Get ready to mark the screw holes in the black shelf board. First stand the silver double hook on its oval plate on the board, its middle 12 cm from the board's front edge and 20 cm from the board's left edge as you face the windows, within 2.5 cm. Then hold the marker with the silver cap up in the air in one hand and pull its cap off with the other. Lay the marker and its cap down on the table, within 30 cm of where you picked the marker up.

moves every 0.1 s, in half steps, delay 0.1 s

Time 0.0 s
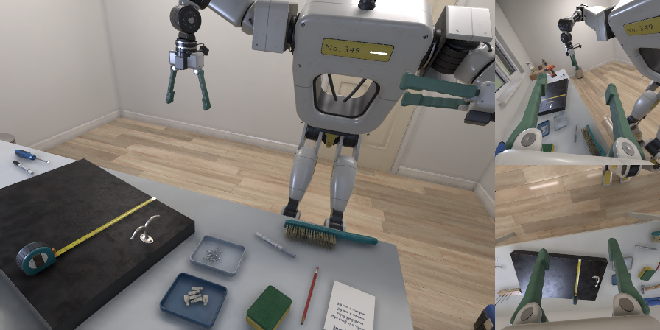C529 R455571477500600500594500467124e441470545 L586528401419507558555543571124e711544400

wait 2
R498500498
R496502498498498500500
R494504496496494500500
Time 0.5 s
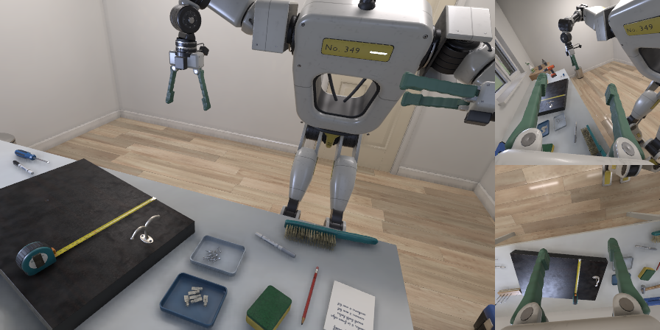C529 R455571477500600500594500467124e441470545 L586528401419507558555543571124e711544400

R494504494496492500500
R489504493496492500500
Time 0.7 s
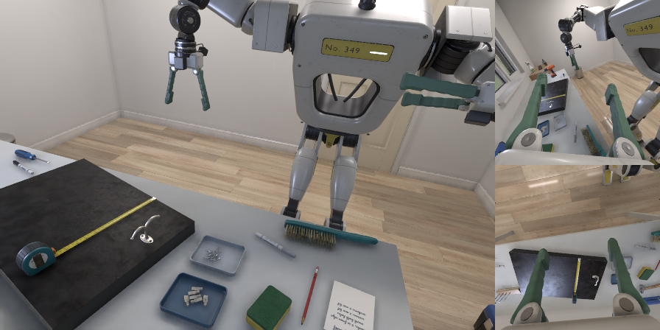C529 R455572477500600499595500469124e440472546 L586528401419507558555543571124e711544400

R487506491494490500500
R485508489494488500500
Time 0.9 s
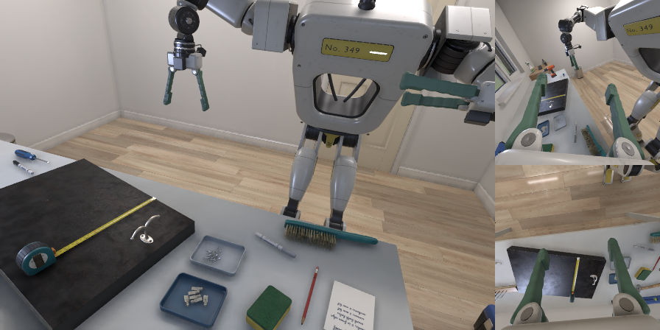C529 R454572476500600497596499472124e440473546 L586528401419507558555543571124e711544400

R483510487492486501500
R481512485492484501500
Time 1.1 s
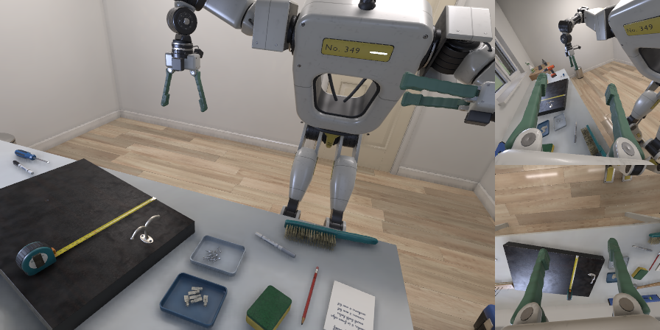C529 R452573475500600495597499476124e439475547 L586528401419507558555543571124e711544400

R481514485490482501500
R479514484490480503500
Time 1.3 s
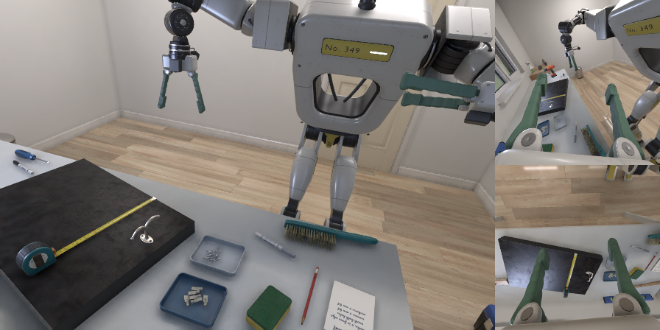C529 R450574474500600492598498482124e438478549 L586528401419507558555543571124e711544400

R479516482490478505500e489538511
R479520482490478505500e489544511
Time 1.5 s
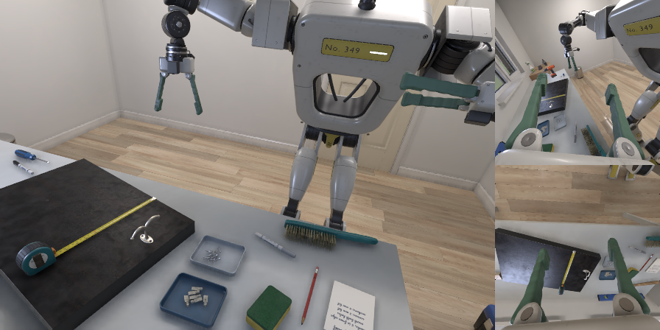C529 R448576472501599488599498490124e438481551 L586528401419507558555543571124e711544400

R476522480490476505500e489546511
R476522478490474507500e490544505
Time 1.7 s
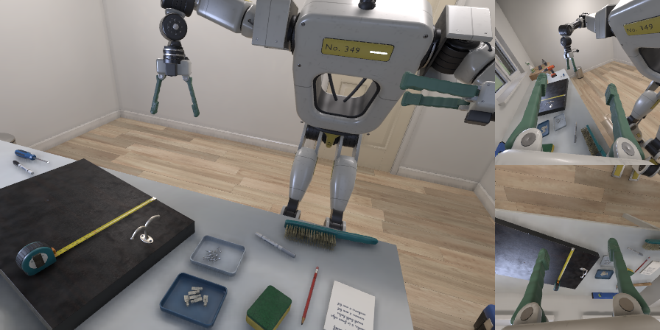C529 R445578470500599484600499499124e436486552 L586528401419507558555543571124e711544400

R478524476490472507500e490546503
R480528473491470509500e490550501
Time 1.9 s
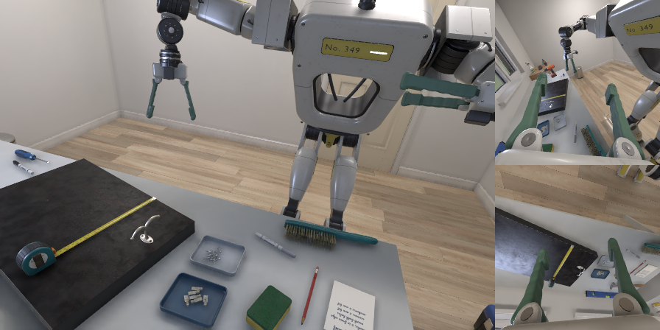C529 R443580467500598481600502509124e435491553 L586528401419507558555544571124e711544400

R480530471491468509500e490552501
R482532469491466511500e490556499
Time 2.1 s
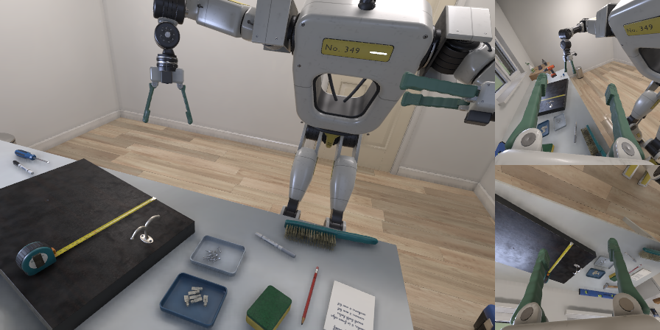C529 R440583464500597477598505520124e434496553 L586528401419507558555543571124e711544400

R483532467491466513500e491554493
R485534465493464513500e491552487
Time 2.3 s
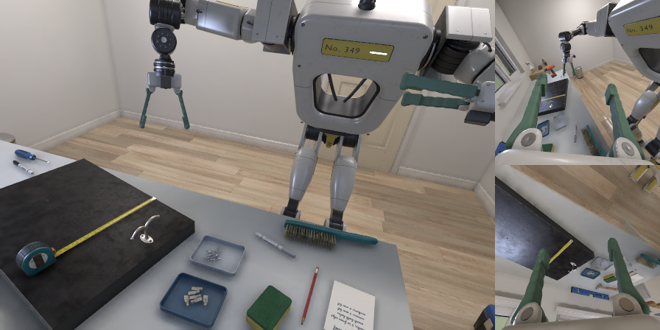C529 R438587461500597474594509532124e433502552 L586528401419507558555544571124e711544400

R489536463493462515500e493552483
R491536461493462515500e492554481
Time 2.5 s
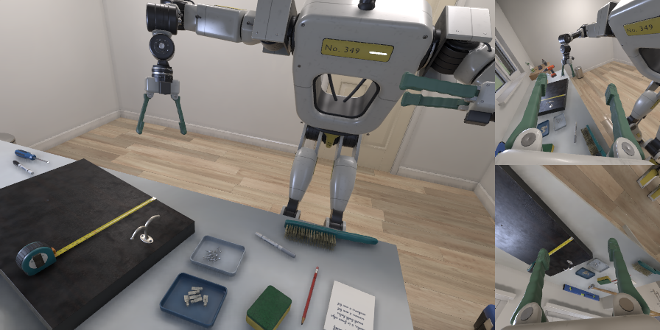C529 R437591457499596471588514545124e432508551 L586528401419507558555543571124e711544400

R495534458495460516500e494554474
R496532454495458518500e495548466
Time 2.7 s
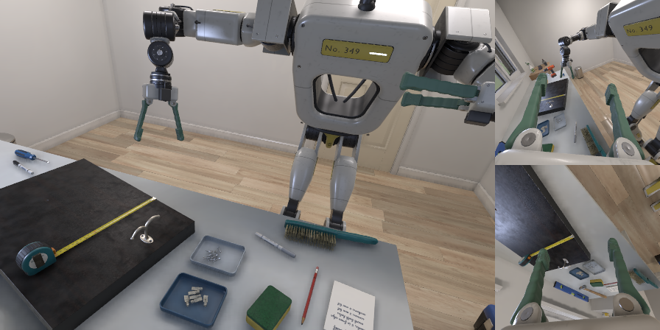C529 R436595453499595469580520557124e431515549 L586528401419507558555543571124e711544400

R500536452495458518500e495542466
R502534452498458520500e497542462
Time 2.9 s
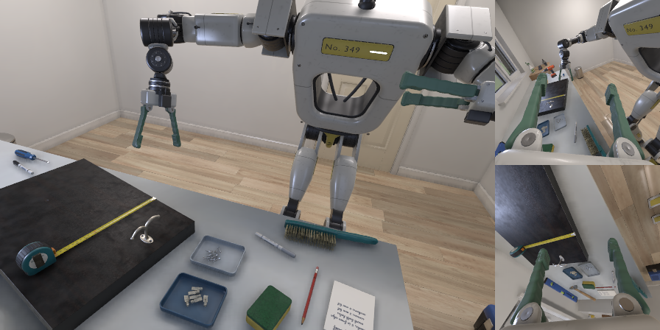C529 R435598448498594467568526568124e431520545 L586528401419507558555543571124e711543400

R504530450498456520500e499542458
R506528447498456522500e501538456
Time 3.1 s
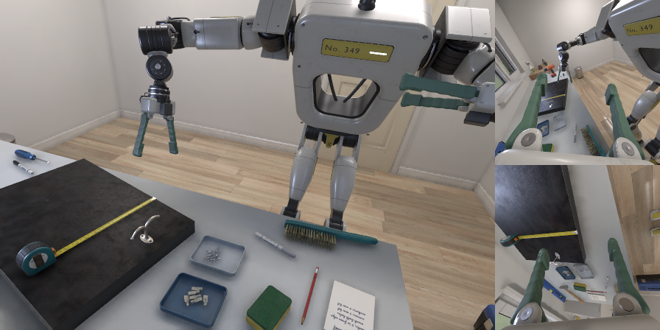C529 R436602443496594466554531578124e430525541 L586528401419507558555543571124e711544400

R510530449500456522500e500536454
R510522447500456522500e502530452
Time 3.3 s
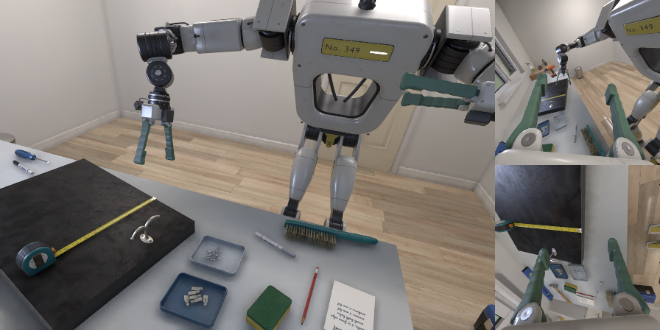C529 R436606437495593464538535586124e430529536 L586528401419507558555543571124e711544400

R512520447502456524500e502526450
R512518447502456524500e504522448
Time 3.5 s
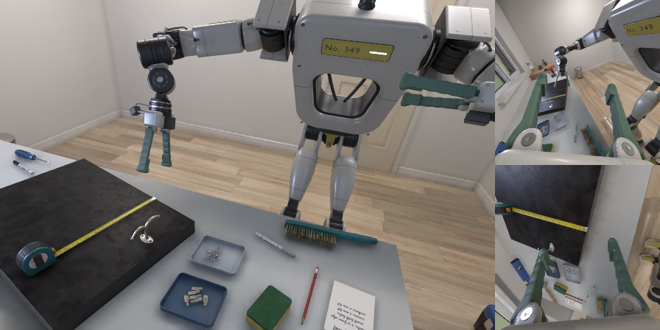C529 R437608431494593464520537591124e431533530 L586528401419507558555543571124e711544400

R512516447502458524500e504520452
R512510447502458526500e506516449
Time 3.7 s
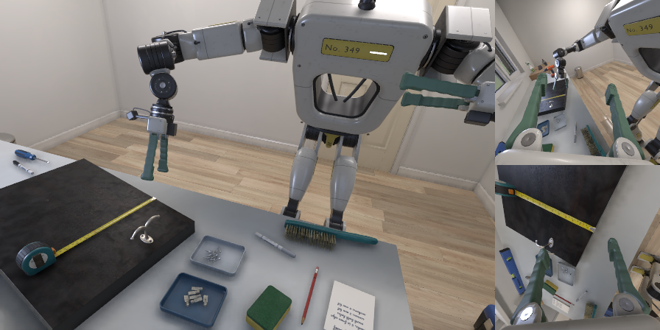C529 R439610426491593463501537593124e431535524 L586528401419507558555543571124e711544400

R512508451502460526500e508512447
R512504451504460524500e508510449
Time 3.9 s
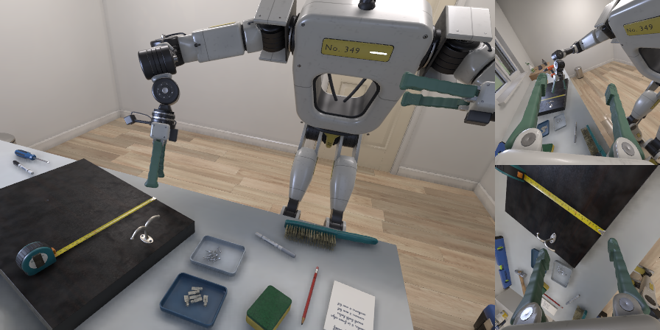C529 R440612420489592463482535592124e432537518 L586528401419507558555543571124e711544400

R512504453504462524500e508506451
R511502455504464524500e509502455
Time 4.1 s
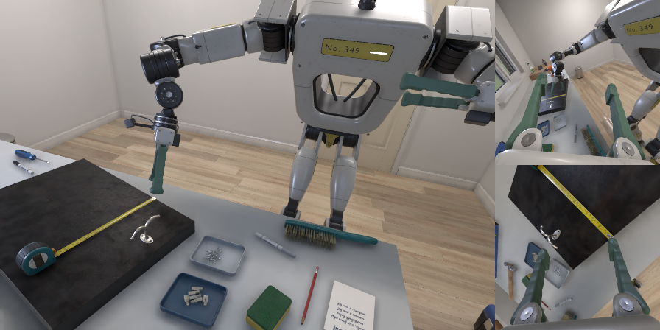C529 R441612414486591462466531588124e432538513 L586528401419507558555543571124e711544400

R511498457504466524500e509502457
R509496461504470522500e509500459
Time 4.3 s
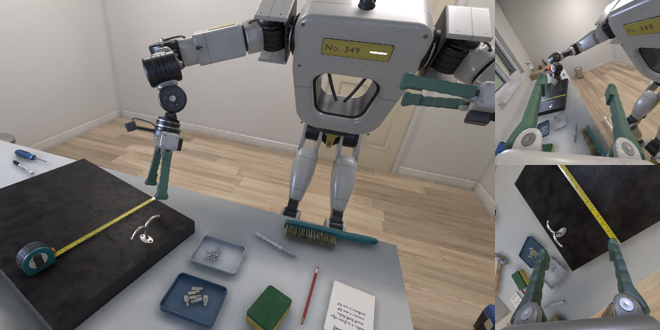C529 R442613409483591461451526583124e433539508 L586528401419507558555543571124e711544400

R509496463504472520500e507498463
R507494465504474520500e508498467
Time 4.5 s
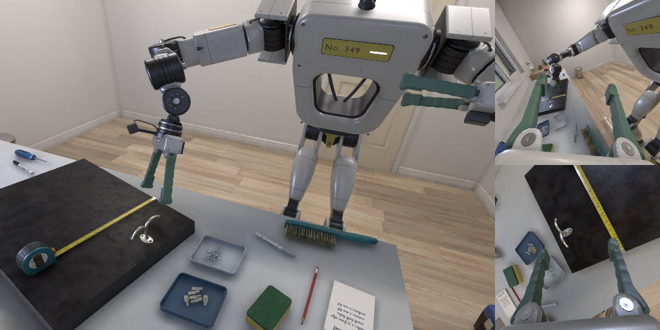C529 R443612405480590461439520577124e434539503 L586528401419507558555543571124e711544400

R508494469503476518500e508498471
R506494473503480516500e508496473
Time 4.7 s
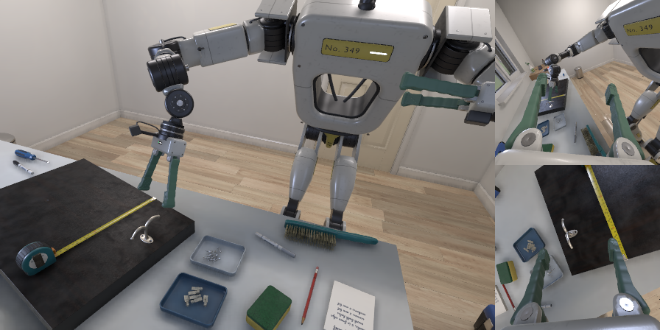C529 R444612401478589460430514570124e435538499 L586528401419507558555543571124e711544400

R504494478503482514500
R502494480503484512500
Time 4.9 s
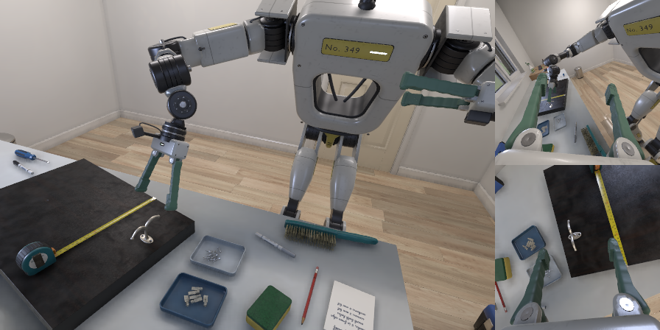C529 R445611398476588459424509565124e436538496 L586528401419507558555544571124e711544400

R505496484503488510500
R503496488503490508500
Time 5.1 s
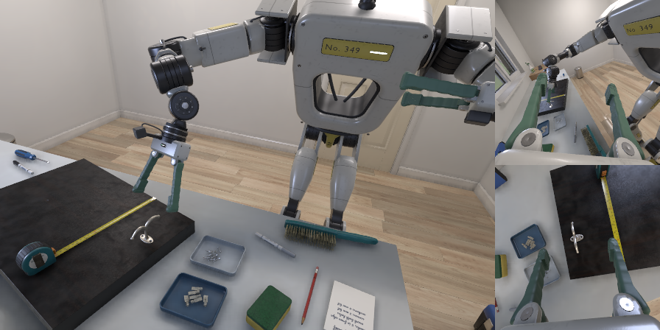C529 R445610395474587459419504559124e437538493 L586528401419507558555543571124e711544400

R501496492500494506500
R502498496500496504500
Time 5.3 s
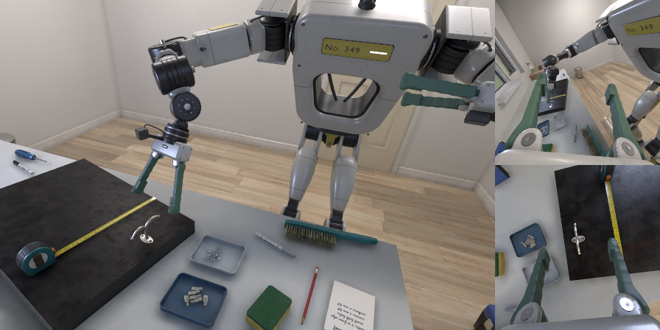C529 R446610394473587459418501557124e437538492 L586528401419507558555543571124e711544400

hold
hold
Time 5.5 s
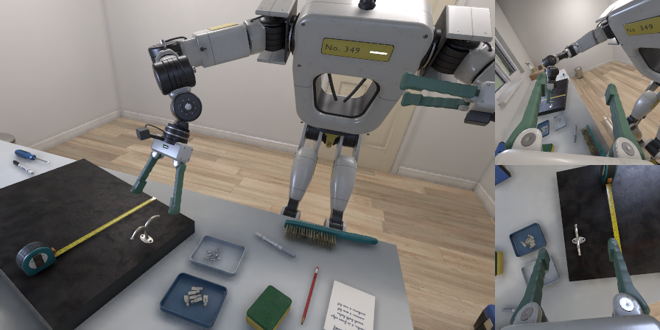C529 R446610394472587459417500555124e438538492 L586528401419507558555543571124e711544400

hold
R498508496500502500477
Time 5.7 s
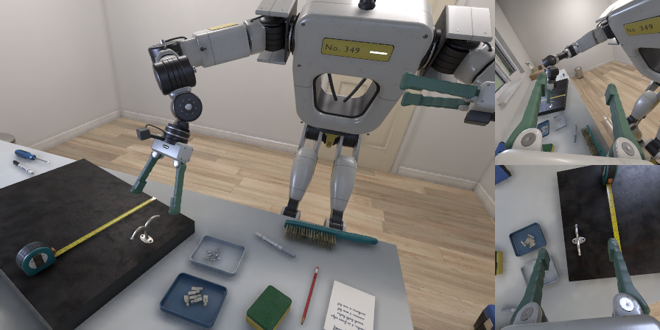C529 R446610394472587459417500555124e438538492 L586528401419507558555543571124e711544400

R493520492500502500460
R489536485500500500460
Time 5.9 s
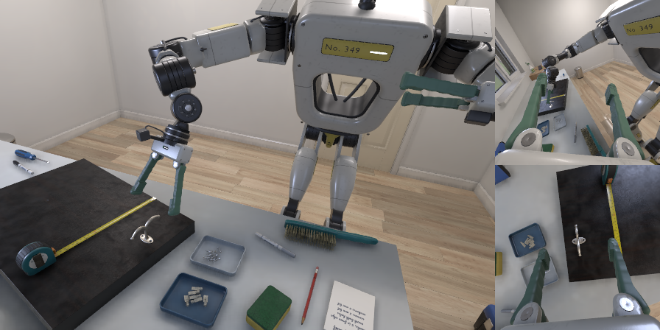C529 R446611393472587459417500556120e438538491 L586528401419507558555544571124e711544400

R482546479498500500460
R480554475498502500460
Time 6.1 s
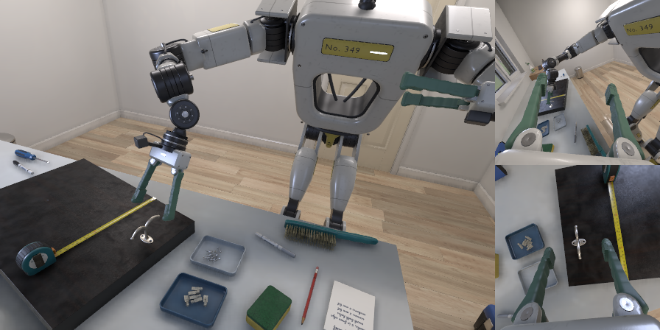C529 R444615391472587459417500556094e439539491 L586528401419507558555543571124e711544400

R482556475498502500460
R486546479500500500463
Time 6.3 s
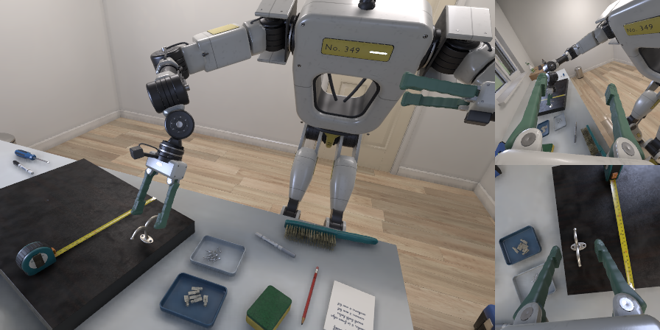C529 R442621389472587459417500556065e440542490 L586528401419507558555543571124e711544400

R489536485500500500476
R493522488
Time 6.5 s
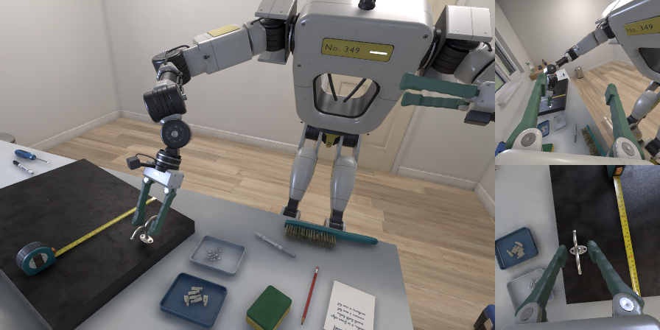C529 R440626386472587459417500556036e441544489 L586528401419507558555543571124e711544400

R496512494
R498504498
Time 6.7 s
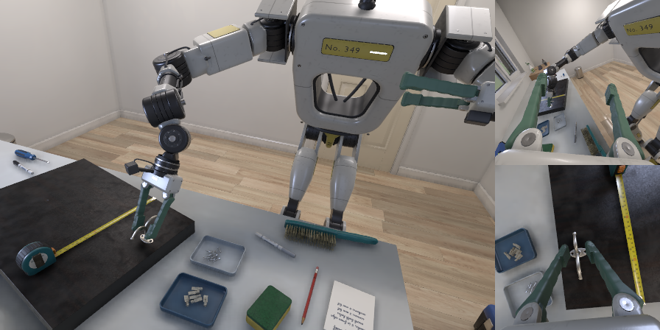C529 R440628385472587459418500557034e442546488 L586528401419507558555543571124e711544400

hold
hold
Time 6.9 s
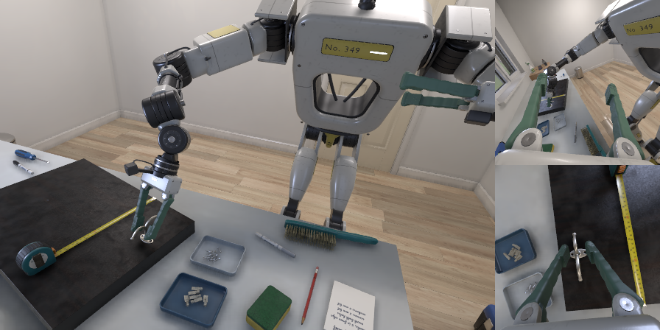C529 R440628385472587459418500557034e442546488 L586528401419507558555543571124e711544400

R500500500500500500466
hold
hold
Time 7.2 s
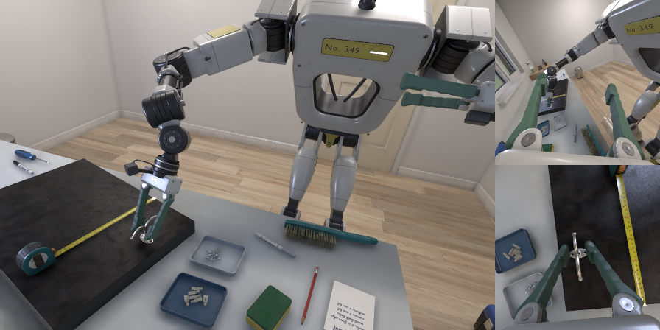C529 R440628385472587459418500557034e442546488 L586528401419507558555543571124e711544400

hold
hold
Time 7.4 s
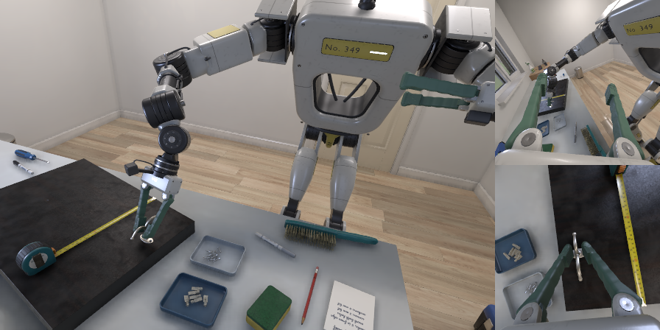C529 R440628385472587459417500557012e442546488 L586528401419507558555543571124e711544400

hold
hold
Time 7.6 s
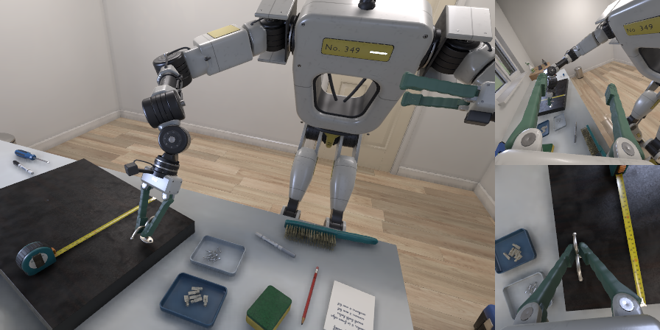C529 R440628385472587459417500557006e442546488 L586528401419507558555543571124e711544400

hold
hold
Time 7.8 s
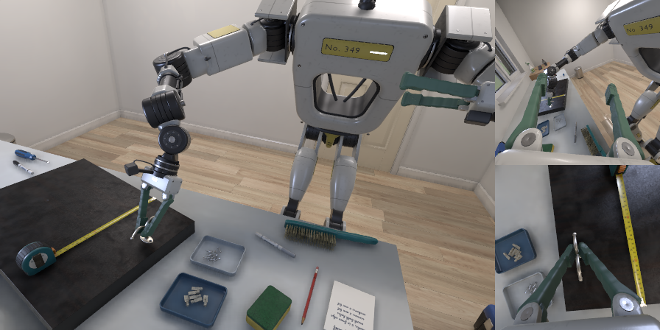C529 R440628385472587459417500557005e442546488 L586528401419507558555543571124e711544400

hold
R498490502
R494480504
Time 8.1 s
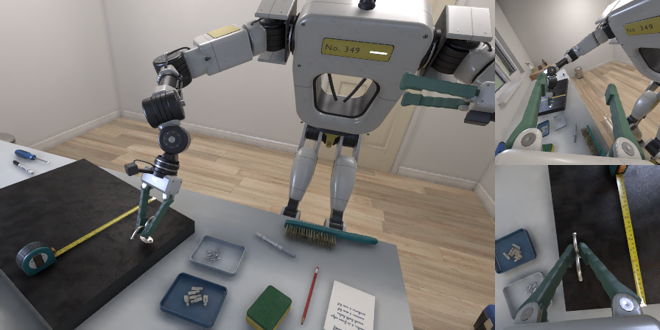C529 R440628385472587459417500556005e442546488 L586528401419507558555543571124e711544400

R487468511
R477460518e481472519
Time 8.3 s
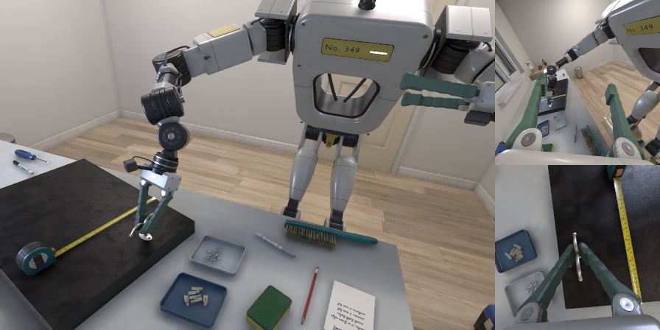C529 R439626386472587459417500556005e441545488 L586528401419507558555543571124e711544400

R460462531
R445472544
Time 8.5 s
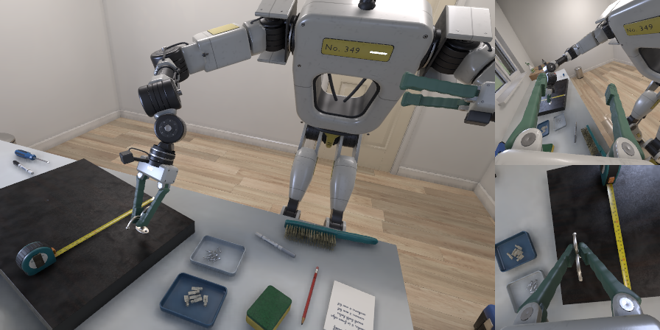C529 R436621388472586458417500556005e440542490 L586528401419507558555543571124e711544400

R432486555
R423496562
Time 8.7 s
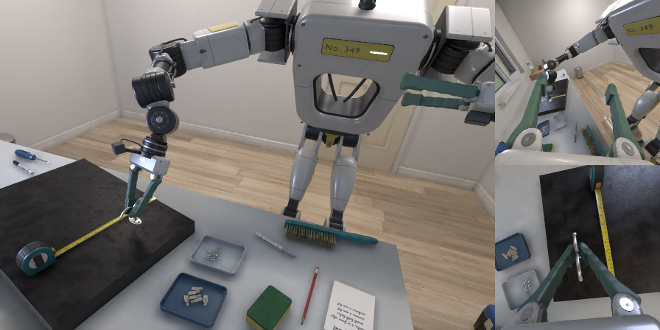C529 R429619394472587459417500556005e437539495 L586528401419507558555543571124e711544400

R422506560
R430514556500498500500
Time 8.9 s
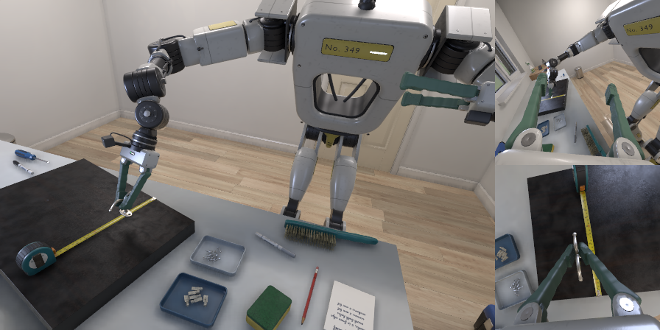C529 R421619401472587459417500557005e434537503 L586528401419507558555543571124e711544400

R443520547
R457526535498500502500
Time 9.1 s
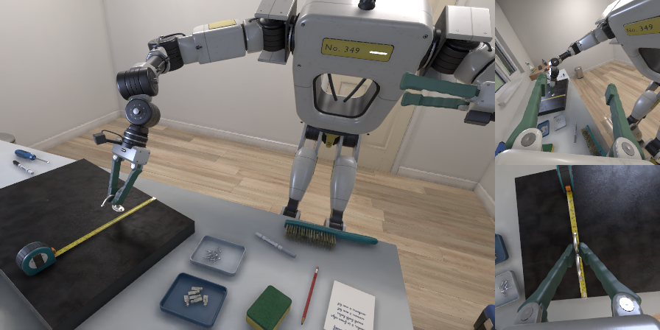C529 R413620406472587459417500556005e432536509 L586528401419507558555543571124e711544400

R472522522
R485516513
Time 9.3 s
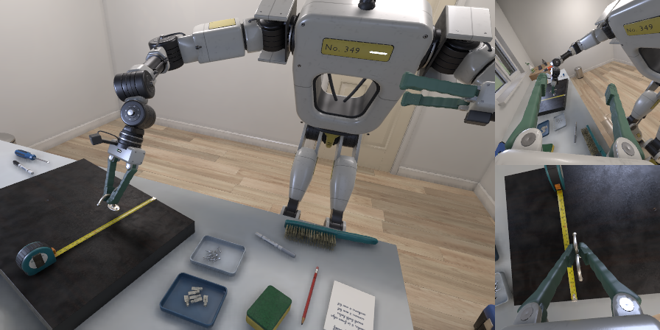C529 R409623410472586458417500556005e432536513 L586528401419507558555543571124e711544400

R492508507
R498504502
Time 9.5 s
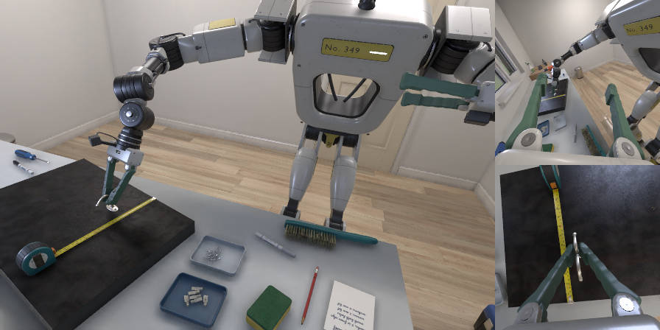C529 R408625411472586458417500556005e432536515 L586528401419507558555543571124e711544400

hold
hold
R502504500
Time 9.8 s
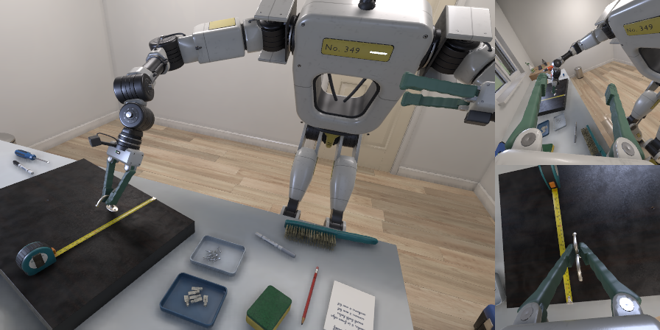C529 R408625411472586458417500556005e432537515 L586528401419507558555543571124e711544400

R502506498
R500512498502500498500
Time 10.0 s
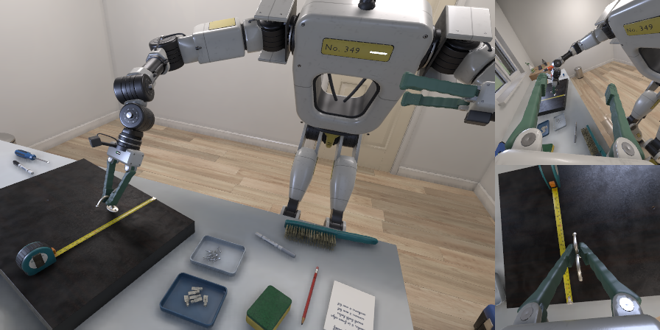C529 R408626411472586458417500556005e432537515 L586528401419507558555543571124e711544400

R500516500
R502514500
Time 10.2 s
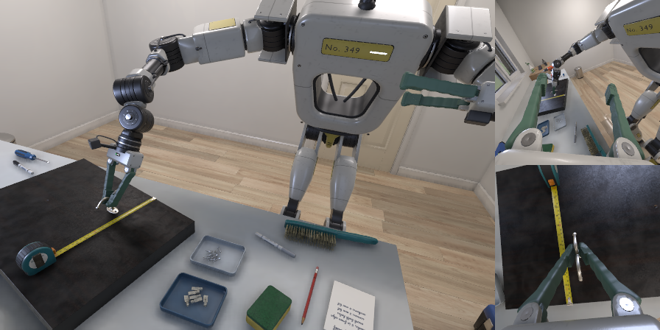C529 R408627411472587459417500556005e432537514 L586528401419507558555543571124e711544400

R502510500500500500530
hold
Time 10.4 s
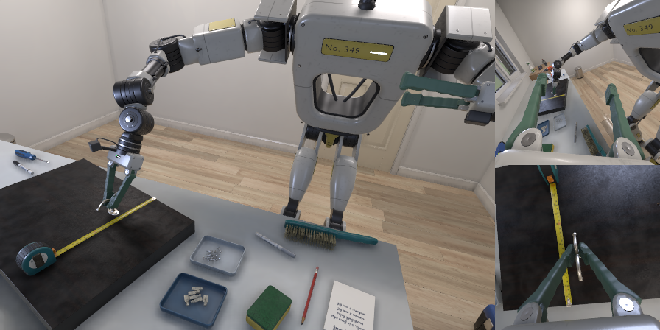C529 R408628411472587459417500556005e432538514 L586528401419507558555543571124e711544400

hold
hold
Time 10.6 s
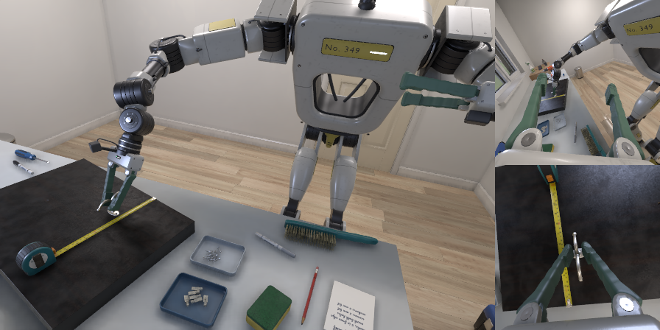C529 R408629411472587459417500556025e432538514 L586528401419507558555543571124e711544400

hold
hold
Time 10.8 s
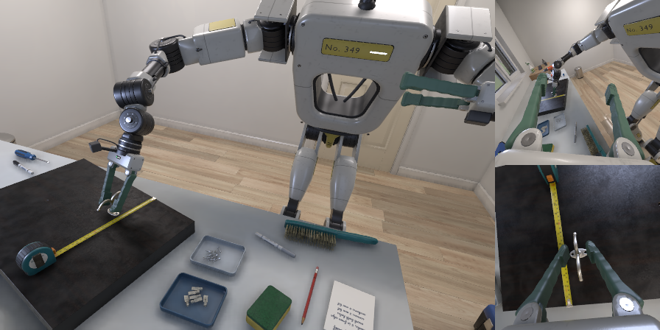C529 R408629411472587459417500556036e432538514 L586528401419507558555543571124e711544400

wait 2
R502490502 L498510498498498496497
R502478504 L496522496495496492488
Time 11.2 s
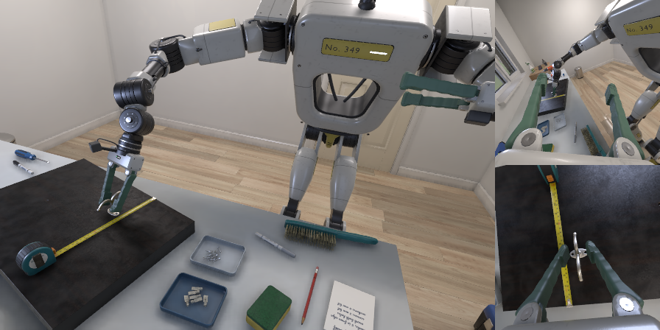C529 R408629411472587459417500556036e432538514 L586528401419507558555543571124e711544400

R507460508 L491540493491490489500
R515448511500498500500 L487558489487486483476
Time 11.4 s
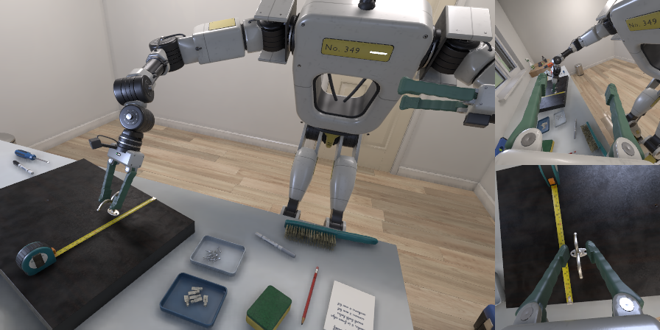C529 R409625411472587459417500556036e432537515 L585532400418511556555543572121e711543400

R527444510500490500500 L485572485484484475500
R544452505500484500500 L483580481482482473486
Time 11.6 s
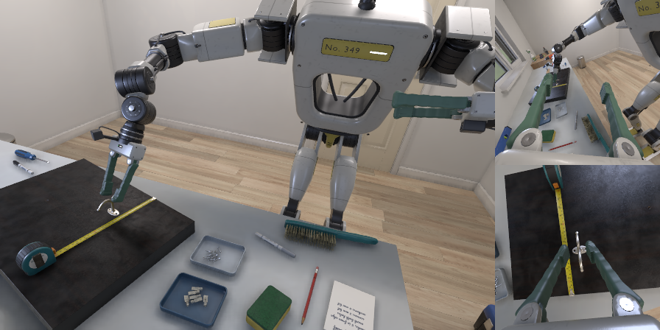C529 R411619412473587458416500555036e431535517 L583539399416520551554543572100e712542400

R562468499502476500500 L481586481482480471500
R578486496502468500500e496486506 L481588481482478471483
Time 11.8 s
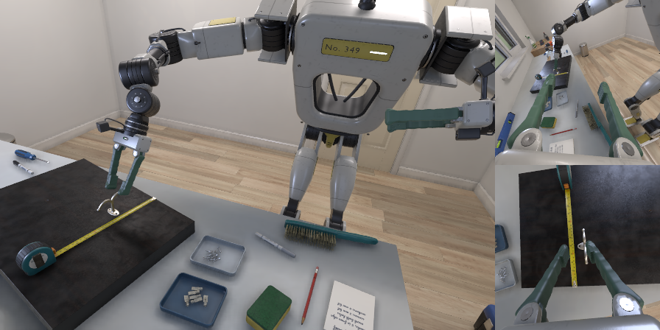C529 R416614413476587456413500549036e431532519 L581548397416532543553542573088e712541399

R588494493500464498500 L483586481480480471500
R592498491500462498503 L483586481480480471483
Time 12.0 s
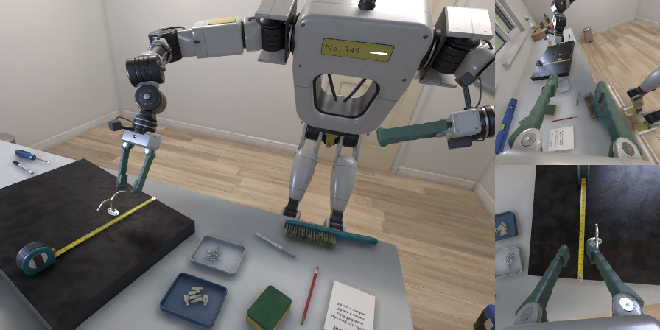C529 R425613412481587454407499537036e430531520 L579557395416543534552542575076e711541399

R591500489500460498500 L483584481482480471500
R592500491500460500500 L483586481482480471484
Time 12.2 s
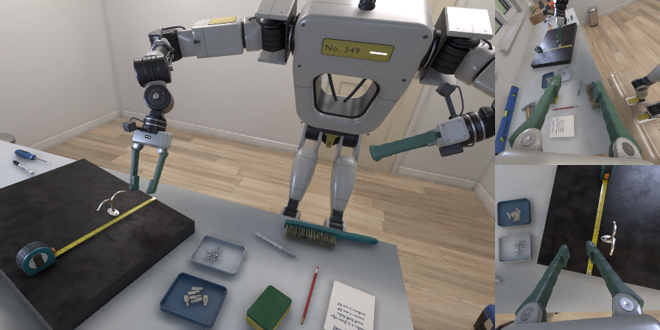C529 R435613411488587452403500523039e430531520 L577567393420554524551542575064e709541397

R594498491500462500500 L483584481480480471500
R594498491500462498500 L484582481480480471487
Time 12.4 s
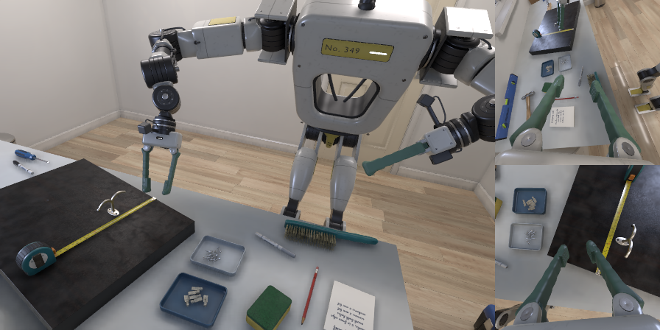C529 R446613410495587450400500508039e430532519 L575576391424564515550542576052e705542396

R592500493500462498500 L487574483482480473500
R592500493500460498500 L487564485486484477495
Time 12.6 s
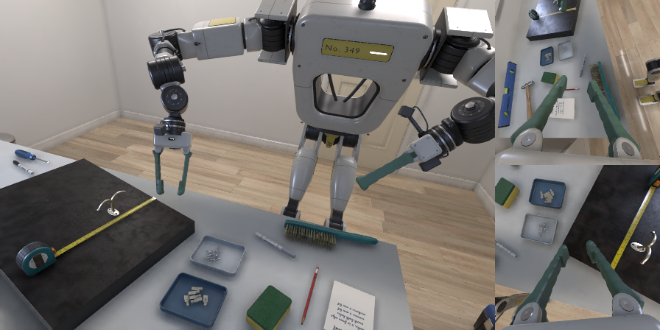C529 R456613409503587450400500494039e431533518 L574585389431572505549542577044e700543393

R592498493500460500500 L491546491489488485500
R592498491500462500500e507506463 L496528494493492490500
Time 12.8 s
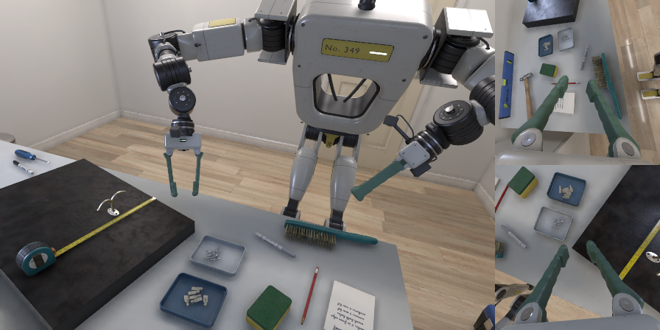C529 R466613409510587451402500479039e431534515 L572591387436577498548542577040e694544392

R592498493500462500500e509506459 L500512498
R594498493500462498500e511510457 L500502498498500498500
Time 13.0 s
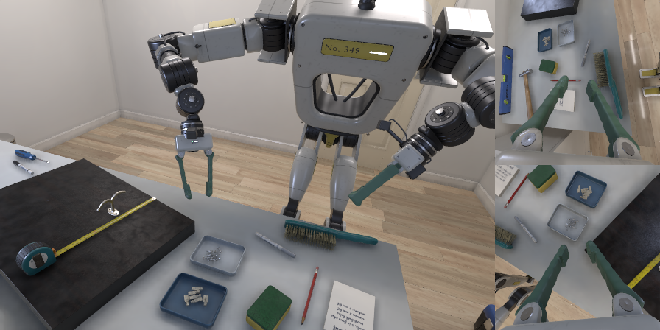C529 R476612408517587453406500466039e432535511 L572594387438578495547542578040e692545391

R592500493502462498500
R590500493500462500503 L500500500500500500500
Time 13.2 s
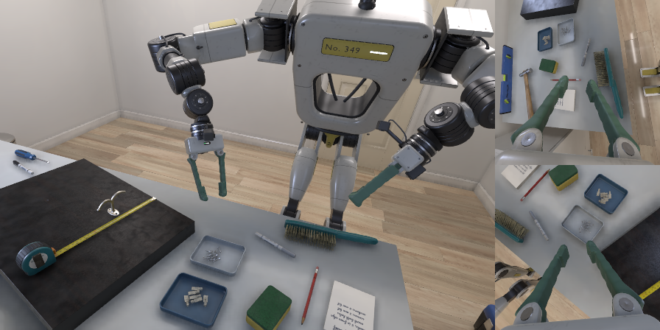C529 R486612407524587456412500452039e433536507 L572594387439579494547543577040e691545391

R588508493500464500500
R586518493500468498500
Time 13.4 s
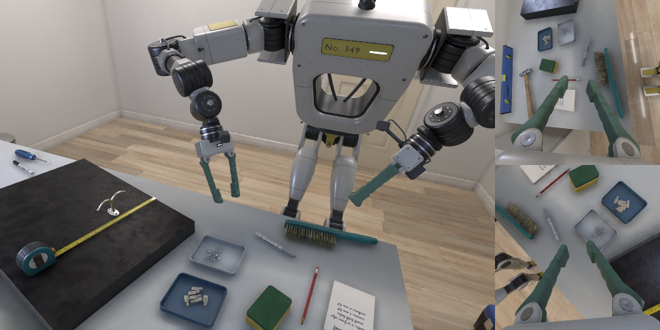C529 R496613406529587460420500440040e435538501 L572594387439579494547542577040e691545391

R580534494500474500500
R574550496500480500500
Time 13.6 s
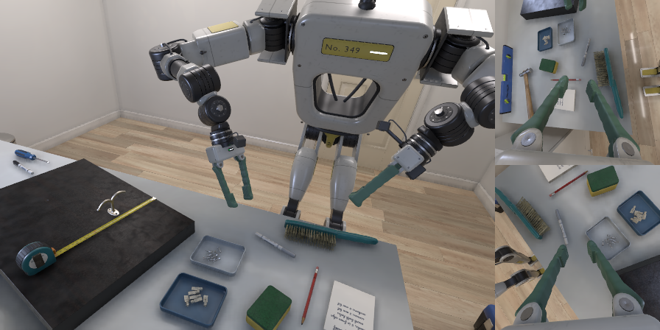C529 R505615405534587464427500432042e437540495 L572594387439579494547542577040e691545391

R562556495500484500500
R550552496500488500500
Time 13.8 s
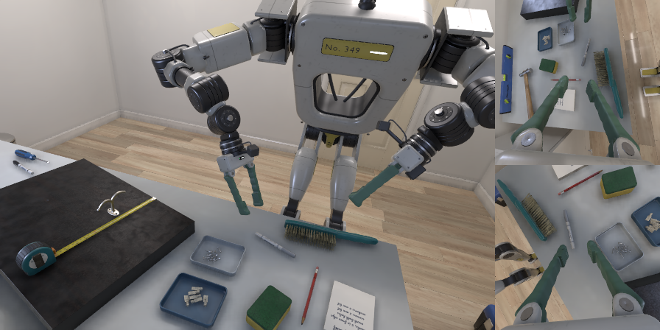C529 R513621405537587466432500426042e440544491 L572594387439579494547542577040e691545391

R536538497500494500500
R522526498500498500500
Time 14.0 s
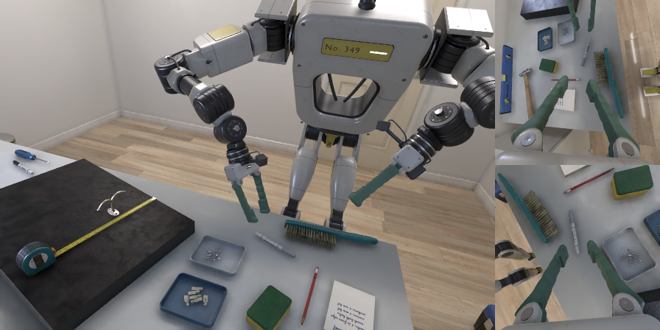C529 R518626405538587468435500424042e443548487 L572594387439579494547542577040e691545391

R510512499
hold
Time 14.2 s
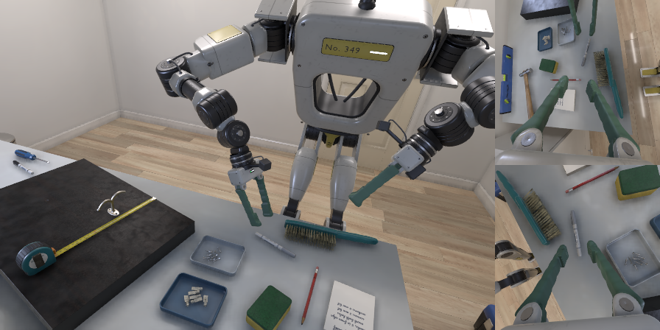C529 R519629404538587468436500423042e445550486 L572594387438579494547542577040e691545391

hold
hold
R502508498500498498497
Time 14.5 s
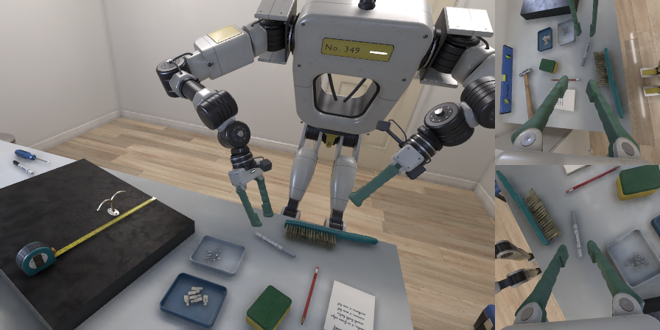C529 R520629404538587468436500424042e445550486 L572594387438579494547542577040e691545391

R506520496500498498492
R511534491500498500500e511512489
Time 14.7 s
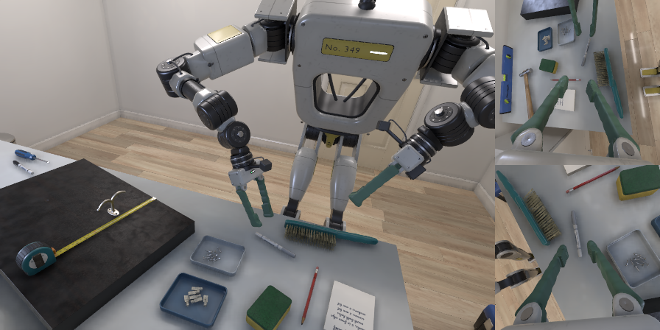C529 R520629404538587468436500423042e445550486 L572594387438579494547542577040e691545391

R515544485498498500488e515518485
R517546483
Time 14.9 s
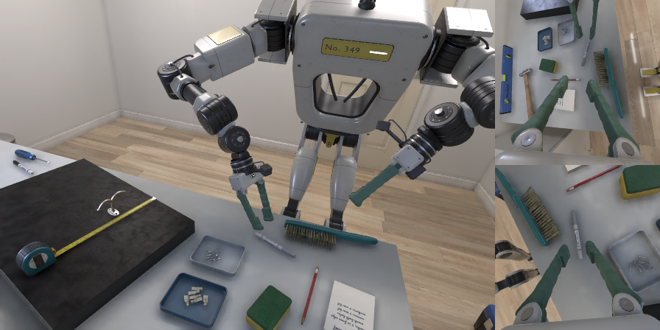C529 R521633403539587469437501423034e446552485 L572594387439579494547542577040e691545391

R519544486
R515532487
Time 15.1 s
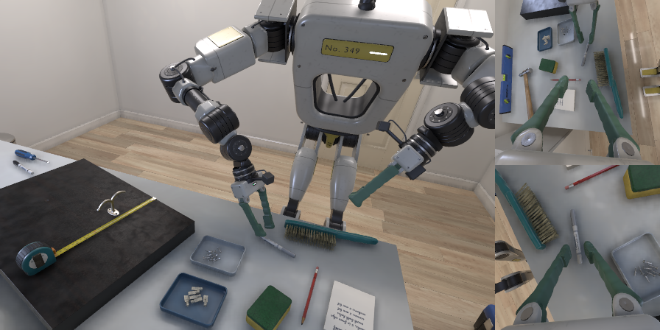C529 R523638402539586469437500422028e448555483 L572594387439579494547542577040e691545391

R512526493
R506514496
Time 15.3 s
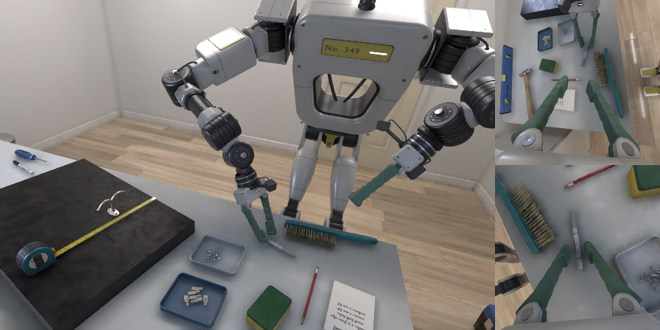C529 R525642400539586469437500422028e450557482 L572594387438579494547542577040e691545391

R504508498500498500497
R502504498500498500472
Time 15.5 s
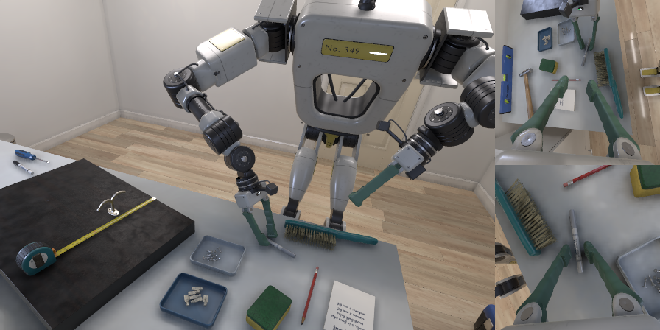C529 R525644400539586468437500422028e451558481 L572594387438579494547542577040e691545391

hold
hold
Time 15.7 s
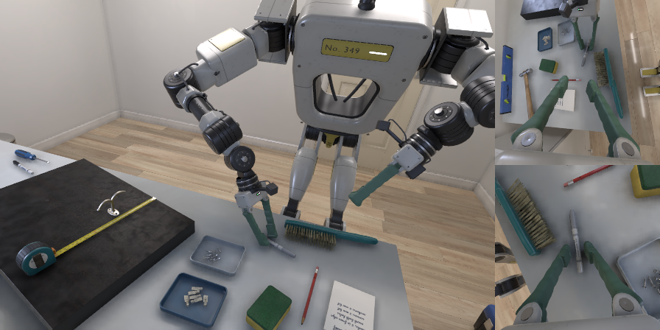C529 R525644400539586469438500422028e451558481 L572594387438579494547543577040e691545391

hold
hold
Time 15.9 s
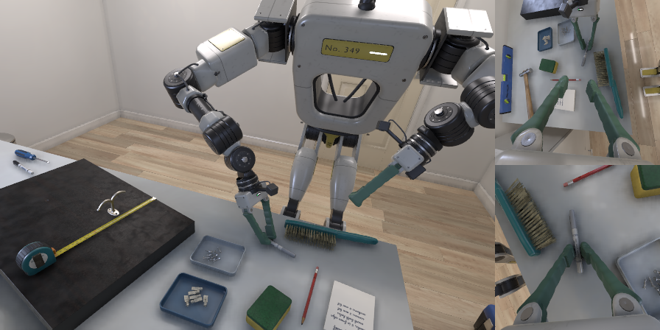C529 R525644399539586469438500422010e451558481 L572594387438579494547542577040e691545391

hold
hold
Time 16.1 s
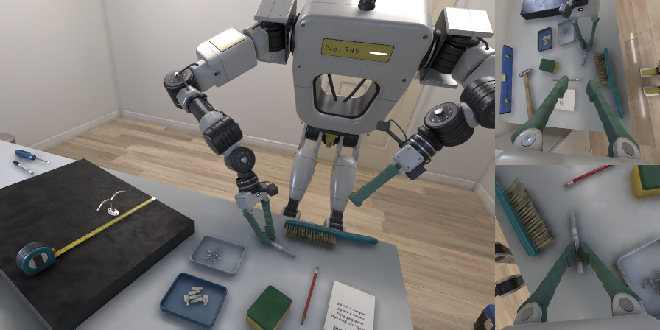C529 R525644399539586469438500422009e451558481 L572594387438579494547542577040e691545391

hold
R500494500 L492502501
R500486500 L484506503
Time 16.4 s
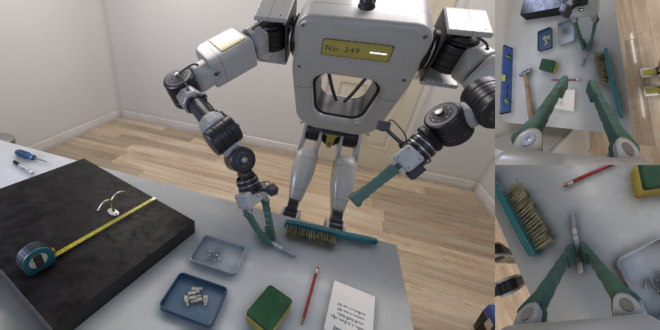C529 R526644399539586469438500422009e451558481 L572594387438579494547542577040e691545391

R500470498 L472512504
R500456498500498500500 L462516505
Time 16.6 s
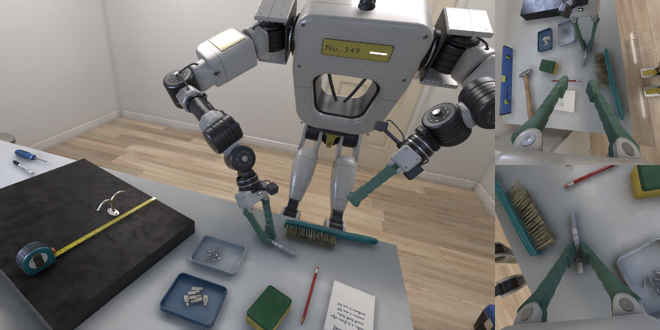C529 R526643399539586469438500422009e451557481 L570594387438579494547542577040e690545390

R500440500500496500500 L450518508
R500430500500494500500 L444522508500500500497
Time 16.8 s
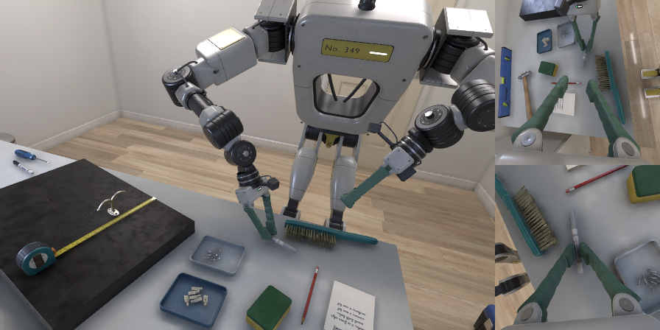C529 R526638399539586469438500422009e450555480 L566596388439579495547542577040e686547390

R500422500502490500500 L440522509
R502420500502488500500 L442522508
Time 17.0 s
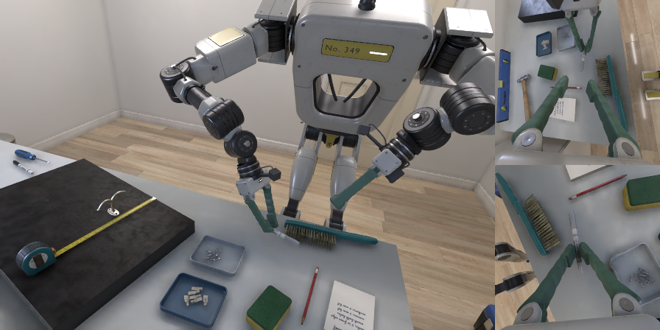C529 R526630399540586469440499420009e449552480 L560598389439579495547542577040e680549389

R502426498502488500500 L448520506
R502438500502490500500 L456518505
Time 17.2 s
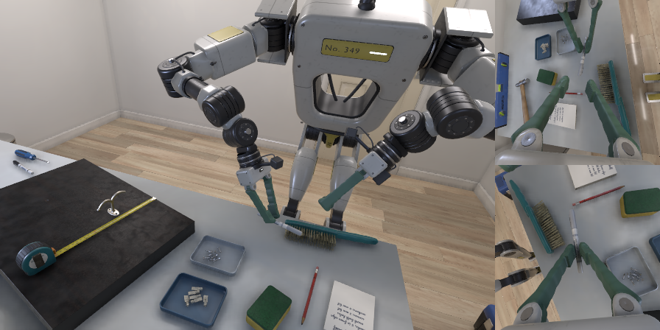C529 R526622399541586471443500418009e448547478 L554601390439579495548542577037e673550389

R502454500500492500500 L468512504
R500472500 L482506503
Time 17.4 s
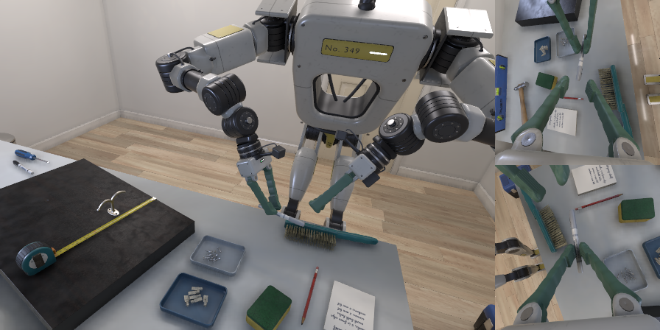C529 R526615399542586473446500416009e447543476 L549603390439579495548542577037e669552389

R500488500 L492502501
hold
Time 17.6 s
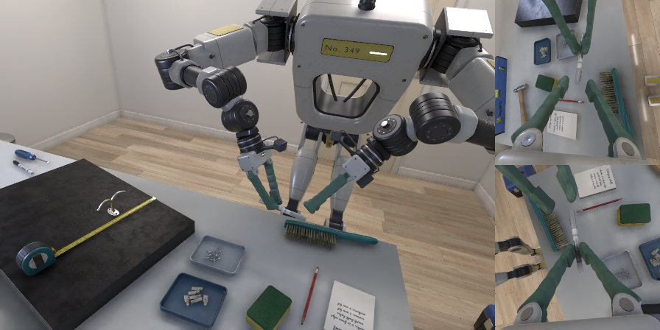C529 R526611399543586474448500415009e447541476 L546604391439579495547542577037e666552389

R500500500 L500500500
hold
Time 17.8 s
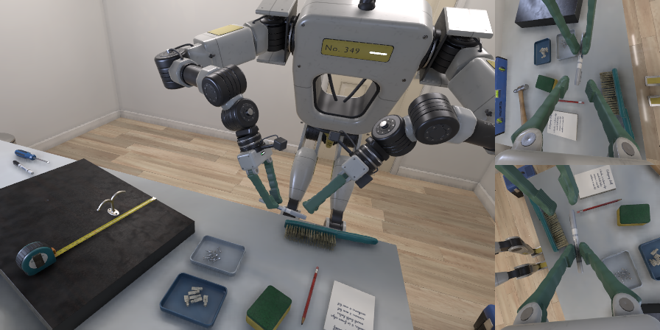C529 R526611399543586474448500415009e447541476 L546604391439579495547542577037e666552389

hold
L496504500
L490508501500498500495
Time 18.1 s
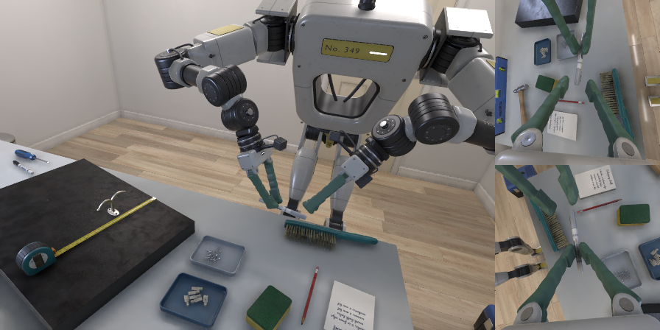C529 R526611399543586474448500415009e447541476 L546604391439579495547542577037e666553389

L482516501
L476522502500500500492
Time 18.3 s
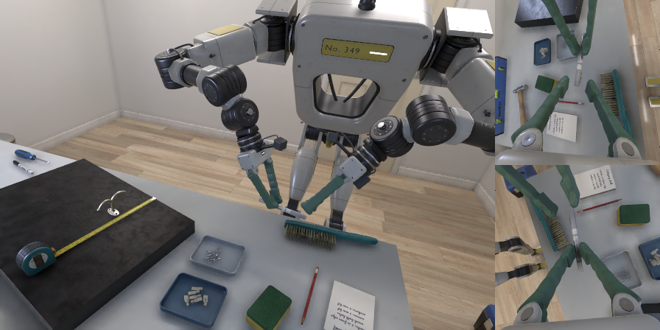C529 R526611399543586474448500415009e447541476 L545605391439579494547542578035e665553389

L472524504
L472524504
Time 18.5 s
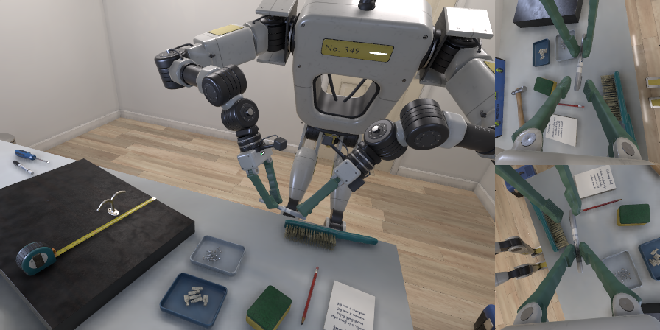C529 R526611399543586474448500415009e447541476 L542608391439579494547542578029e663554390

L478518504
L488512501
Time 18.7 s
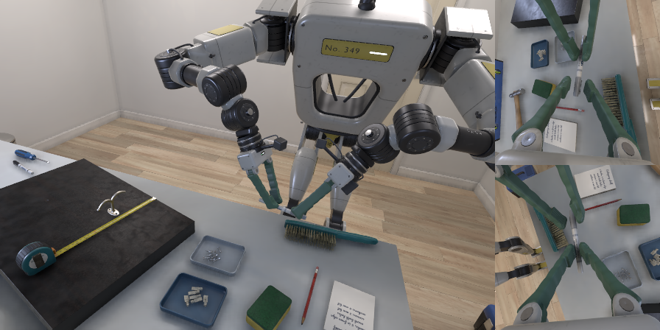C529 R526611399543586474448500415009e447541476 L539610391439579495547542578029e660556390

hold
hold
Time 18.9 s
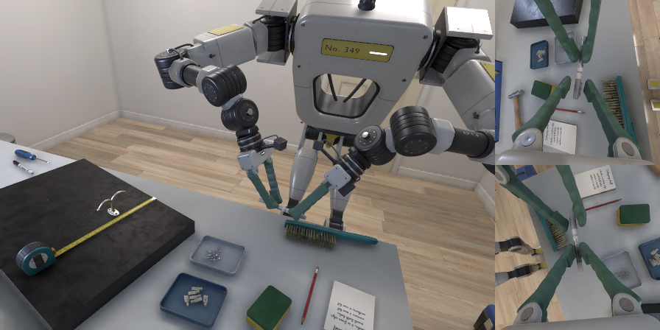C529 R526611399543586474448500415009e447541476 L538611392439579495547542578029e659556391

hold
L498500500500500500471
hold
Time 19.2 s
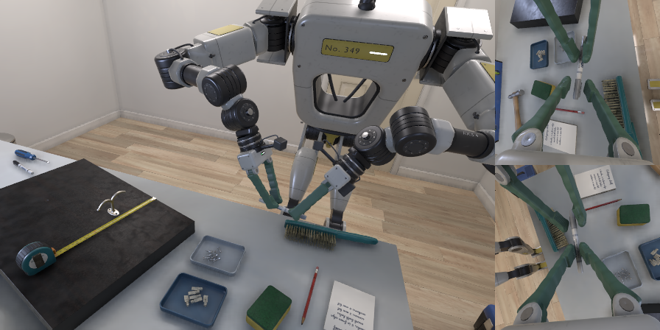C529 R526611399543586474448500415009e447541476 L538611392439579494547542578029e659556391

L500500500
hold
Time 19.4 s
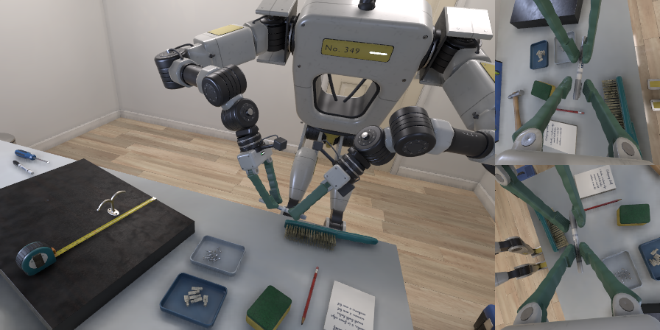C529 R526611399543586474448500415009e447541476 L538611392439579494547542578019e659557391

hold
hold
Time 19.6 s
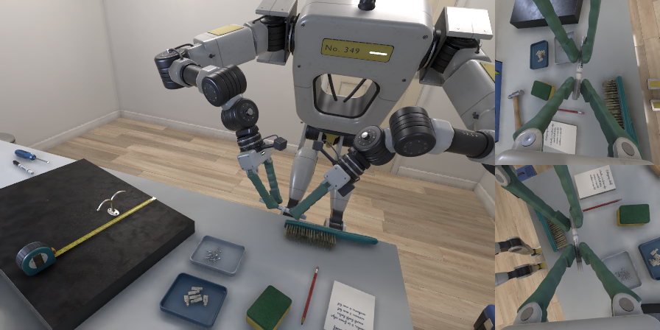C529 R526611399543586473448500415009e447541476 L538611392439579494547542578014e659557391

hold
hold
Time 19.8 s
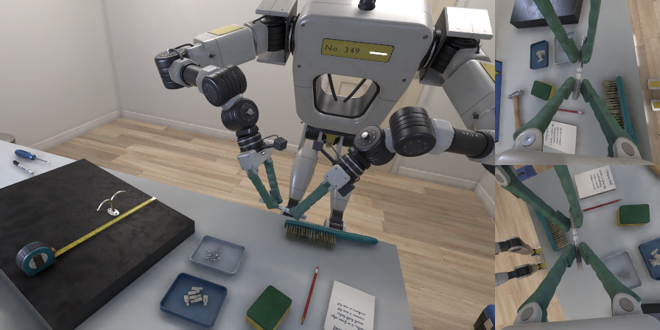C529 R526611399543586473448500415009e447541476 L538611392439579494547542578014e659557391

R500500500500498500512
hold
hold
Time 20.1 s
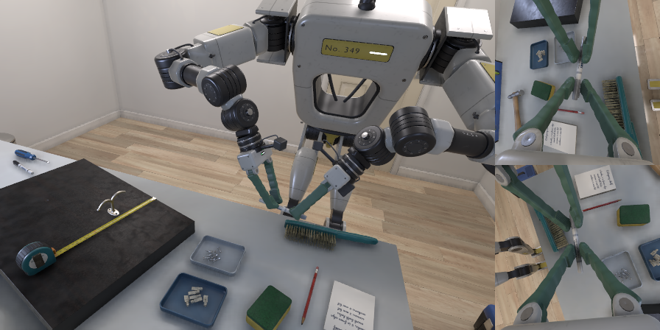C529 R526611399543586474448500415009e447541476 L538611392439579494547542578014e659557391

hold
hold
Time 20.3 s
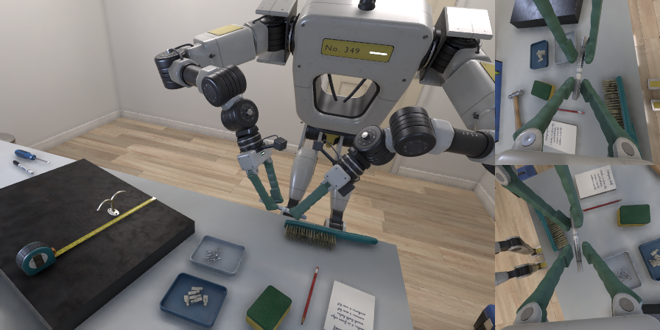C529 R526611399543586474448500414021e447541476 L538611392439579494547542578014e659556391

hold
R500502500
R500506500
R502508500502500500479
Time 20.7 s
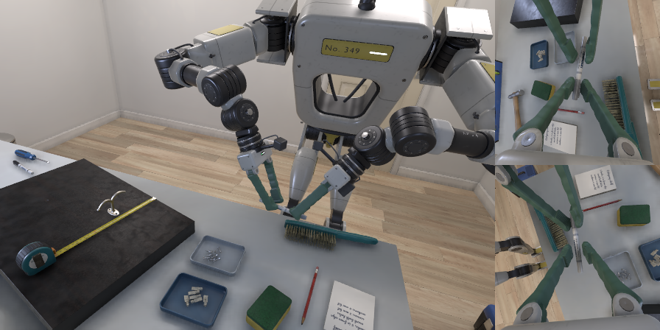C529 R526611399543586474448500414021e447541476 L538611392439579494547542578014e659556391

hold
hold
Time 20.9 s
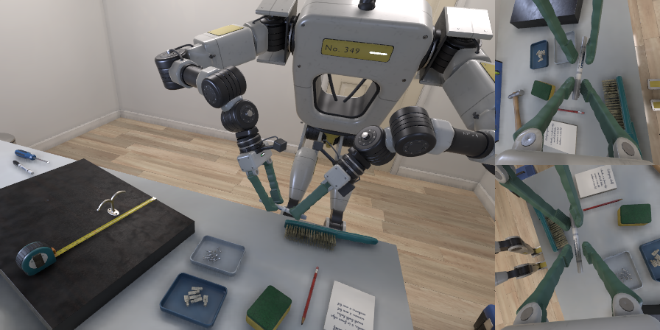C529 R526612399543586474448500414021e447542475 L538611392439579494547542578014e659556391

hold
hold
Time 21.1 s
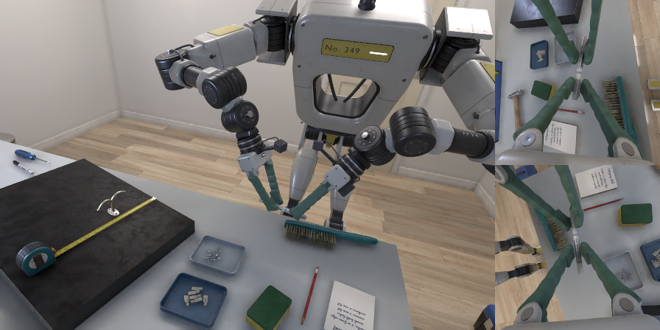C529 R526612399543587475448501414010e447542475 L538611392439579495547542577014e659556391

hold
L504500496500500500500
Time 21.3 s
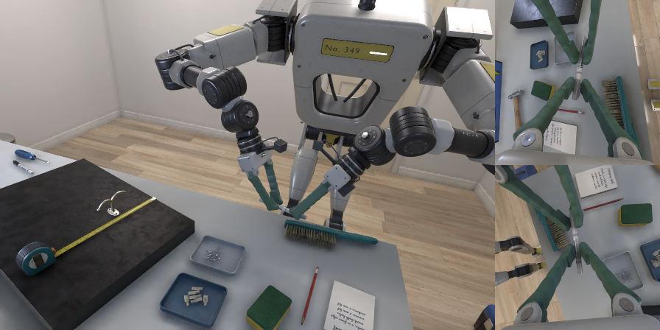C529 R526612399543587475448501414010e447542475 L538611392439579495547542577014e659556391

L510500493
R498500500 L523500486
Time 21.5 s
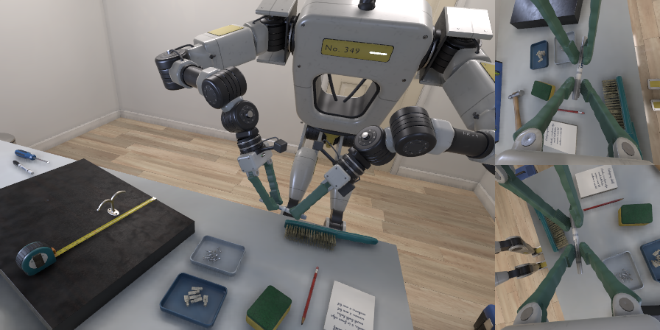C529 R526612399543586475448501414009e447542475 L538611392438579495547542577014e659556391

L536500477
R490504505500502502500 L550502466
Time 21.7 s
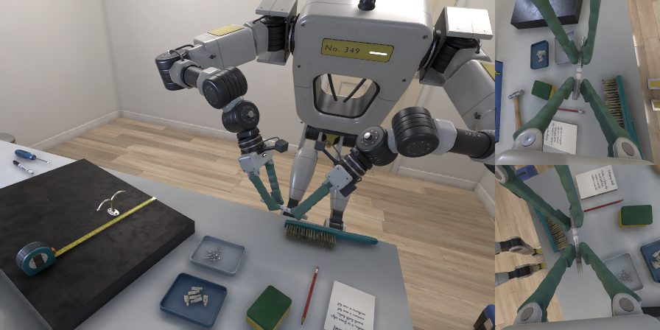C529 R527611398544586474449501414009e448542475 L539611391438578495547542577014e661556391

L544498473
L536500479
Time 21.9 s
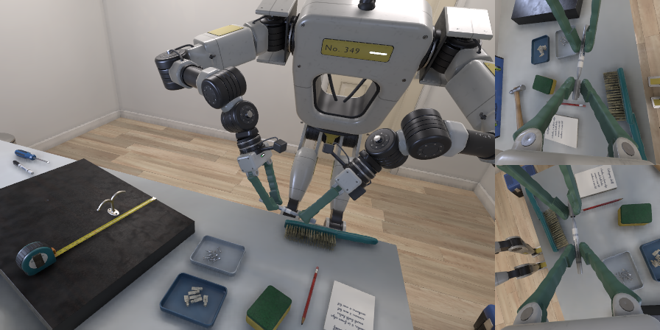C529 R526612399543586474448500415009e447542476 L545611387438579494547542577014e666556391

L525502484
L513502491
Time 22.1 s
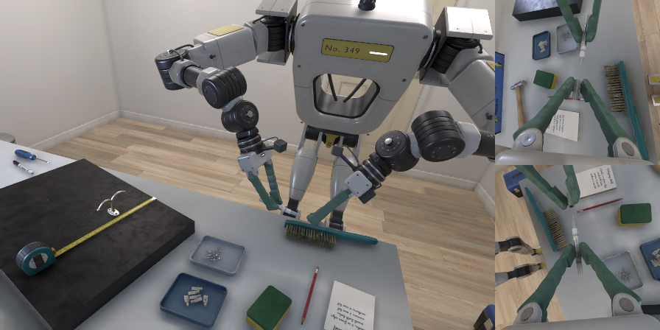C529 R526612399543586474448500415009e447542476 L549611385438579494547542577014e670555391

L506500498
hold
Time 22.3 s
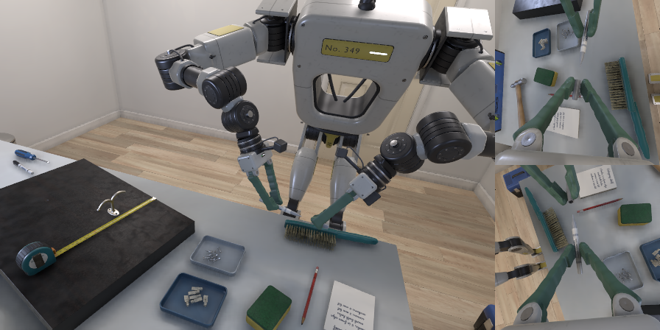C529 R526612399543586474448500415009e447542476 L550611384438579495547542577014e672555391

hold
R494508500500502500500 L498506500504498498500
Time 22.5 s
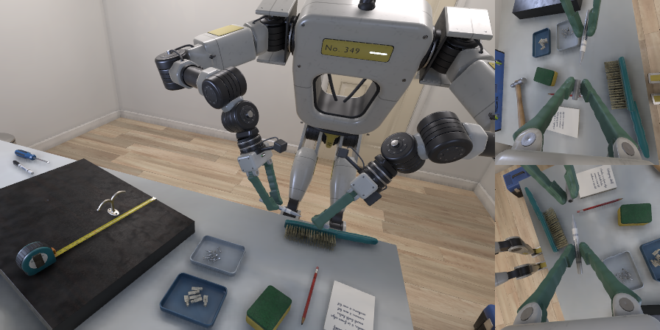C529 R526612399543586474448500415009e447542476 L551611384439579494547542577014e672555391

R488520503502508502500 L496514500508496497500
R480536506502514502500 L492526501514490495500
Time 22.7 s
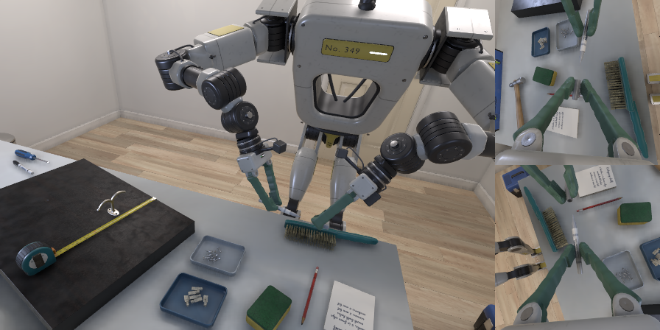C529 R525613399542587474447500415009e447542476 L550612384439579495547540579014e671555391

R474550506502520504500 L490536503517486493500
R467566509502524506500 L488546503523482490500
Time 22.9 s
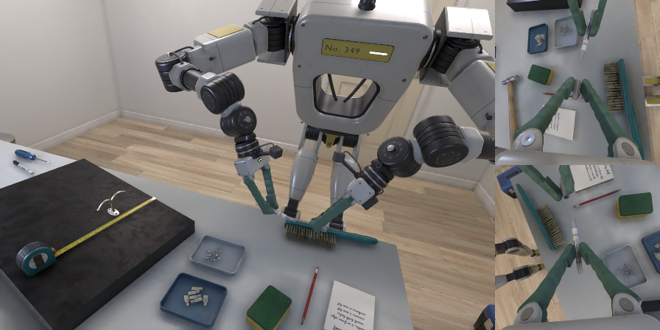C529 R523618400540587472442501419009e447544477 L550615384441581498544535583014e669556391

R465572509502526506500 L488550503527480488500
R468574506502522504500e502524520 L488552503527480488500
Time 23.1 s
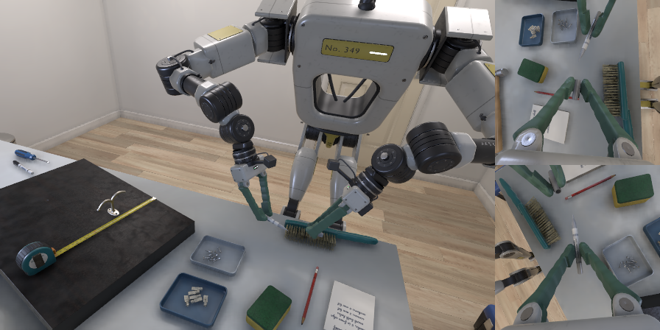C529 R519625401535589470434501425009e446547480 L548620384444583501539525589014e665557391

R478568506502516504500 L486554503527480488500
R488558503 L488556503523482490500
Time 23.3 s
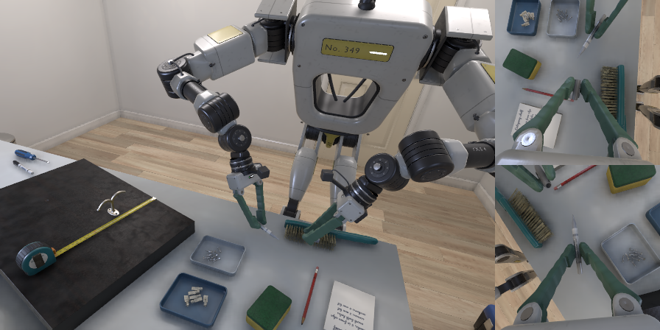C529 R516633401532589468429500430009e446550482 L547626384448585506533514593014e661558392

R496548502500504502500 L492558501517486493500
R498534500 L496554500510492495500
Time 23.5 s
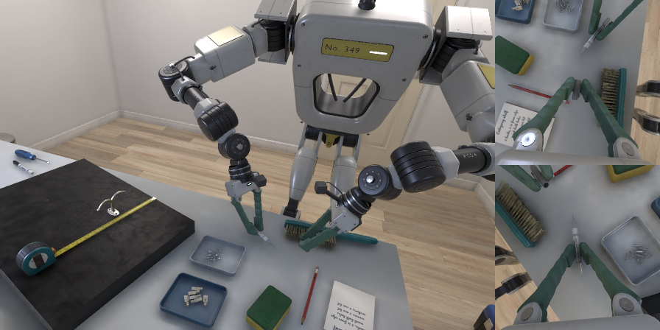C529 R515639402530590468427500431009e447552483 L546632385450586511528504596014e656560393

R500522500 L498550500506496498500
R500514500 L500538500
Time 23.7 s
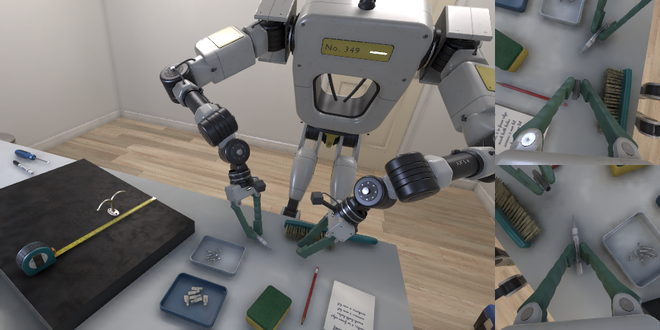C529 R515642402530590468427500432009e448554484 L545638385452587512526500597014e653562394

R500508500 L500526500
L500516500
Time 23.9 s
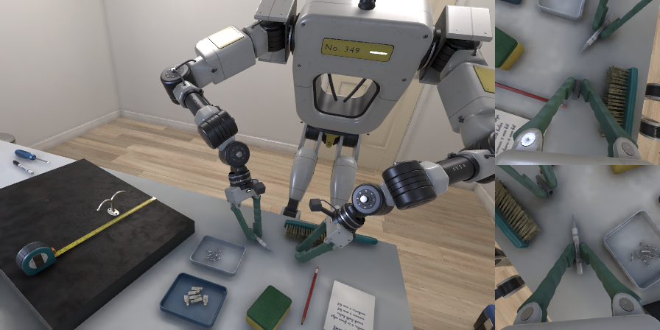C529 R515644402530590468427500432009e448555484 L545642385451586513525500597014e652563395

R500500500500500500516 L500510500500498500511
hold
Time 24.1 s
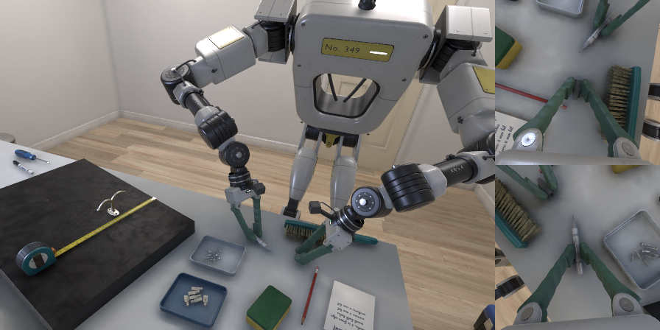C529 R515644402530590468427500432009e449555484 L545644385451586513525500597014e652564396

hold
hold
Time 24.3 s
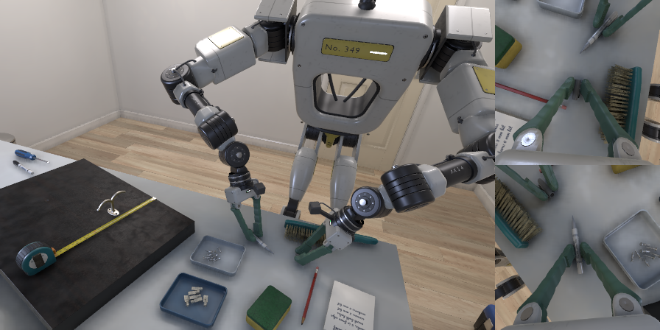C529 R515644402530590468427500432018e449555484 L545644385451586513524500597017e652564396

hold
hold
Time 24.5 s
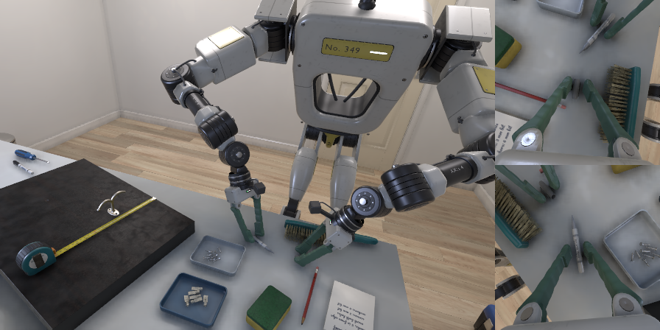C529 R515644402530590468427500432025e449555484 L545644385451587512524500597024e652564396

hold
R500500500
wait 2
R498494502 L502496498
R494486504 L506488496
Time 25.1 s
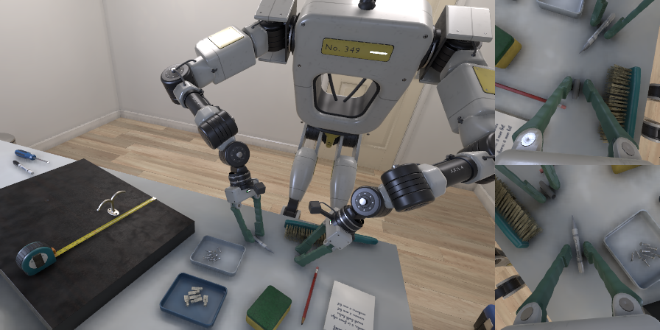C529 R515644402530590468427500432025e448555484 L545644385451587512524500597024e652564396

R489474509 L514474495
R487462515500500500513 L522462494498502500514
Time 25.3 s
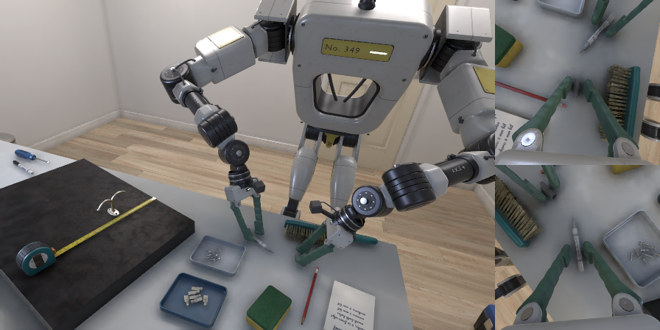C529 R515642402530590468427500432025e448554484 L546643385451587512524500597025e653564396

R485450517 L527452492
R479442520500500500540 L531444492500500500540
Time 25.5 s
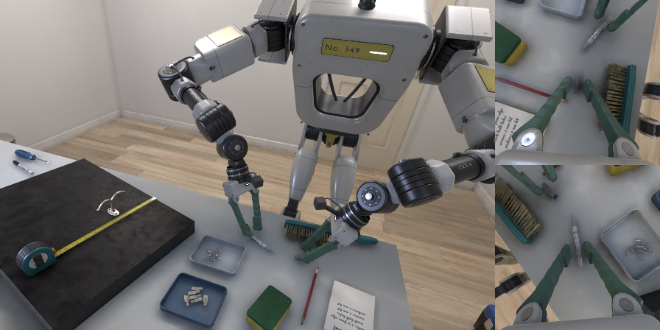C529 R513638404530590468427500432025e446552486 L548639384451587512525500597025e656562394

R478434522502500498540 L535436489502500500540
R478432526502498498540 L537434491502500500540
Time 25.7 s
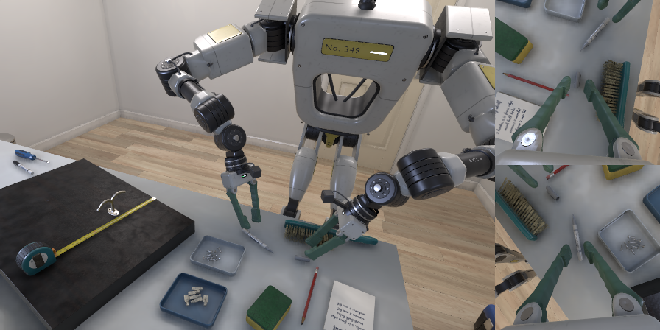C529 R511632406529590467426499432032e443549488 L551632383451587511525501597036e659560393

R480436524500498500540 L535438491500500500540
R482446521500500500540 L530448494500502498540
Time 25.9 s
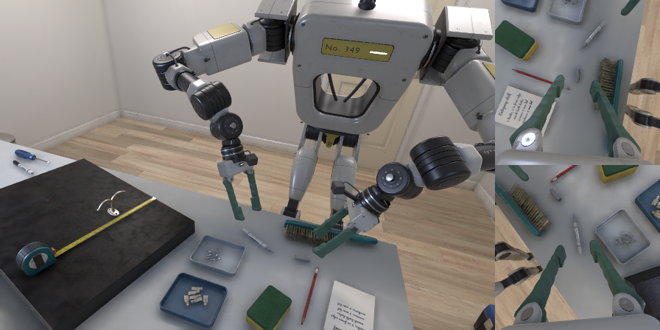C529 R508624409530590468427500432060e440545491 L556625382451586512524501597063e663556391

R487460513502500500540 L522462494502502498540
R493476509502500500536 L512476495502500500532e513478491
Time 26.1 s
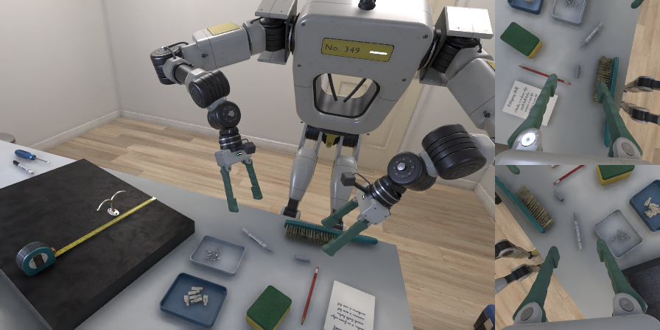C529 R506617411530590467427500432095e438540494 L560618381452587512525501597099e667552389

R494490502 L506490498
R498496500 L502496500
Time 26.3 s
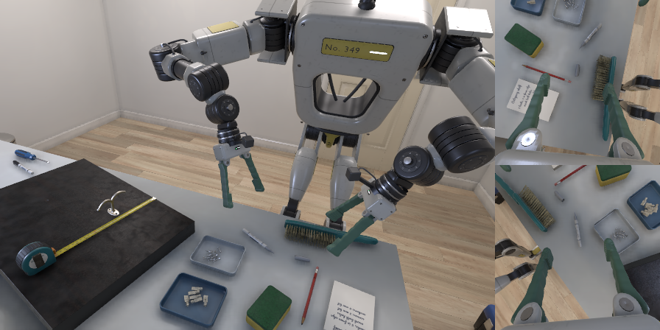C529 R506615412530590468427500432117e437540494 L561617381452587512525500597121e668551389

hold
hold
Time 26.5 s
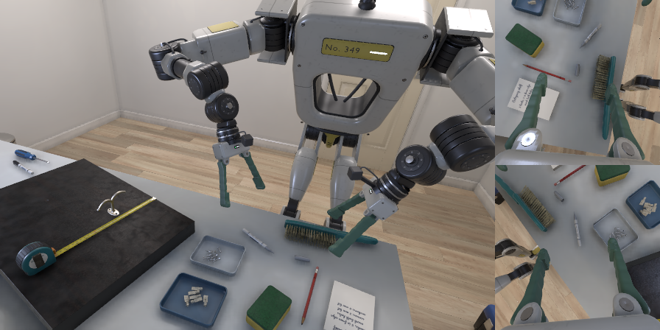C529 R505615412530590468427500432124e437539494 L561616381452587512525500597124e668551389

hold
hold
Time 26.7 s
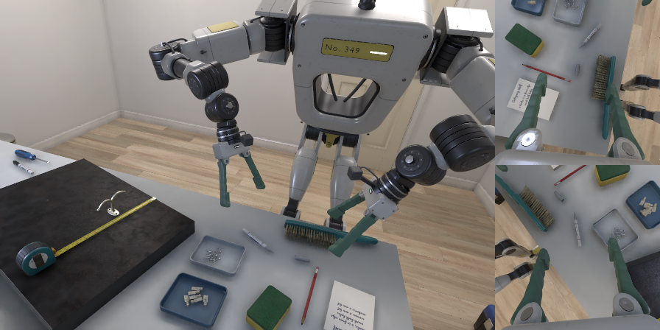C529 R505615412530590468427500432124e437539494 L561616381452587512525500597124e668551389

hold
hold
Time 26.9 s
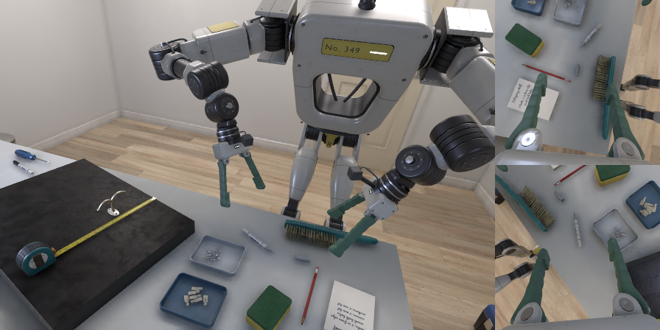C529 R505615412530590468427500432124e437539494 L561616381452587512525500597124e668551389

hold
hold
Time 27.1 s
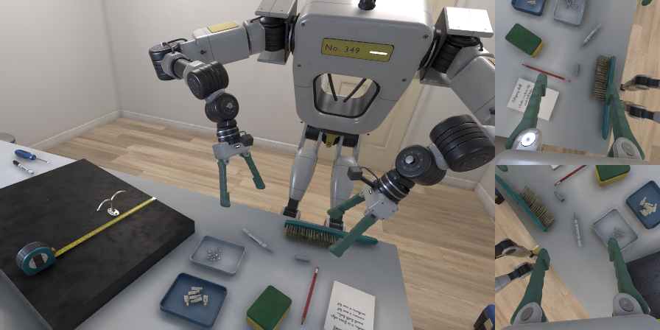C529 R505615412530590468427500432124e437539494 L561616381452587512525500597124e668551389

hold
hold
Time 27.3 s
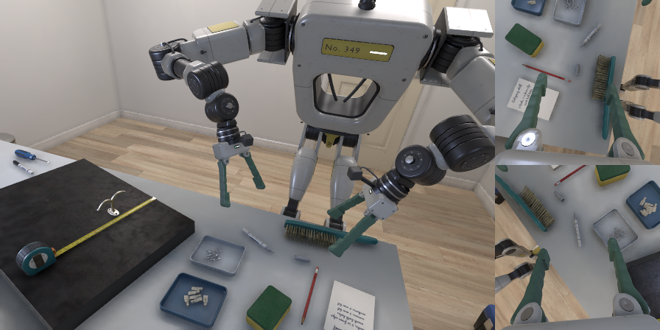C529 R505615412530590468427500432124e437539494 L561616381452587512525500597124e668551389

done
